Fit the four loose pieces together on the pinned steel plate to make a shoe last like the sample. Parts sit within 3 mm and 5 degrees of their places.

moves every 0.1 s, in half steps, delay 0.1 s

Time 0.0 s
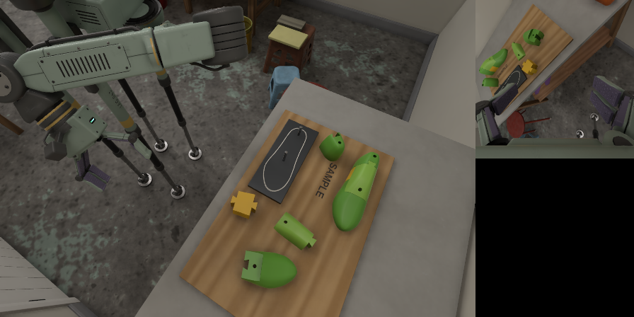C563 R435619301552579468415543469120e488577352

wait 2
R500502496499500502500
R499506487495500504500
R498510480491500506500e504500505
R498512473489500510500e506498509
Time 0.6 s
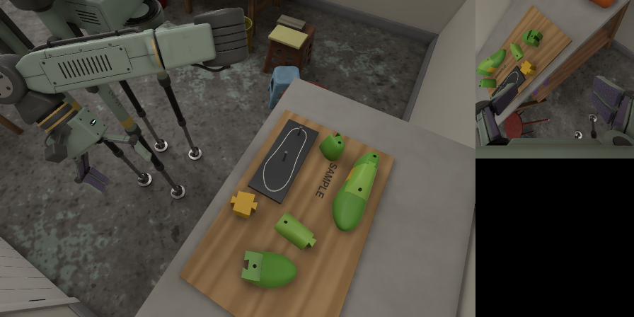C563 R435621299550579465414540467120e488577352

R498514466486500510500e508500510
R496516457484500514500e511506509
R497518448480500516500e512506510
R497516441477502518500e518506513
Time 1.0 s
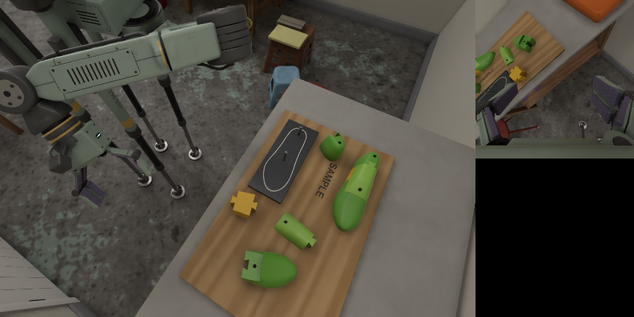C563 R434624290543579457411528463120e490578354

R497518437476504520500e518508516
R498514432473506521500e519510519
R501512427470508521500e522510521
R500508425469510523500e523508524
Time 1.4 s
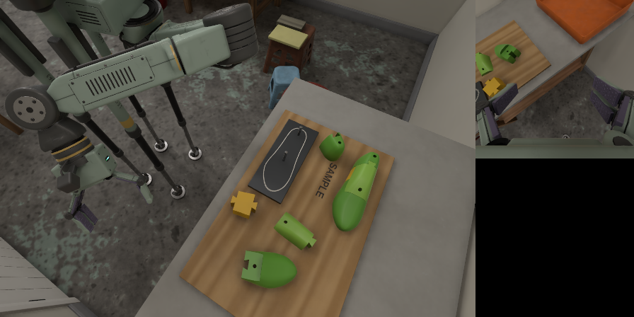C563 R434627276530575441408508463120e493579357

R500506425469512523500e524510525
R502504430467516522500e525512528
R502500433467518522500e527512532
R501498439467522522500e527514532
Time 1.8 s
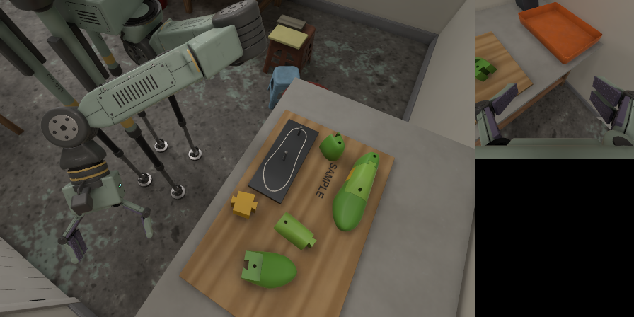C563 R434628261512563423405485473120e498581362

R497498448468526520500e526516533
R497500460471530520500e527514536
R495504473474532519500e526516538
R497506486478534519500e525514539
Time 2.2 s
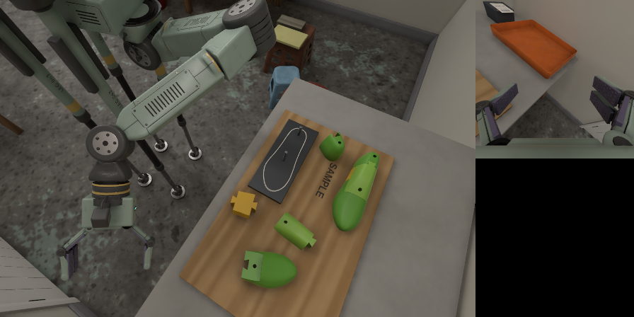C563 R433628251488547412405468496120e503584369

R504504498485530528500e527518543
R528480501488522542500e530516554
R562434506479518541500e536524575
R591400517466520524500e540532594
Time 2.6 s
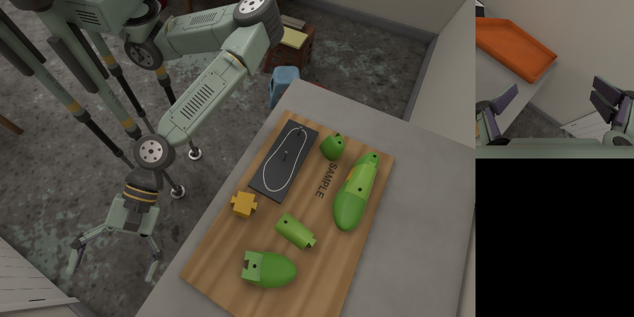C563 R437625251465533412415449514120e507586376

R605396536462520504500
R612412554467518493500e529542604
R617434569472516485500e523544607
R620460580481512478500e514542606
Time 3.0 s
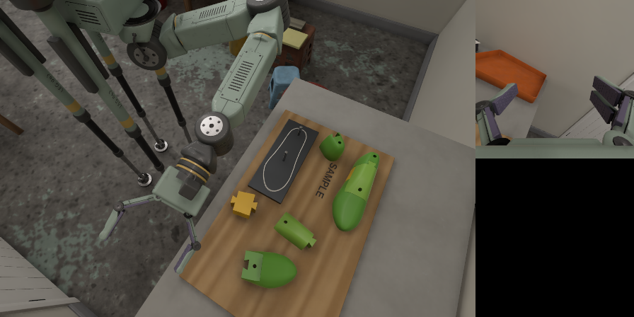C563 R459606260453511412420453538120e514592397

R626482589491508473500e508546604
R631504597500504469500e499544606
R635522602509498468500e492540599
R637534605515492469500e485536595
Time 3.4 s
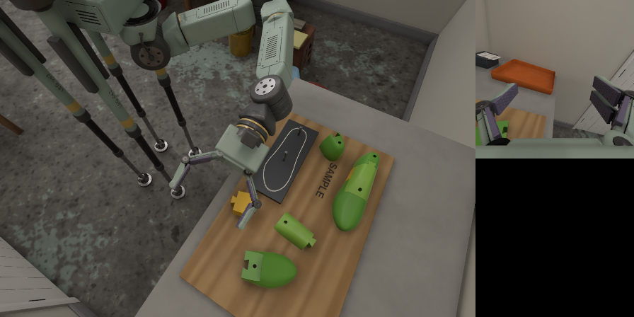C563 R485604279451516414414472543120e516601419

R643542611519486470500e479534593
R644550620525482471500e475530584
R639552624530478474500e472528577
R636550626531472477500e471524569
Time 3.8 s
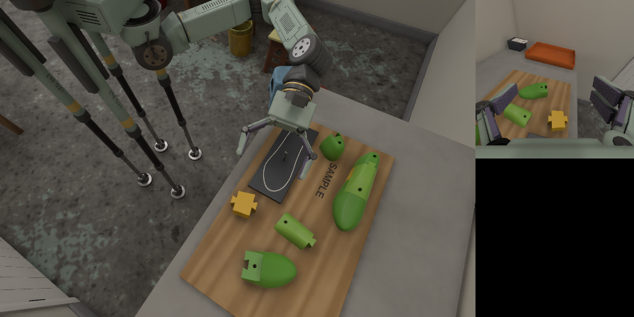C563 R515613303466539414406486531120e512608438

R626548630531470482500e468522565
R616544630530468486500e468518558
R606540631531468489500e469518553
R592536624527468491500e471516546
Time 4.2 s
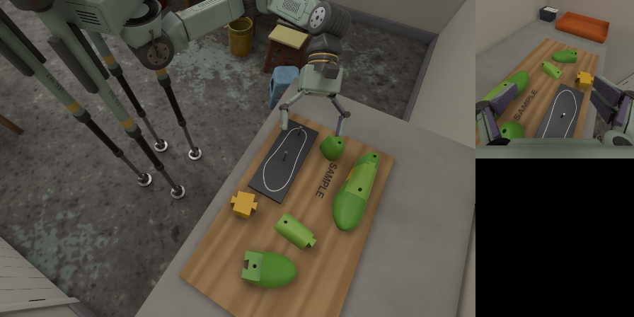C563 R540623330490559420400493507120e505614453

R579530619525470494500e472514541
R565526607522474495500e473512535
R553520595519476496500e477510528
R540514575515480498500e484506521
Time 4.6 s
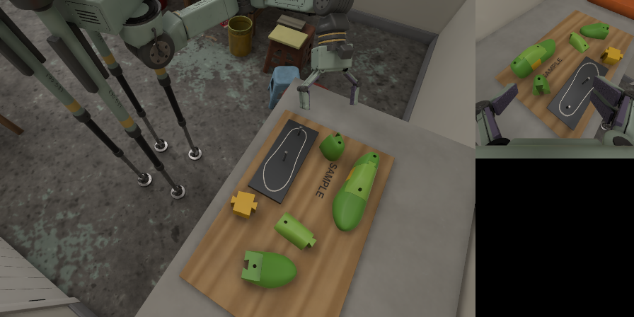C563 R557630356509573432401498484120e498619463

R529508556510484499500e488502516
R519506538507490500500e492502509
R507504519
R503500507503498499500
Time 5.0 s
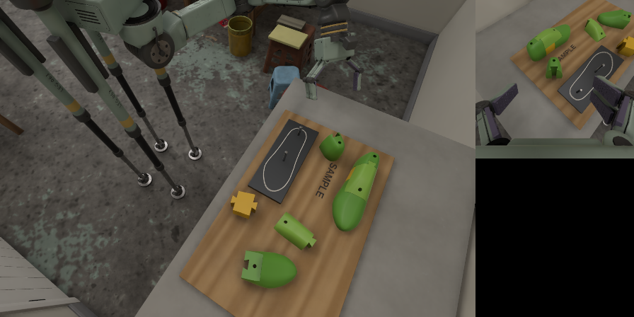C563 R561632365515576437403499477120e496620465

hold
hold
hold
R505518484500500500465
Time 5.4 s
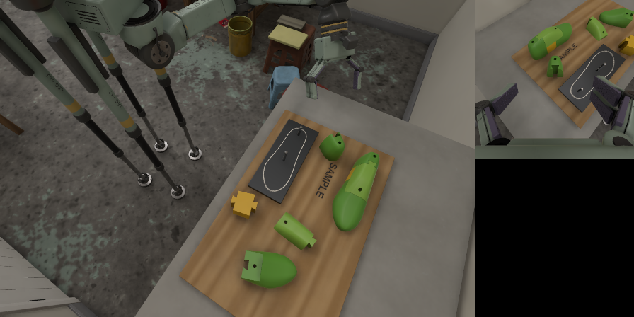C563 R562631365515577437403500476120e496619465

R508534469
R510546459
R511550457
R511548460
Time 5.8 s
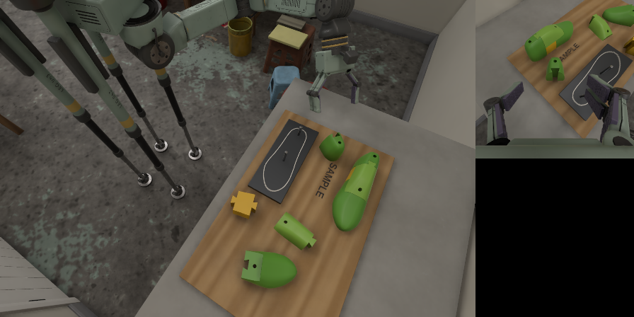C563 R563640358515577437403500476097e499622461

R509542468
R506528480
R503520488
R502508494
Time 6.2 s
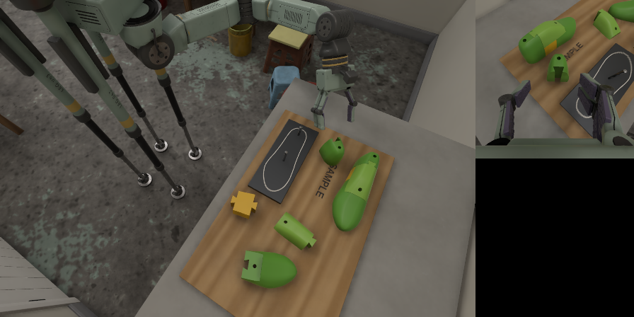C563 R565647353515577438403500476085e501625459

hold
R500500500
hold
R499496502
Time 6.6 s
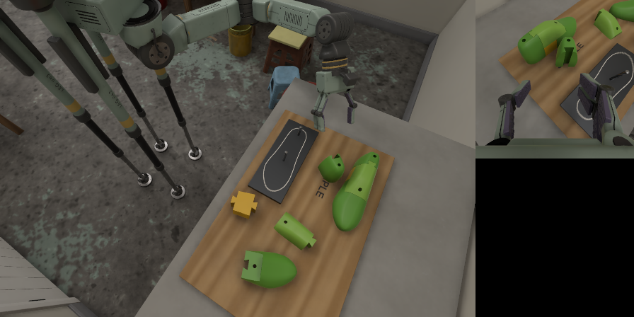C563 R565647352515577437403500476085e502625458

R498476503
R497458501
R497470479498502499500
R495496456
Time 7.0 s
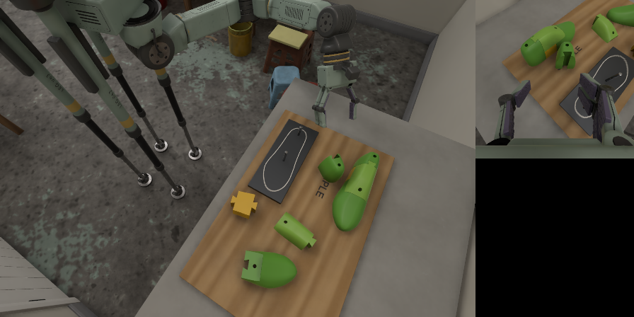C563 R565642352515576437403500476085e502623458

R495520447500504500500
R497530456500504500500
R499530471
R501522484
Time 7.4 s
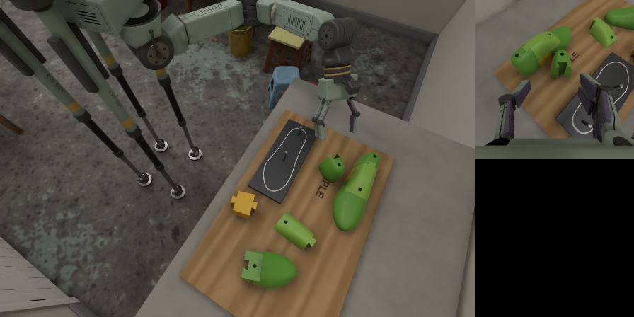C563 R564646342514576437402500479085e505623453

hold
hold
hold
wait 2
R500510486
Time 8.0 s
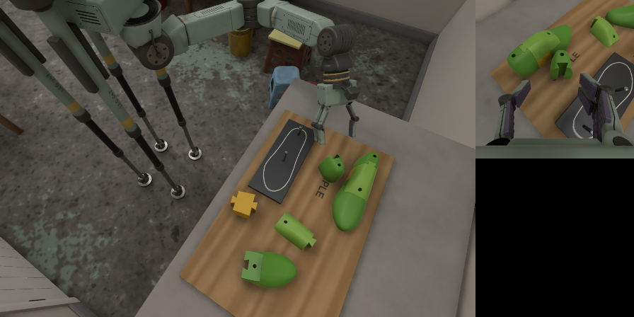C563 R564648341514576437402500479085e506625452

R498522470
R496532455500498500500
R496534450498496499500
R497538453
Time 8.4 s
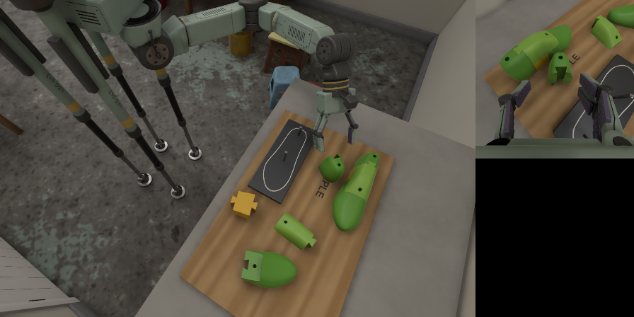C563 R563653334514576437402500478085e508626447

R498542458500498500500
R501538472
R503532481
R505522489
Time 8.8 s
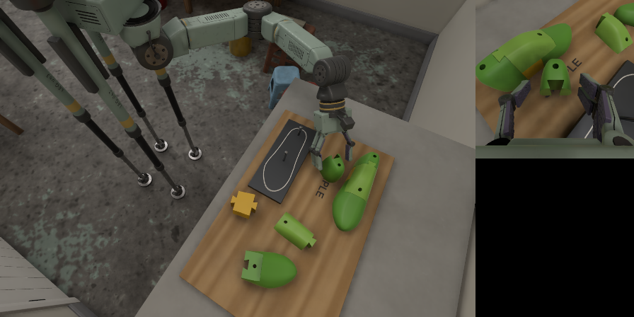C563 R563661327515576437403500477085e510629443

R501518491
R500512496
hold
hold
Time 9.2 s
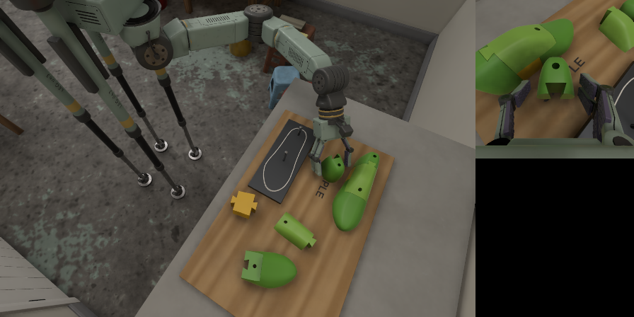C563 R563664325515576437403500477085e511630442

R500500500500500500462
hold
hold
hold
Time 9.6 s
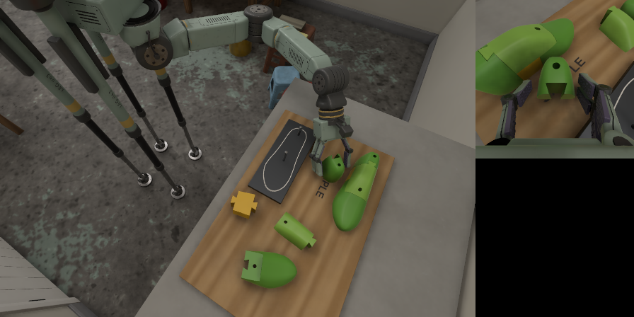C563 R564664325515576437403500477077e511631442

hold
hold
R500500500
hold
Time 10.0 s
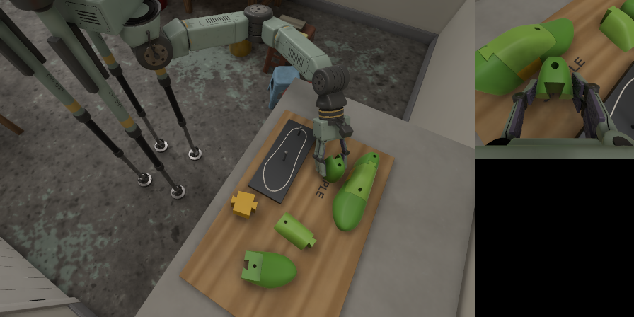C563 R563664325515576437403500477058e511631442

hold
hold
R495478504
R491458511500496500500
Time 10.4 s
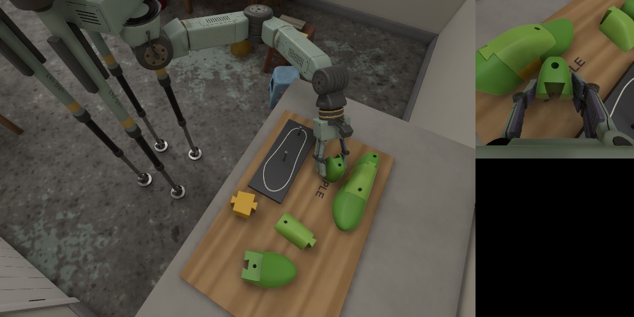C563 R563664325515576437403500477058e511631442

R489458514500484500500
R490474512498472499500
R490486512500466500500
R490486512500464500500
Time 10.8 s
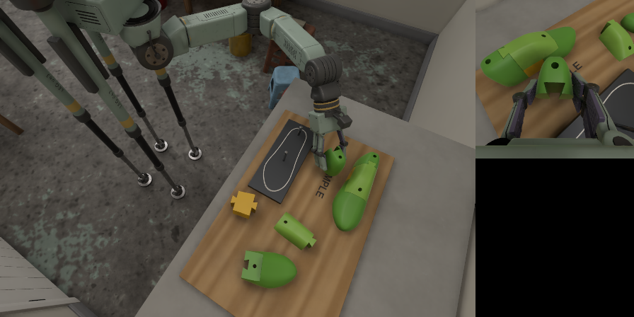C563 R561657328525576439407500463058e509625446

R490486512500462500500
R490488512500462500500
R489490514500462500500
R489492514499460502500
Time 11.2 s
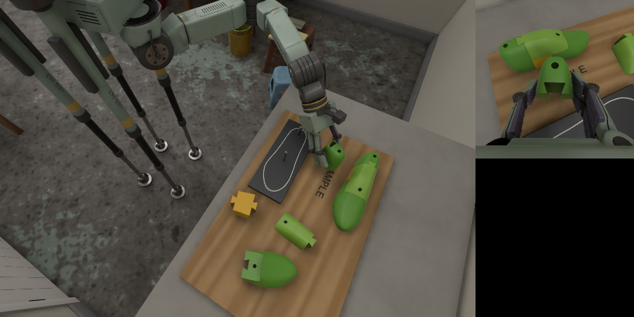C563 R559654331542576450423501436058e508618448

R490492512499460502500
R490492512500462500500
R490492512500462500500
R489492514500460500500
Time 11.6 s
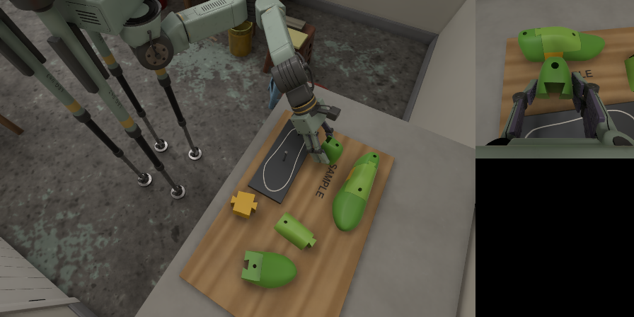C563 R557653333553576461441500419058e509614446

R490492512502460501500
R490494512502462501500
R490494512500462500500
R489494514500460500500
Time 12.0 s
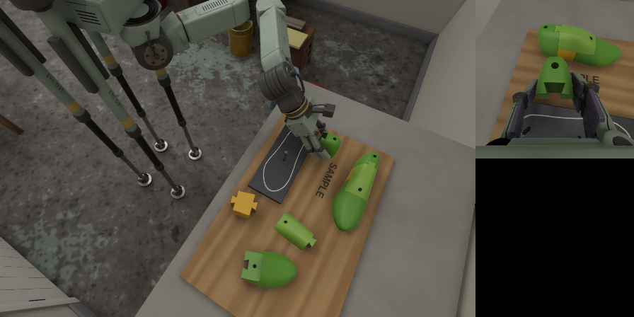C563 R555651336561576478466500406058e511610441

R489492514500460500500
R489494514502460501500
R489494514502462501500
R488494511500462500500
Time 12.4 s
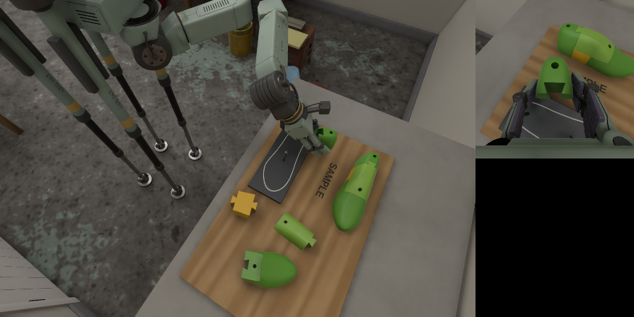C563 R552650339565576496494500400058e514607433

R488494511500460500500e506468457
R487496513502460501500e499442457
R487494513502462501500e495438456
R487492513500462500500e497460460
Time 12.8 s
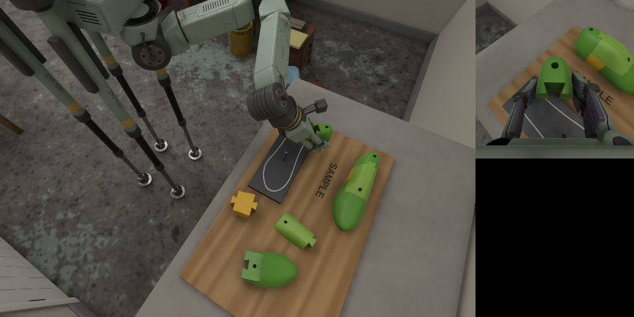C563 R550649342563576515523500403058e515600424

R487494513500462500500e496462462
R488494516500460500500e496466462
R486492515500460500500e498480466
R486494515502462501500e497482467
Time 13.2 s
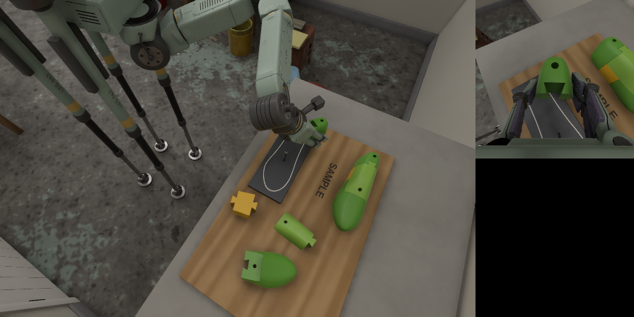C563 R547648345557576532549500413058e514592416

R486494515502462501500e493472467
R486494515500462500500e495480471
R484494514500462500500e500496474
R485496516500462500500e498490477
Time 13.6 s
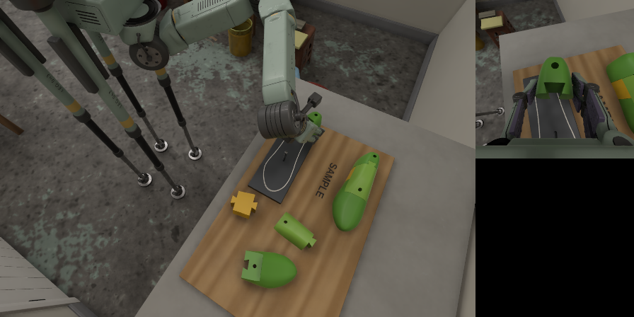C563 R544647348545576547571500430058e513588410

R484498514500466500500e492478479
R487500513500474500500e492482486
R490504508500482500500
R495508504500490500500
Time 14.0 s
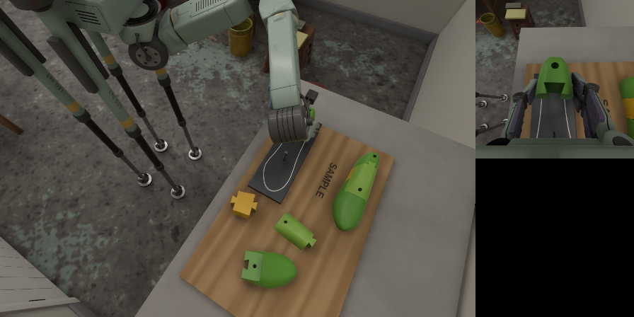C563 R541647351534576556585500448058e512585406

hold
R500502500
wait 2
R500502500
R499504502502498501500
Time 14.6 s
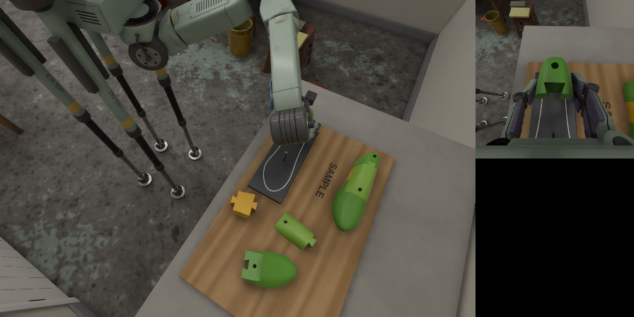C563 R541648351532576557587500450058e512586405

R498508503
R499510502
R500510500501500498500
R500510500
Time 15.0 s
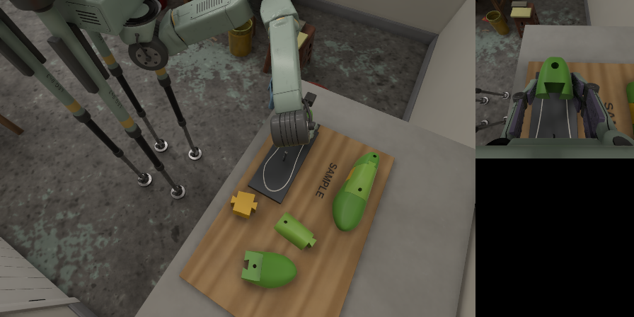C563 R541649352531576557587501451058e512586405

R500510500
R500512500
R500510500
R500510500
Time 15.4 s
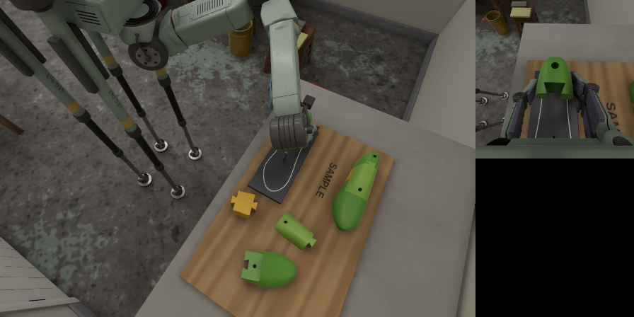C563 R541652352532575558587501451058e513588404

R500510500
R500510500
R500510500
R500510500
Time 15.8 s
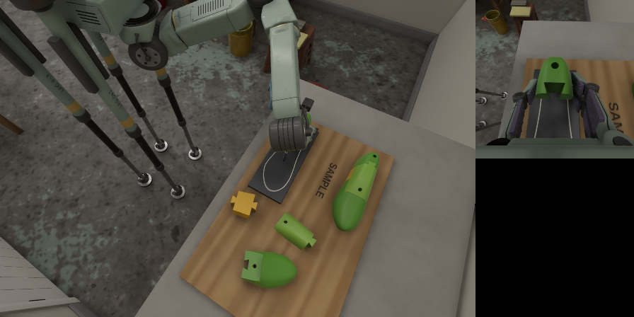C563 R541654352532575558587501451058e513589404

R500510500
R500510500
R500510500
R500510500
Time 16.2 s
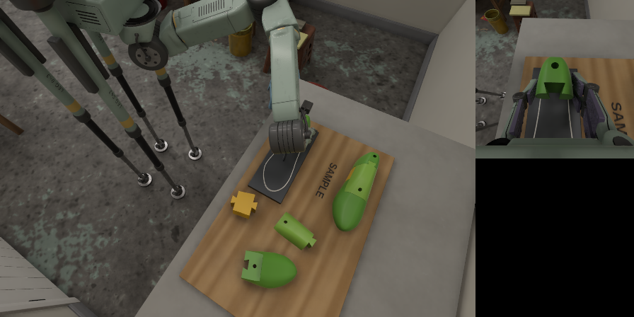C563 R541656352532575558587501451058e514590404

R500510500
R500510500
R500510500
R500510500
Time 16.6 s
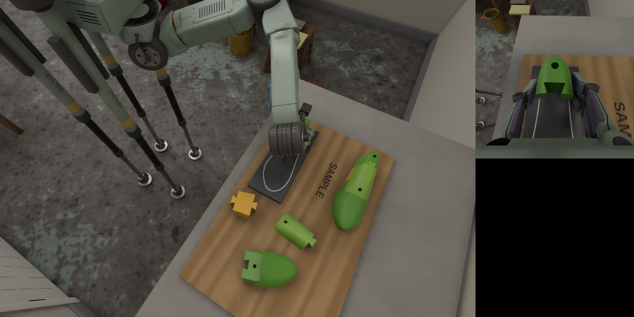C563 R541659352532575558587501451058e514591404

R500510500
R500510500e499496497
R500508500e497490498
hold
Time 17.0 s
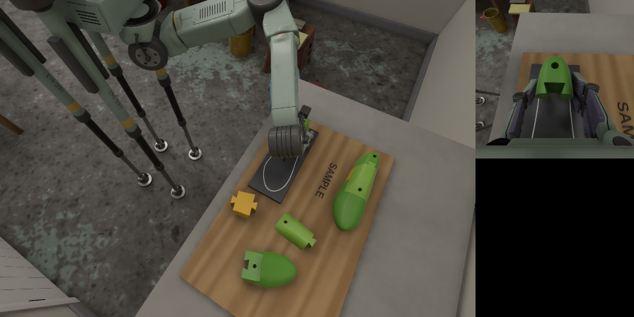C563 R541661352532575558587500451058e514591403

hold
hold
R500500500
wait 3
R500500500500500500518
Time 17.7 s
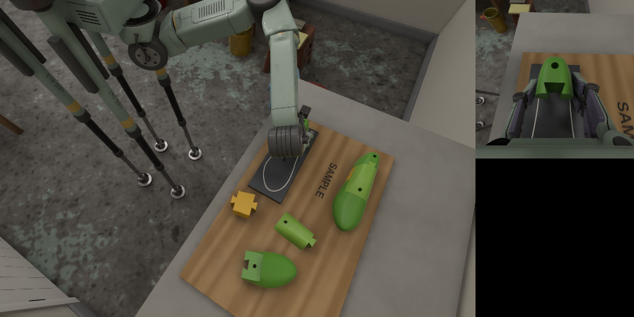C563 R541661352532575558587500451058e514590403

hold
hold
hold
hold
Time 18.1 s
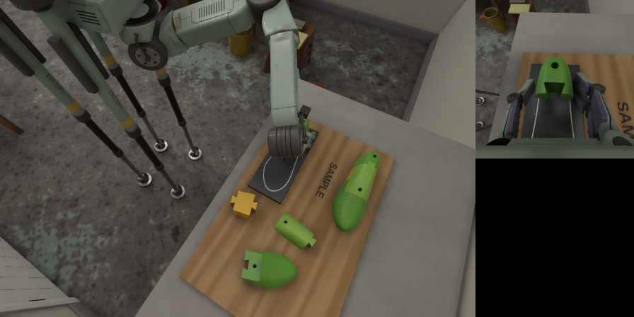C563 R541661352532575558587500451074e514590403

hold
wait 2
R498474496
R494446487500502500500
R486424470500508500500
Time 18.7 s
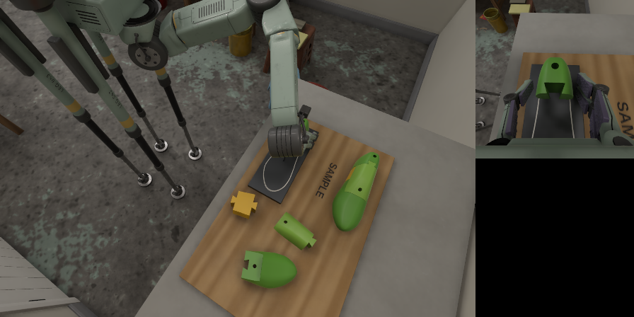C563 R541659352532575558587501451076e514589403

R477422450500514500500
R470436424500524500500
R466462408500532500532
R465486402500536500500
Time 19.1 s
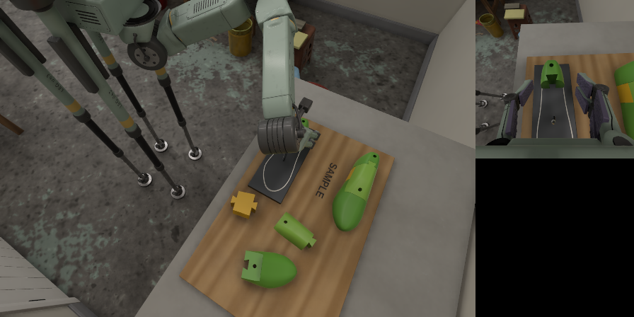C563 R536644341538575554582500442076e510582397

R462500400500538500500
R462506403501540498500
R464506407501540498500
R466506408500540500500
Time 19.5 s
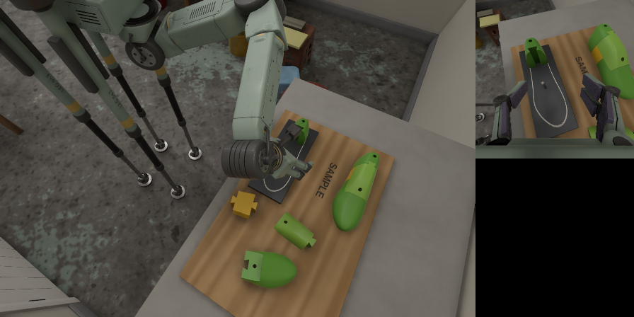C563 R528642321551575542563501423097e508582383

R467508410500538500500
R465508409498538499500
R465508409498540499500
R465506409497540501500
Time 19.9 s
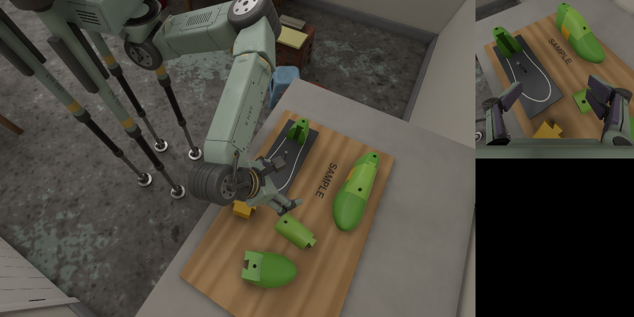C563 R521644301561575527539501408108e504583372

R464506407497540501500
R464506404498538499500
R464508404500538500500
R463510401500538500500
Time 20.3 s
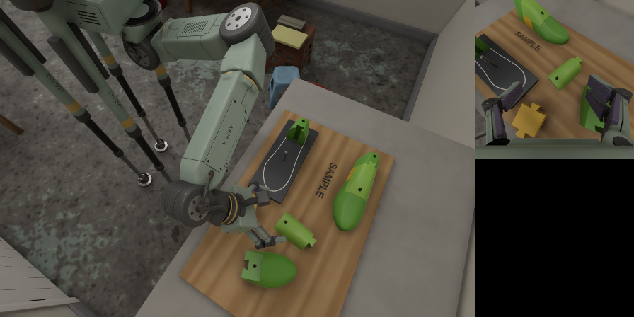C563 R514645282566575509512501401108e500585362

R466510405498534499500
R470512417498530499500
R480512435497522501500
R493514462497514501500
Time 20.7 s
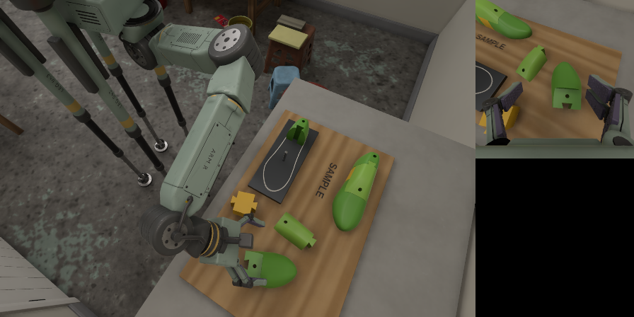C563 R506647262566575493488501401108e494589351

R501514484
R502508497
hold
hold
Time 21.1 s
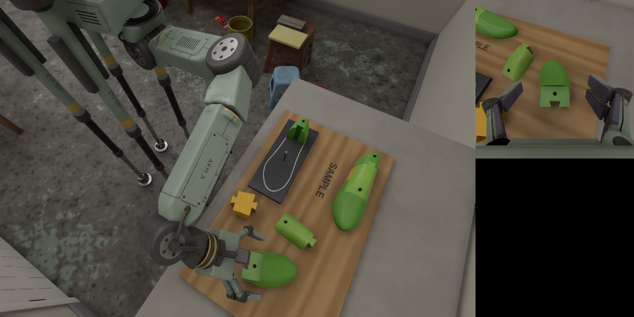C563 R505650257565575488482500402108e493591349

R510518499
R517534496
R522548495
R522548495
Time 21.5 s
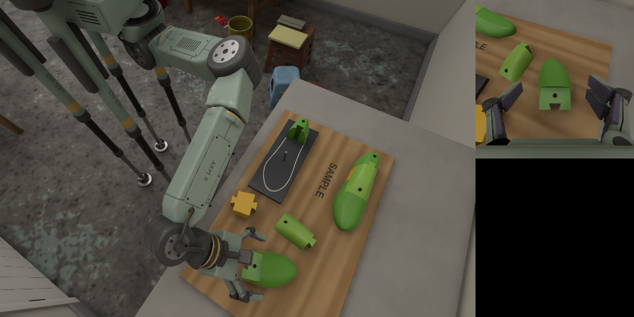C563 R507654256565575488482500402108e494595349

R521544497
R517536499
R513526499
R510520499
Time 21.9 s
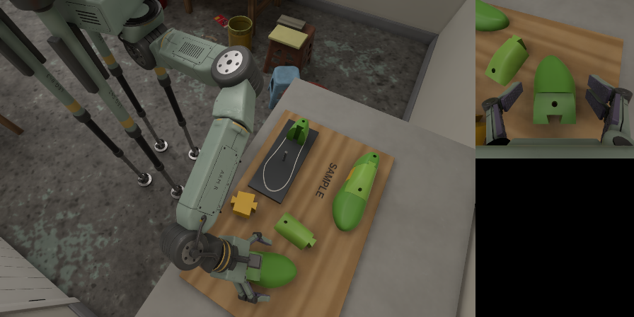C563 R511662256565575488482500402108e495598348

R506510499
hold
R500500500
R498500499500500500461
hold
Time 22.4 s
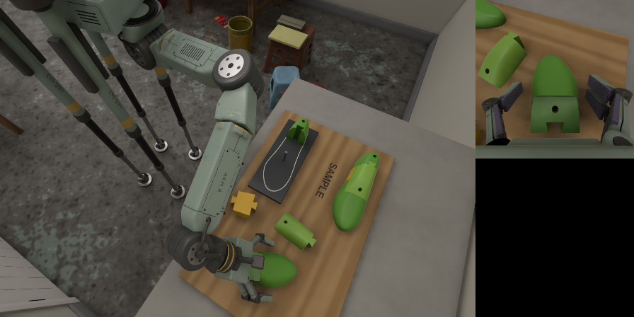C563 R512665256565575488482500402108e496600348

hold
hold
hold
hold
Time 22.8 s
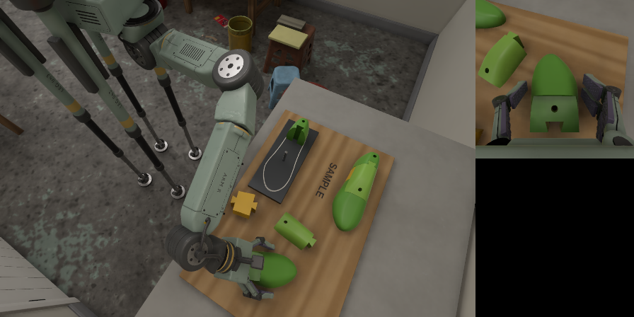C563 R512665255565575488482500402090e496600348

hold
hold
hold
hold
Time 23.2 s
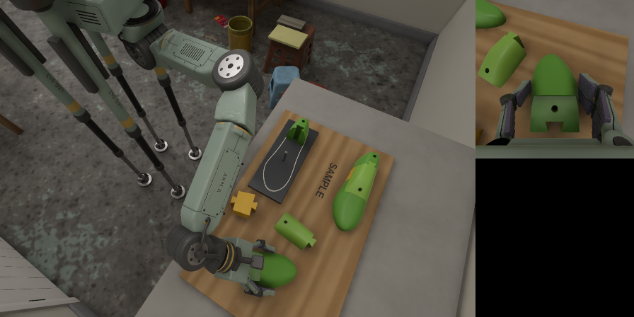C563 R512665255565575488482500402082e496600348

R502480508
R504462517500502500500
R507454530500514500500
R509464541500526500500
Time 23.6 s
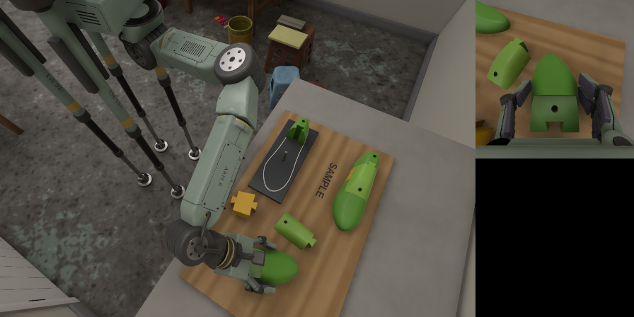C563 R513660258565575487480500402082e497597350

R511474550500534500500e548476589
R510480551500538500500e552498597
R509482549500538500500e547504598
R509484549500538500500
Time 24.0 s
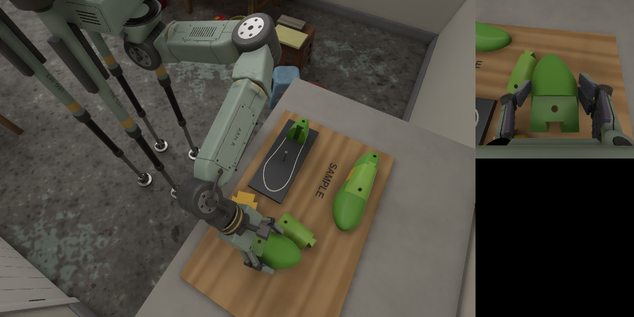C563 R515655268560575470455500410082e506593367

R509486546500538500500
R509488546500538500500
R510490544500540500500
R508490543500540500500
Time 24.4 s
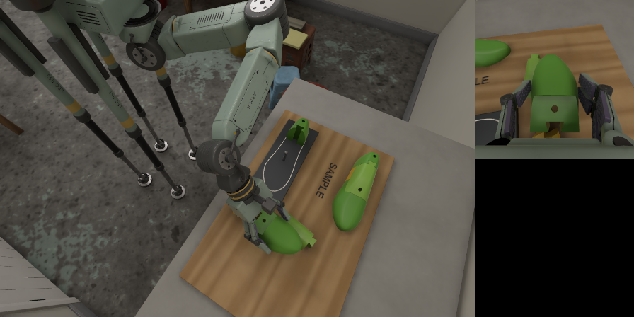C563 R517653278549575455432500426082e513592388

R508490543500540500500
R508488543500538500500
R508490543500538500500
R508490543500538500500
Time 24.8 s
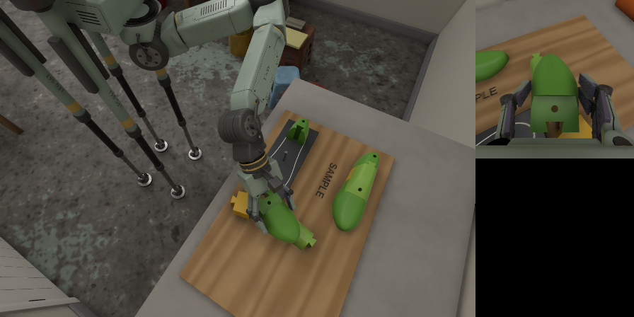C563 R519650288532575442412500452082e515594412

R508490543500538500500
R508490543500538500500
R508490543500538500500
R508490543500538500500
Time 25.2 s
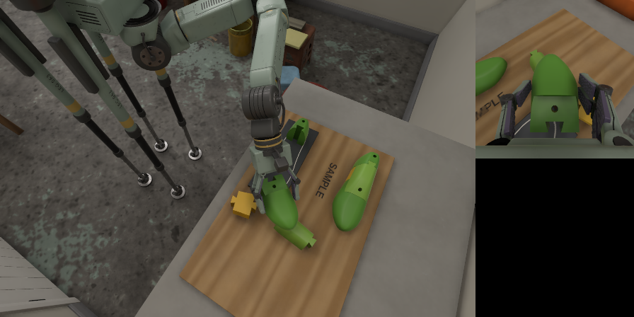C563 R520649296517575436403500475082e514596424

R508490543500538500500
R507492545500540500500
R509490546500540500500
R509490549502540501500
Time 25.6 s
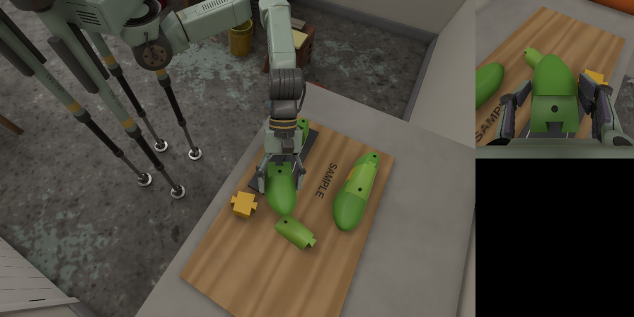C563 R521647305498574433400500503082e513605435

R508490550503538499500
R508492550501538498500
R509494553500538500500
R509496553502538501500
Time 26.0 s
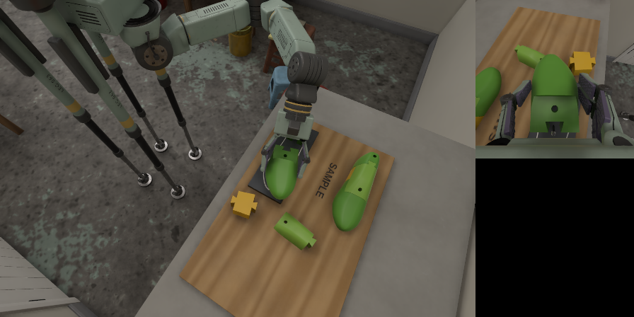C563 R524645316480575436405501531082e512615440

R506498546502532501500
R504500535502524501500
R502506523502514501500
R501510510
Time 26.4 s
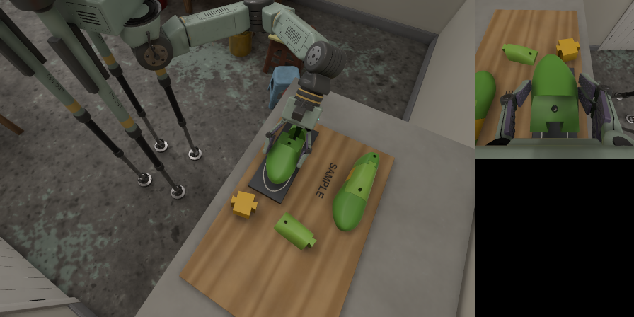C563 R525644325467575442413501550082e511620441

R501508503503502499500
hold
R500500500500500500500
hold
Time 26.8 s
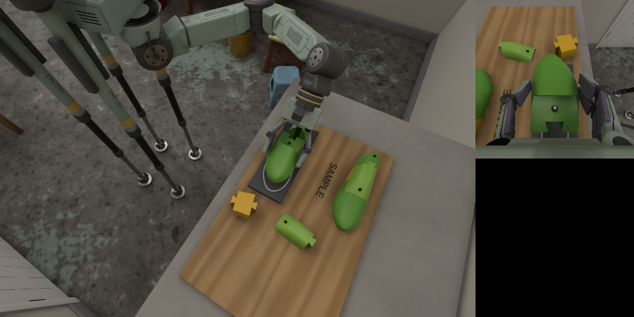C563 R525646325466575443414500551082e512621441

hold
R500502500
R500506500499500502500
R498508499
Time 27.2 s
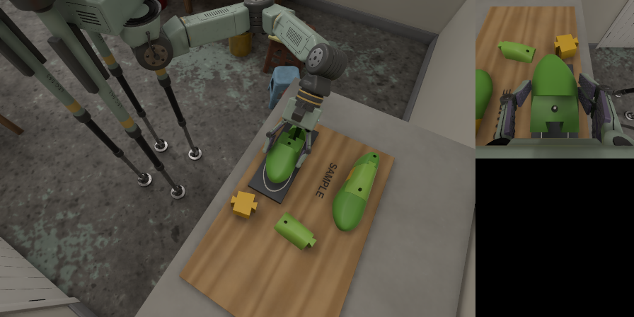C563 R525647325466575443414500551082e511621441

R500508500
R500508500
R500510500
R500510500
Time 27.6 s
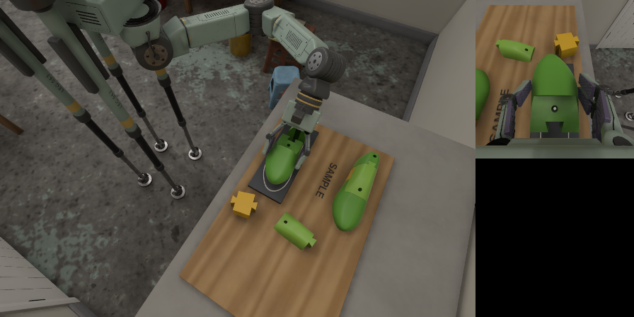C563 R525649325466575443414500551082e511623441

R500510500
R499510502
R499510502
R500510500
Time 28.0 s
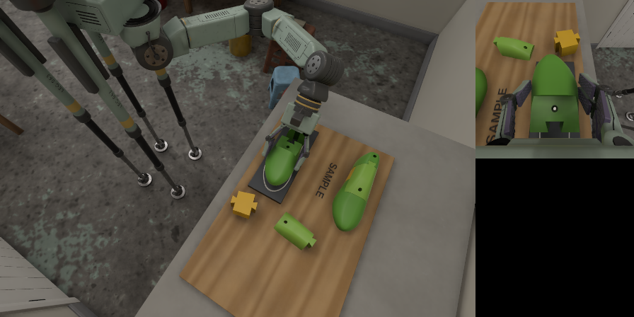C563 R525651325466575443414500551082e511625442

R500510500
R500508500
R500508500
R500510500
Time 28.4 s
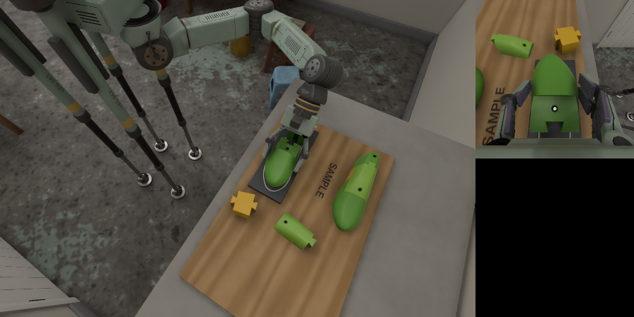C563 R525653325466575443414500551082e511626442

R500510500
R500510500
R500510500
R500510500
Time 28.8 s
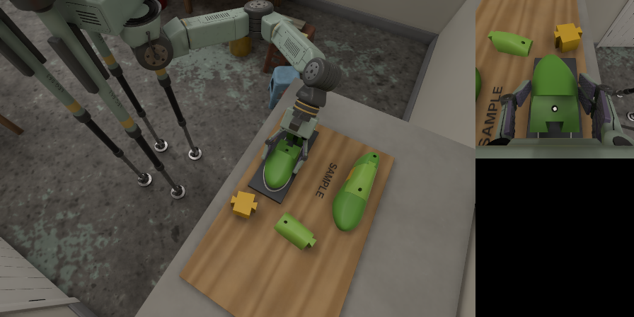C563 R525656325466575443414500551082e511627442

R500510500
R500510500
R500508500
R500508500
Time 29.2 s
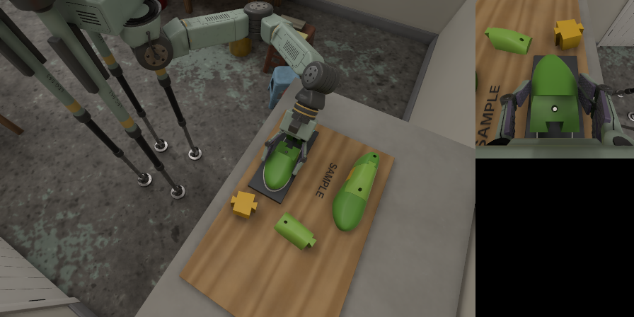C563 R525658325466575443414500551082e511628442

R500510500
R500510500
R500510500
R500510500
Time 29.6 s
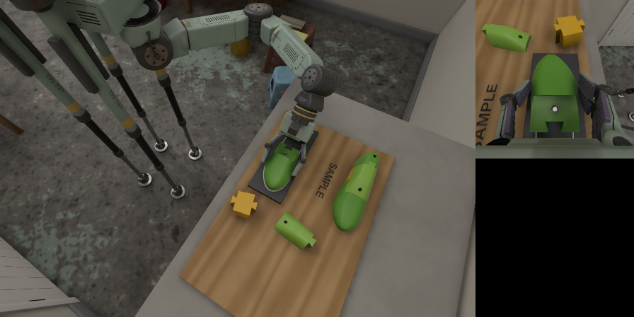C563 R525661325466575443414500551082e511629442

R500510500
hold
hold
R500502500500500500517
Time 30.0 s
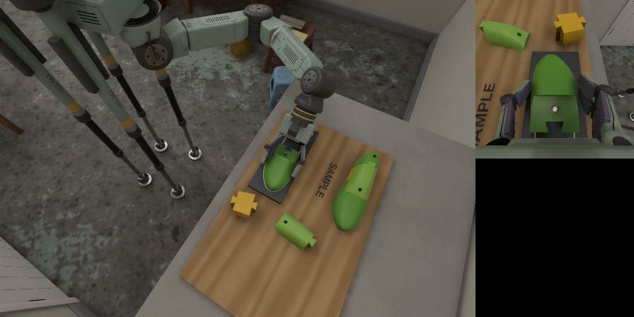C563 R525662325466575443414500551082e510630442

hold
hold
hold
hold
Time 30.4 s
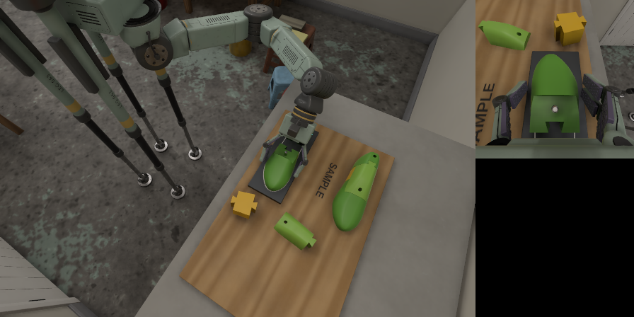C563 R525662325466575443414500551098e510630442

hold
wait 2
R496470500
R490446496500498500500
R481448488501486498500
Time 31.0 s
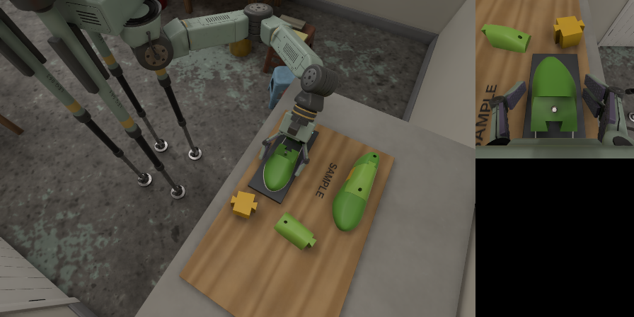C563 R524658325466574443414500551099e511629442

R474466481501474498500
R472480477500466500500
R473486478500462500500
R475492480500462500500
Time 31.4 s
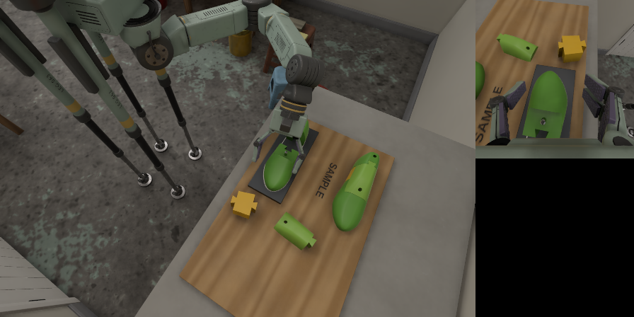C563 R519652321478575438405500533099e510622445

R477494481500462500500
R477494481500460500500
R478496482500462500500
R477496481500462500500
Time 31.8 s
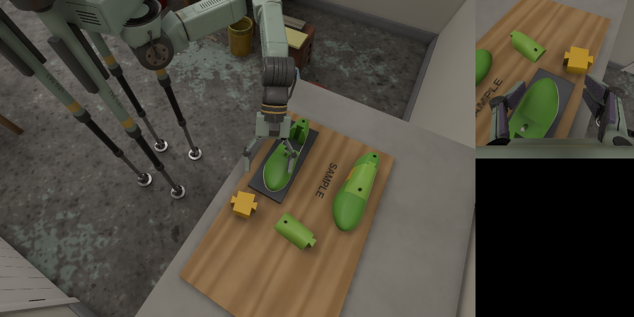C563 R514651317497576435400500505099e508611447

R478498482502460501500
R478498482502460501500
R478498482500462500491
R478498482499460502500
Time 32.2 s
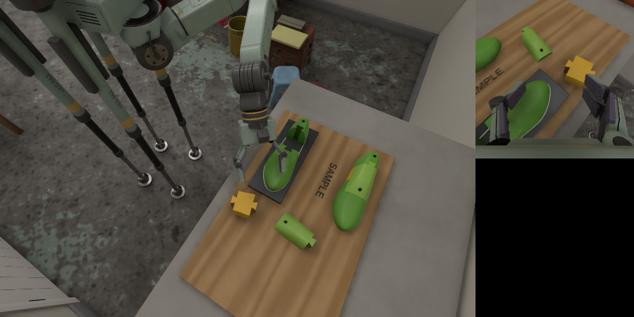C563 R510650313516576437403501476099e507597442

R480498483501460503500e516482449
R478498482502460501500e525502438
R478500482502462501500
R478500482502462501500e518494424
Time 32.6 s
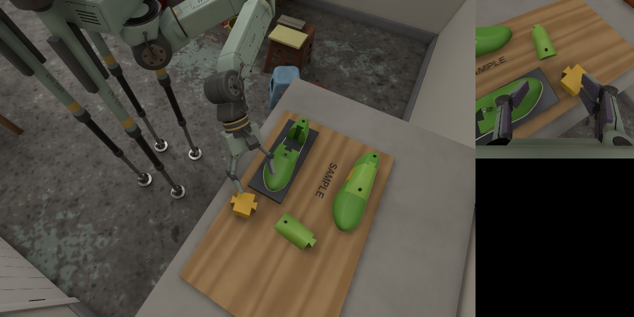C563 R505650309532577445413500450090e510592431

R479498484502460501500e520506420
R477500483502460501500e517506414
R477500481502460501500
R477500481502462501500e502494407
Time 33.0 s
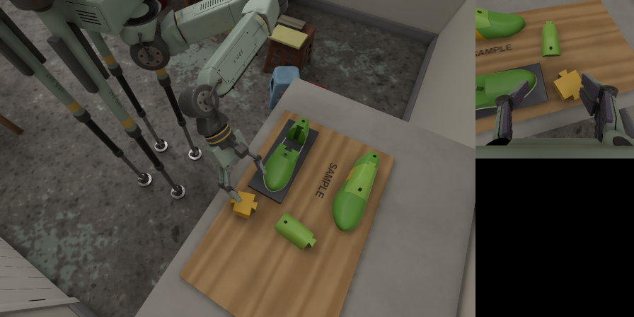C563 R501650306546578457431500427090e514592414

R476500482502462501500e503516405
R475502480502460501500e500516403
R475504480502462501500
R475504480500466500500
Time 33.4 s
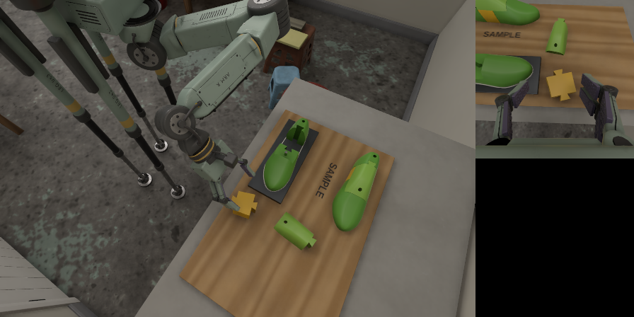C563 R496650302556578472455500411090e514594395

R480506483500472500500e480484435
R489508488500482500500e483482459
R497510493502490501500
hold
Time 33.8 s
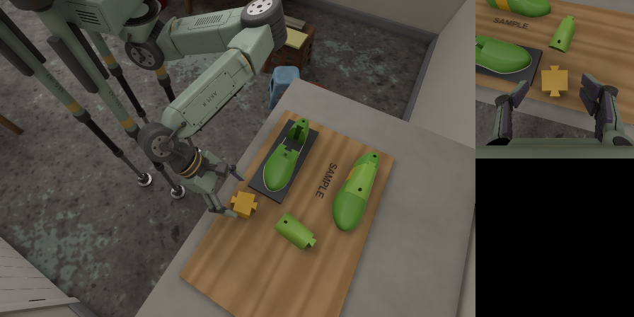C563 R492651298560578483472500404090e510591380

hold
hold
R506514499
R514530497
R519540496
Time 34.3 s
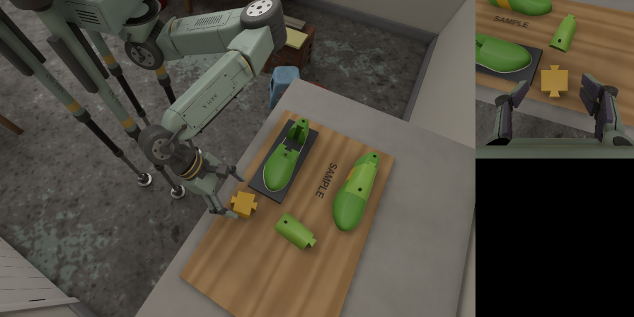C563 R493652298560578483472501404090e511591380

R517542496
R514534497
R511528498
R508522498
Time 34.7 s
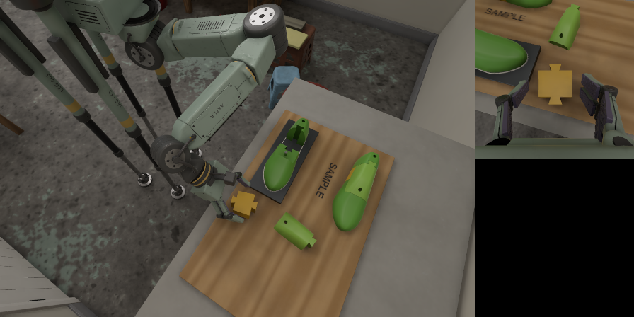C563 R497661297560578483472501404090e512596380

R508518498
hold
hold
hold
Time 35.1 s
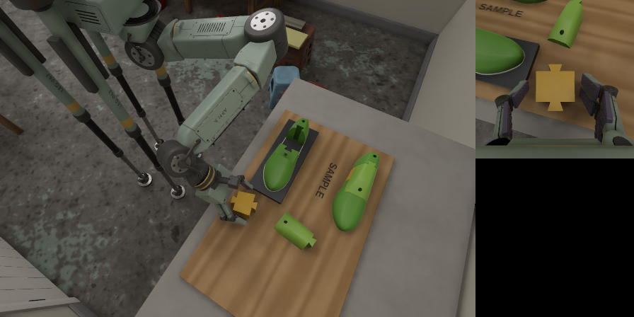C563 R498664297560579483472501404090e512597380

R500500500500500500461
hold
hold
hold
hold
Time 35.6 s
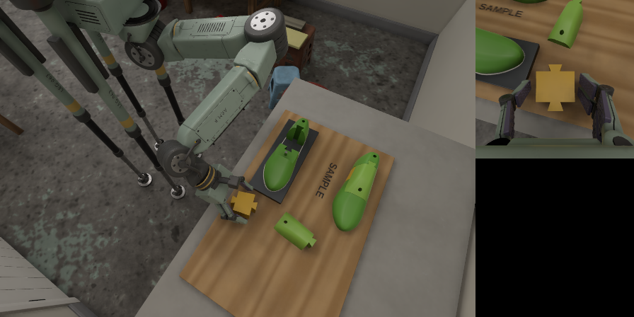C563 R498664297560578483472500404076e512597380

hold
hold
hold
hold
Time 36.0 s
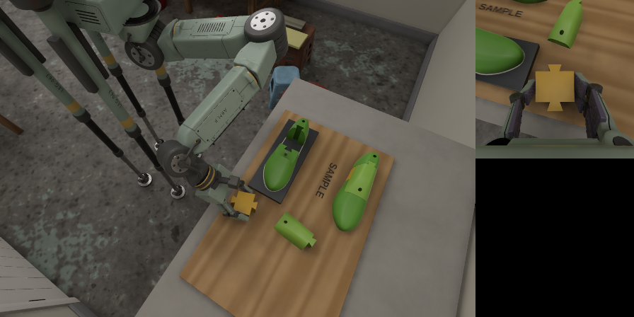C563 R498664297560578483472500404064e512597380

hold
R504480505
R510460514500502500500
R519454522500514500500
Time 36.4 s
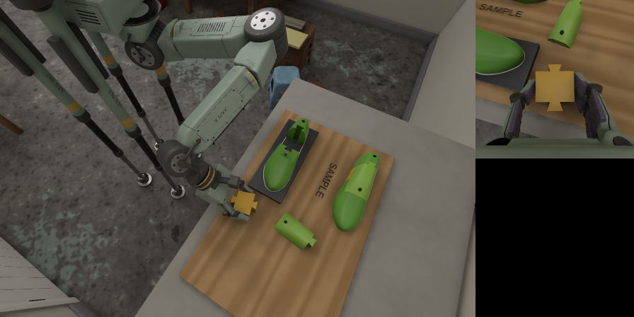C563 R498663297560579483472501404064e512597380

R524464529500528500500
R529472533498536499500
R530476535498538499500
R531480534500540500500
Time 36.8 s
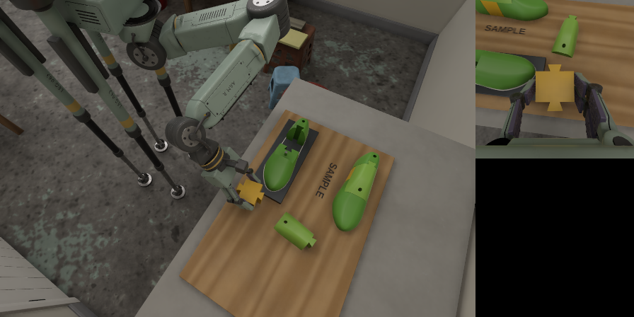C563 R503655303556579473456500410064e514593396

R531482534500540500500
R529484533500540500500
R526484533498540499500
R526486530500540500500
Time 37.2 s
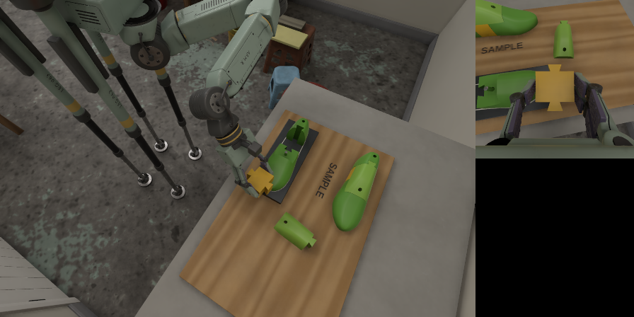C563 R509651310545579458432500427064e514595420

R526486530500540500500
R526486530500540500500
R526486530498538499500
R526488530500540500500
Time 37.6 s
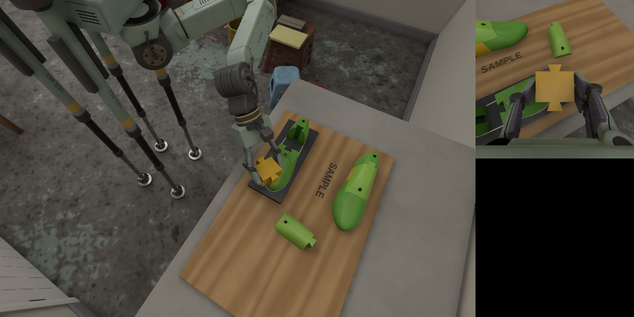C563 R515648317529579445412500453064e509601442

R526488530501540498500
R526488533501540498500
R525486532500540500500
R526486530500540500500
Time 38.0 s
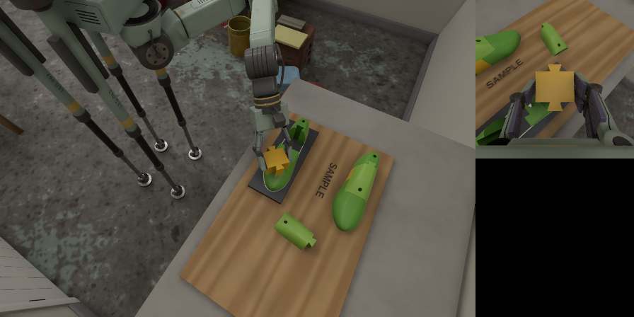C563 R520646323515579440403500476064e506607450

R526488530500538500500
R525488532501540498500
R525488535501540498500
R528486534500540500500
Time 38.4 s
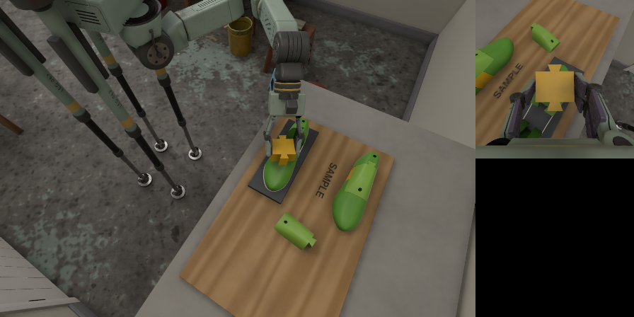C563 R526643331495578438400500509064e505617453

R530488535500540500500
R530488535501540498500
R529490537501538498500
R526494533501532498500
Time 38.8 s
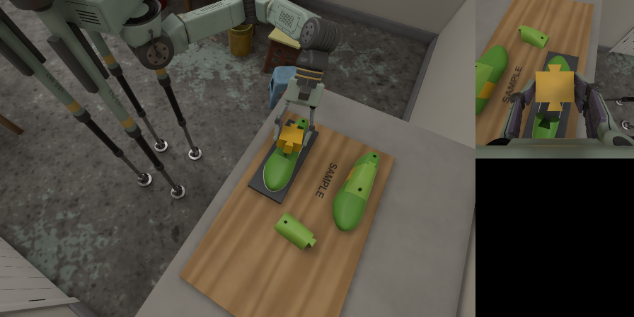C563 R531640337479578441406500534064e507620451

R522498528501526498500
R514504519502516501500
R506508509
R502508501501502498500
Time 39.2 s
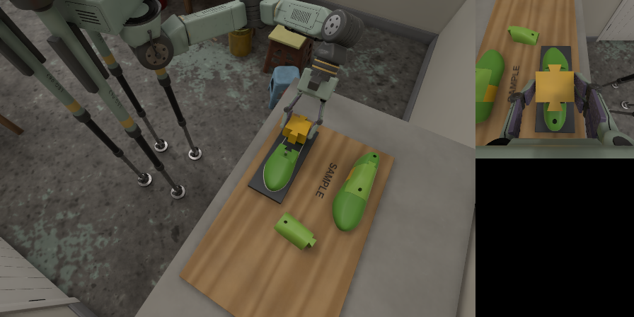C563 R536640343468578446414500551064e508622448

hold
hold
hold
R500500500
R500504500
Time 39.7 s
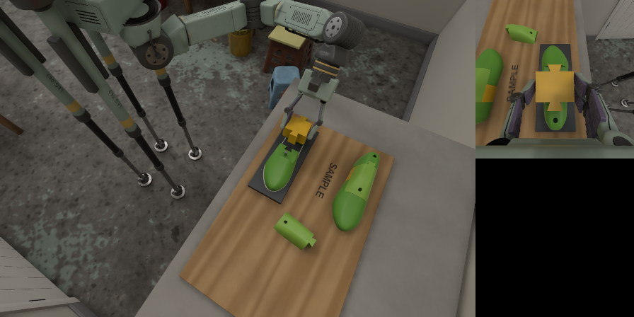C563 R536641343468579447415501552064e508622448

R498508499
R500510500
R500510500
R500512500
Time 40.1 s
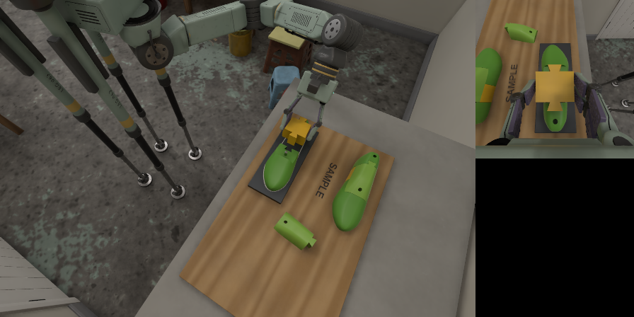C563 R536642343468579447414501552064e508623448

R500512500
R500510500
R499510502
R499510502
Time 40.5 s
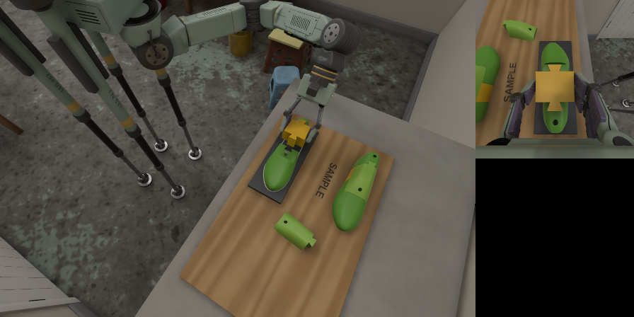C563 R536645343468579447414501552064e508625448

R500510500
R500510500
R500512500
R500512500
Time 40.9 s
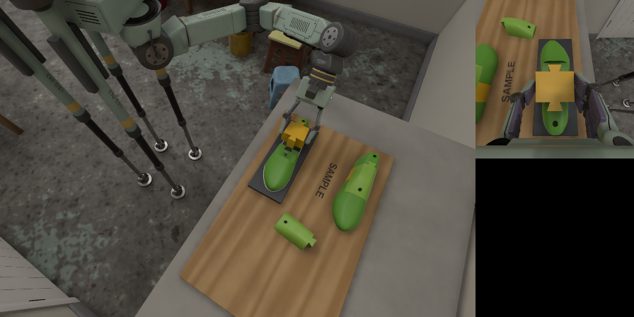C563 R536647343468579447414501552064e508626448

R500510500
R500510500
R500510500
R500510500
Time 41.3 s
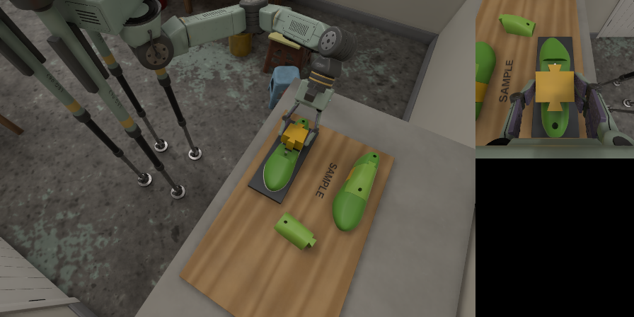C563 R536650343468579447414501552064e508627449

R500510500
R500510500
R500510500
R502512501
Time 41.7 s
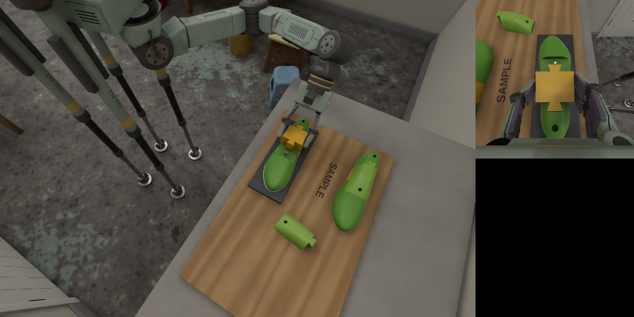C563 R536652343468578447415501552064e507628449

R502512501
R500510500
R500510500
R500510500
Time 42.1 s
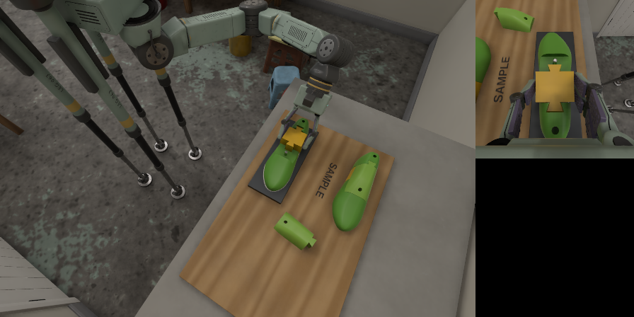C563 R536654343468578447415501552064e507630449

R500510500
R500510500
R500510500
R500510500
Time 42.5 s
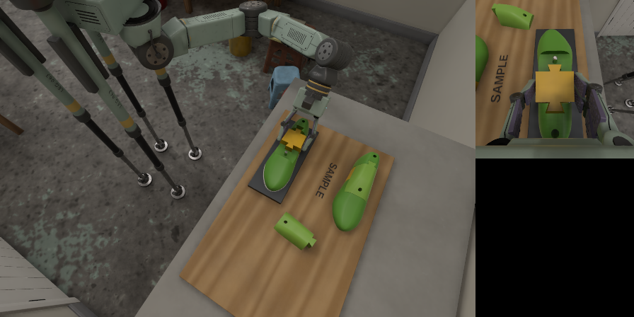C563 R536657343468579447414501552064e507631449

R500510500
R502512501
R502512501
R500510500
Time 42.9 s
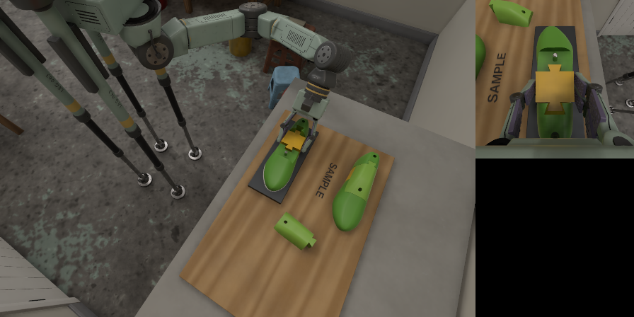C563 R536659343468579447415501552064e507632449

R500510500
R500510500
R500508500
hold
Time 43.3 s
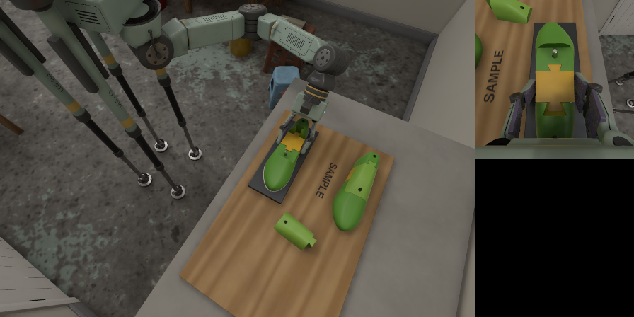C563 R536661343468579447414501552064e506633449

hold
R500500500
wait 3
R500500500500500500518
hold
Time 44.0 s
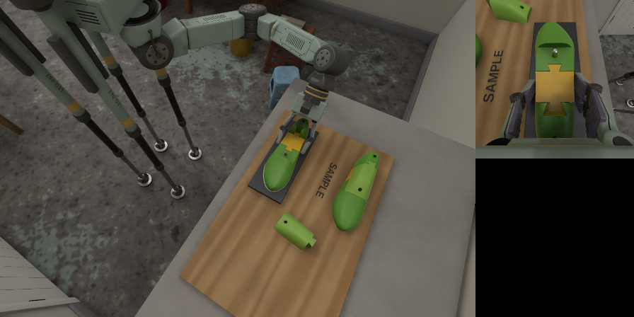C563 R536661343468579447414501552064e506633449

hold
hold
hold
hold
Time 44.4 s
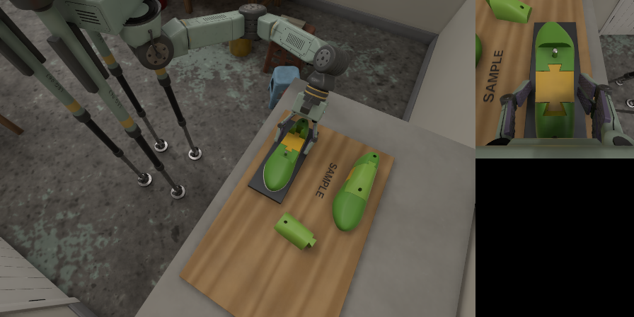C563 R536661343468579447414501552082e506633449

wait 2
R503472502
R503446502
R501434484500490500500
R496440462499480502500
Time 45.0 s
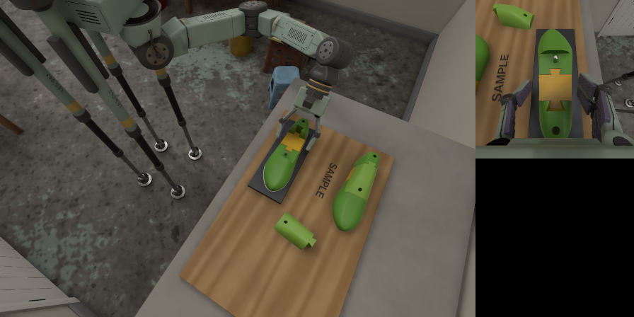C563 R536653343470579446413500550082e507629449

R492454445499470502500
R491472440499466502500
R491486440497464501500
R491492443498462499500
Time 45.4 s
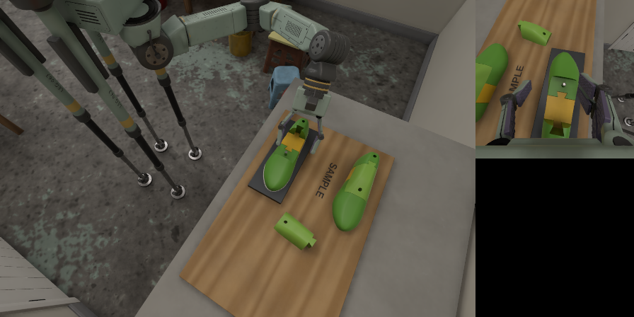C563 R534646331482578440404500528082e509622446

R490496444498462499500
R490498444497462501500
R490500444497462501500
R491500447497462501500
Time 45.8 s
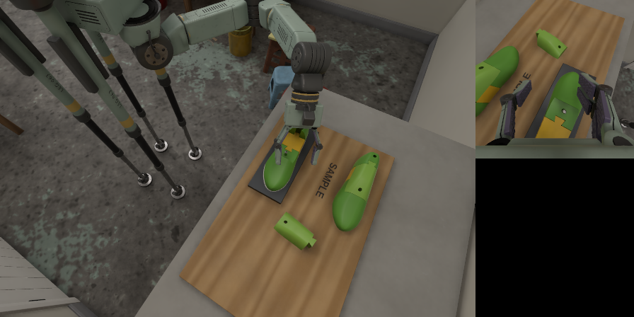C563 R533645320497578437400500504082e510617444

R490500449498464499500
R490500449498464499500
R490498449498462499500
R492498450498462499500
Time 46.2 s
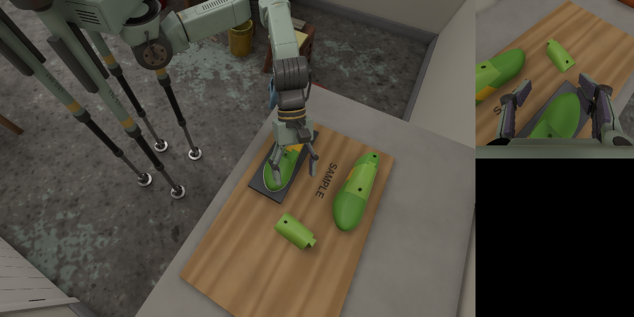C563 R530645308517577438403500474082e513605435

R490500449498464499500
R491502447498464499500
R490502444498462499500
R490502444498462499500
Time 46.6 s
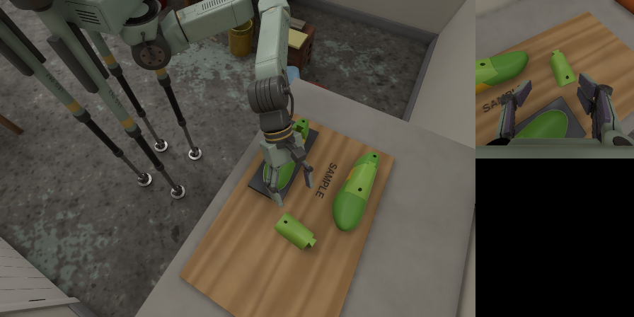C563 R528645296533576445414500449082e515597421

R493508444498464499500
R496514443498464499500
R500522455498470499500
R503524469498476499500
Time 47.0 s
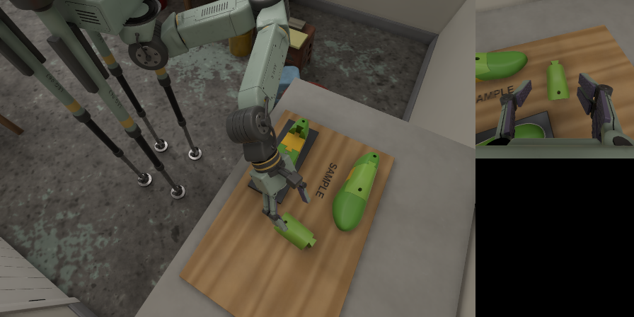C563 R527647286545576453428500431082e515595406

R506524483500484500500
R505520492
R505510496500498500500
hold
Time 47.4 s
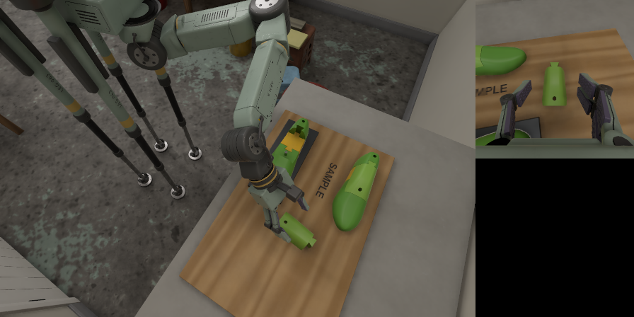C563 R529652283550575457434500424082e516596397

hold
R499500502
R500502500
R505514496
R510528492
R514538490
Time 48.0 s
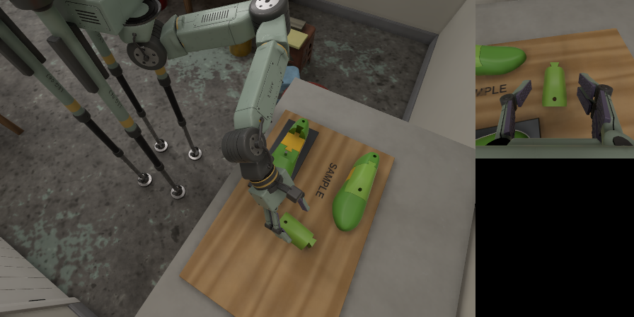C563 R529653282550575457435500424082e516597397

R515538488
R514534490
R508528491
R506522494
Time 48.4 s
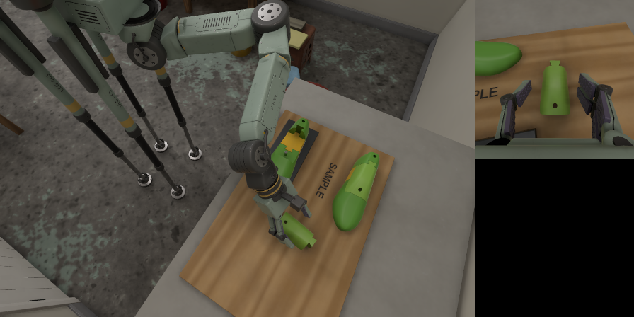C563 R532660280550575457435500424082e517602394

R507516497
R504508498
hold
hold
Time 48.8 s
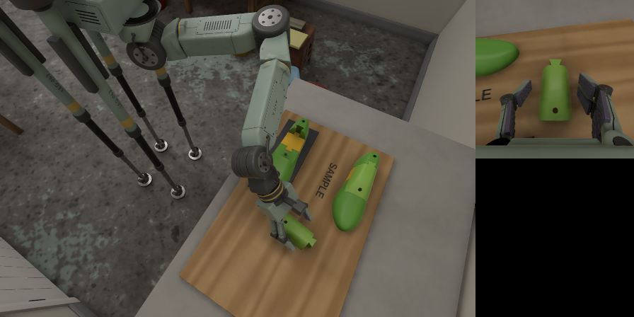C563 R533664279550575457435500424082e517604394

R500500500500500500463
hold
hold
hold
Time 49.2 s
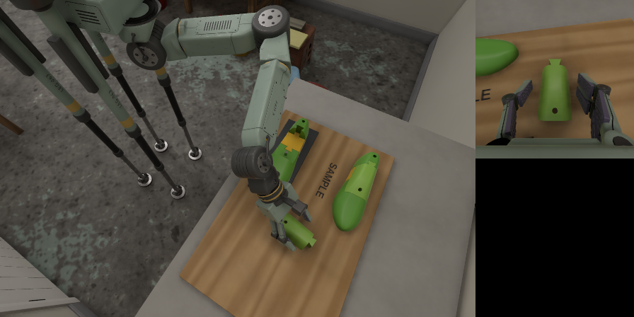C563 R533664279550575457435500424072e517604393

hold
hold
hold
hold
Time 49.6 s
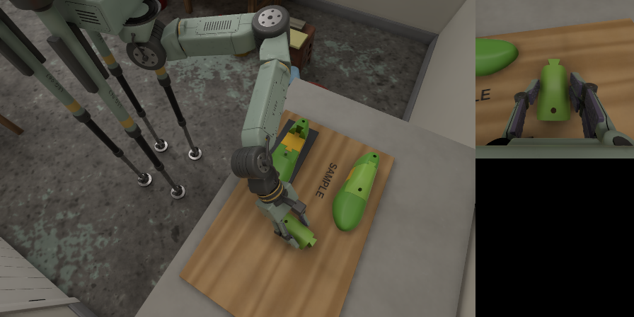C563 R533664279550575457435500424054e517604393

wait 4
R502502501
R502504501
hold
hold
R502484508e497482508
R502464515500498500500
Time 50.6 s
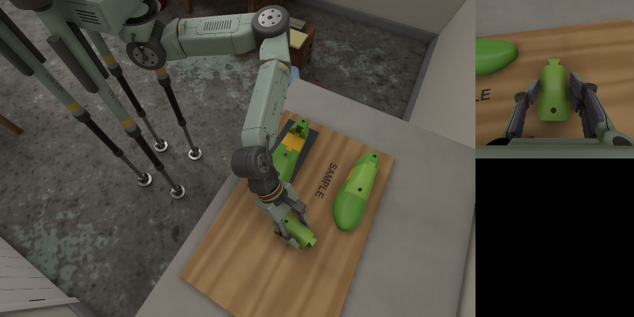C563 R533664279550575457435500424053e517604393

R500456526500486500500
R501462536500474500490
R502472542500466500500
R503474544500462500500
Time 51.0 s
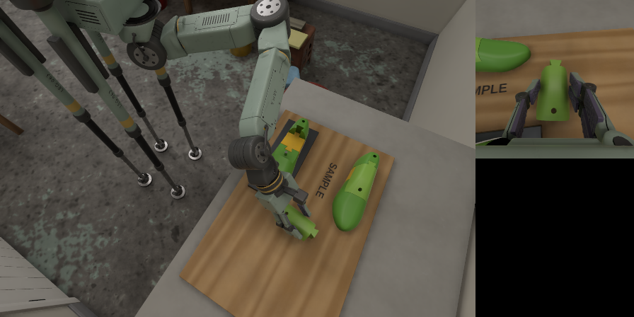C563 R533657284554575462442500419052e516599396

R503478544500462500500
R500482545500460500500
R499484542500460500500
R500484540503462499500
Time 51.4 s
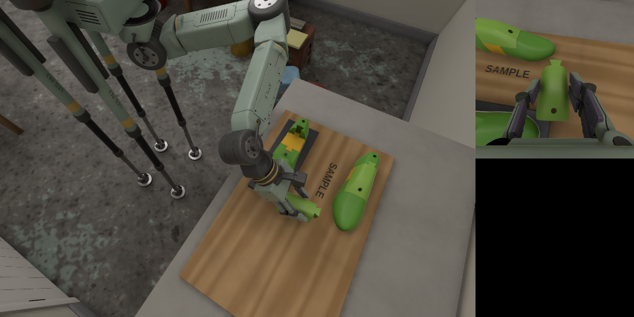C563 R534652294562575477466499406052e515595395

R502486542503462499500
R502486542500462500500
R500488540500462500500
R500486540500460500500
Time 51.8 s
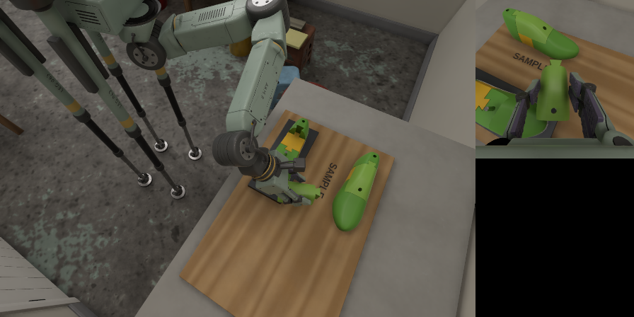C563 R534649304566575498497500400052e513591393

R500486540500460500500
R500486540502462501500
R499486539502462501500
R500486540500462500500
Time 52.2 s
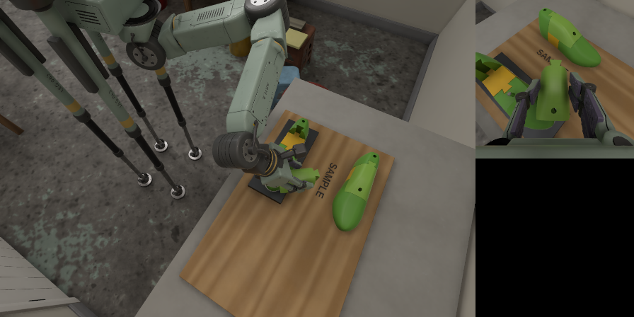C563 R534646311564575514521500402052e513590391

R500488540500462500500
R500488540500462500500
R498486541503460499500e492478495
R499486542503462499500e486466496
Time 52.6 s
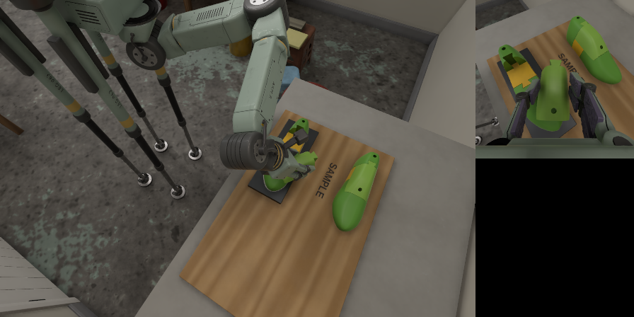C563 R534644320558576531547500412052e513590390

R499484542500462500500e489474502
R500486545500462500500e496488510
R501488548500462500500e497486512
R501490548500464500500e493478512
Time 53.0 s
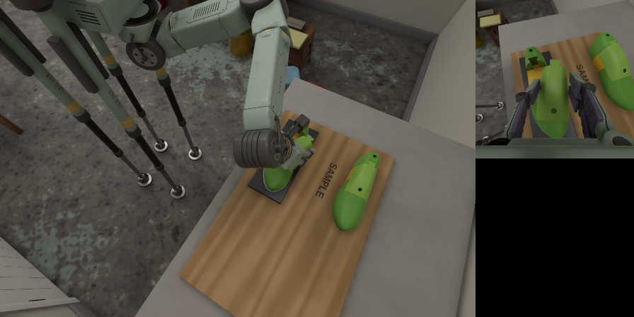C563 R534641330545575548572500431052e510584391

R499492542502470501500e491478514
R499494535502476501500e493482512
R499502521500486500500
R499508509500492500500
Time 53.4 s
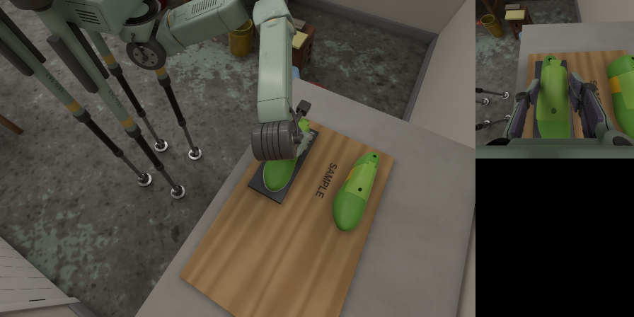C563 R534639339535575556585500447052e509580394

hold
hold
hold
hold
hold
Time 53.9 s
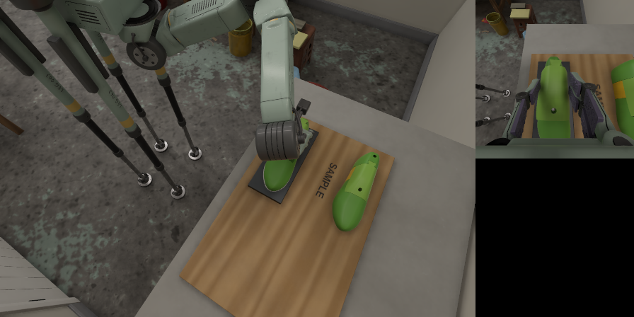C563 R534640339533575557586500449052e509581394

R500500500499500497500
R497502501499500494500
R496502502495498492500
R496502502495498492500
R499504502497498493500
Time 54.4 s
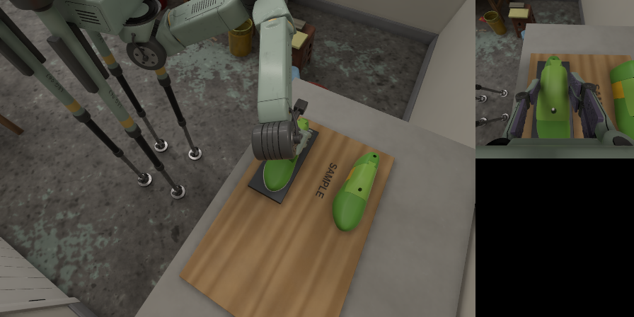C563 R534641339536575556586497449052e509580394

R500508500
R500510500
R498510499
R500510500
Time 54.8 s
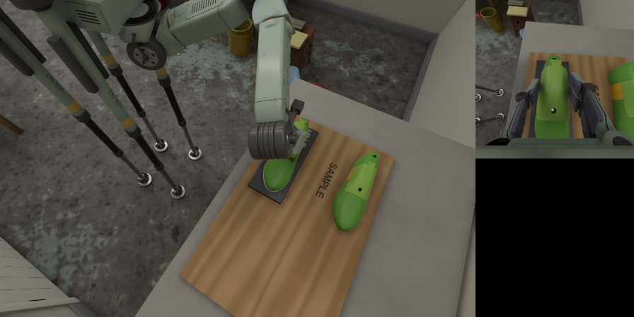C563 R534642340537574555586493450052e509581395

R500510500
R500512500
R500512500
R502510501
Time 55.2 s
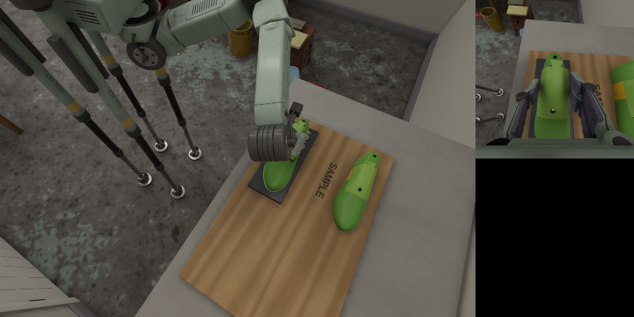C563 R533644340537575555586494450051e510582394

R502512501
R502514501
R500512500
R501510498
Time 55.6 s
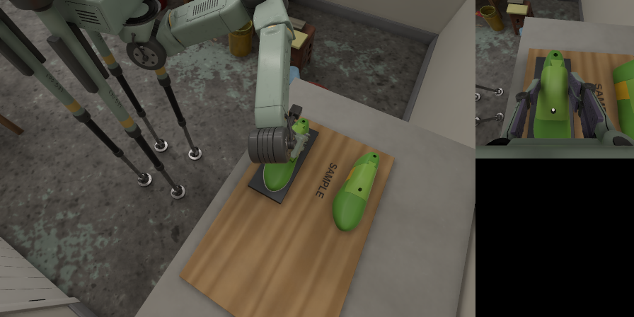C563 R533647340537575555587494451051e510583394

R501510498
R500512500
R500512500
R501512498
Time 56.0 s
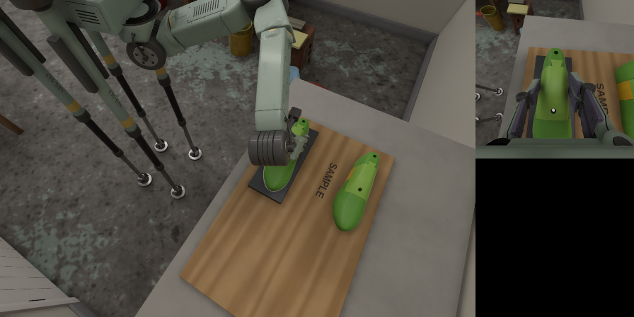C563 R533649340537574556587493451051e511584394

R501512498
R500500500500500500500
hold
hold
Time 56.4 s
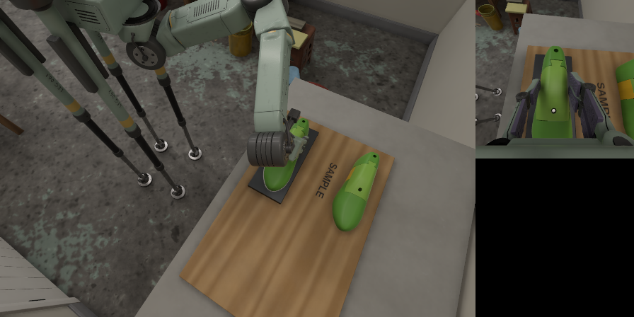C563 R533650340538574555587493451051e511584394

hold
hold
hold
R500498500499500502518
hold
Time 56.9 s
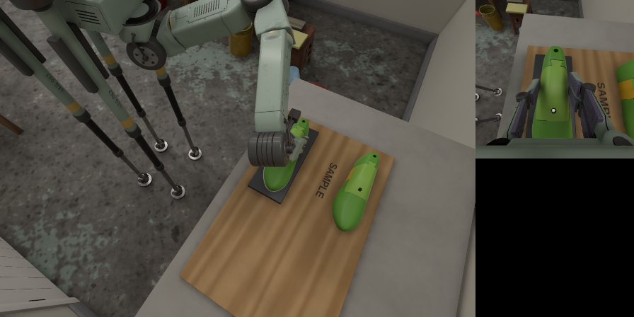C563 R533650340537574555587493451051e511584394

R501498498500500500500
hold
R500500500
hold
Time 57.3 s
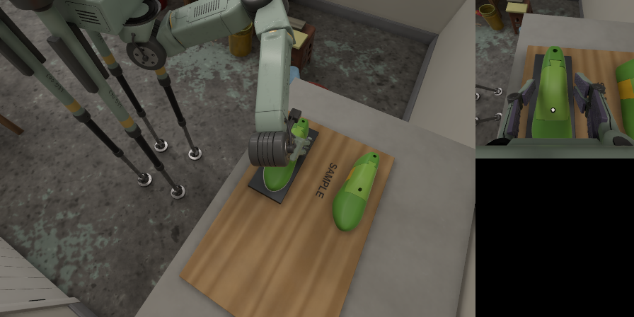C563 R534650340537575555587493451069e511584394

hold
R498496499
R498472496496500502500
R497444493491502506500
R494416491486502508500
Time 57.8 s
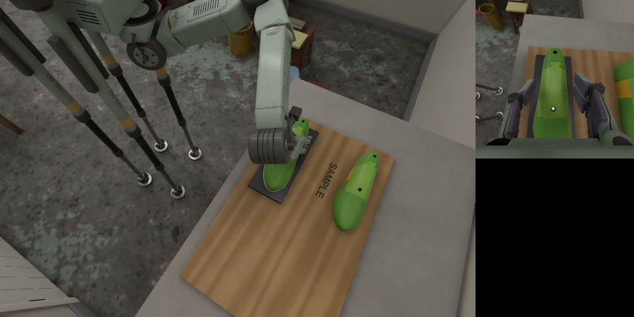C563 R533646339536576554587494451069e510583394

R491404487483500508500
R490406486485500509500
R490418486487502509500
R493440489490502505500
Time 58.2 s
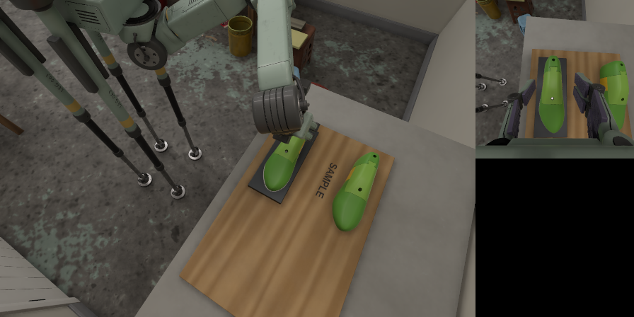C563 R531627336532584544587494450069e507575399

R495458492493500503500
R498478496
hold
hold
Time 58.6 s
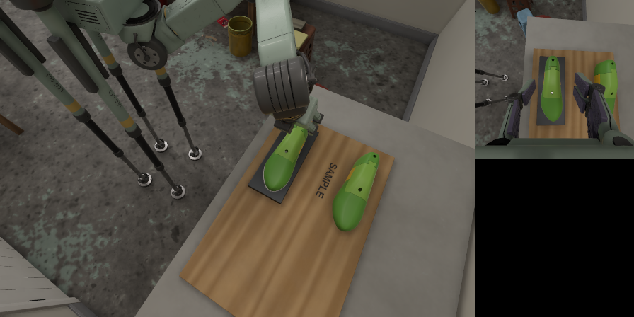C563 R530619335530586541586493450069e505572400

hold
R500500500499500502500
hold
hold
hold
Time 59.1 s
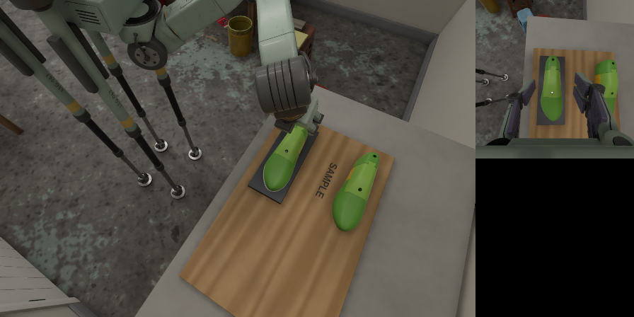C563 R530619335530587540587494450069e505572400

hold
hold
hold
hold
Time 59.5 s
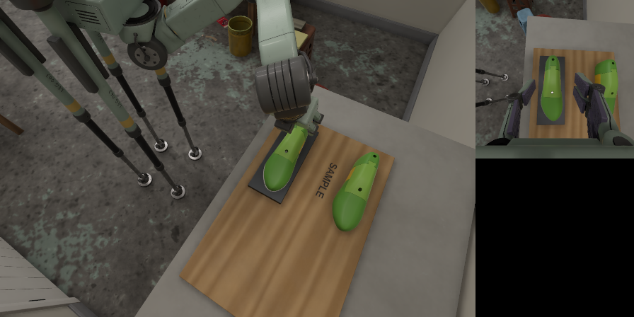C563 R530619335530587540587494450069e505572400

hold
hold
hold
hold
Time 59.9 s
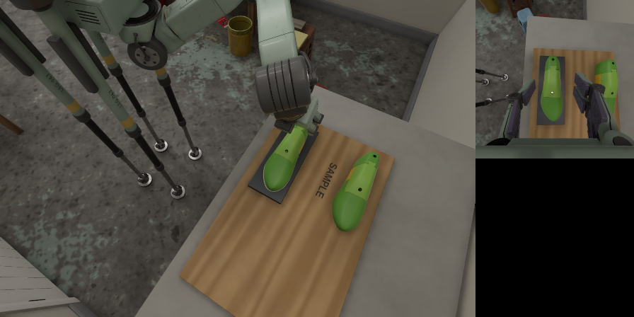C563 R530619335530587540587494450069e505572400

done
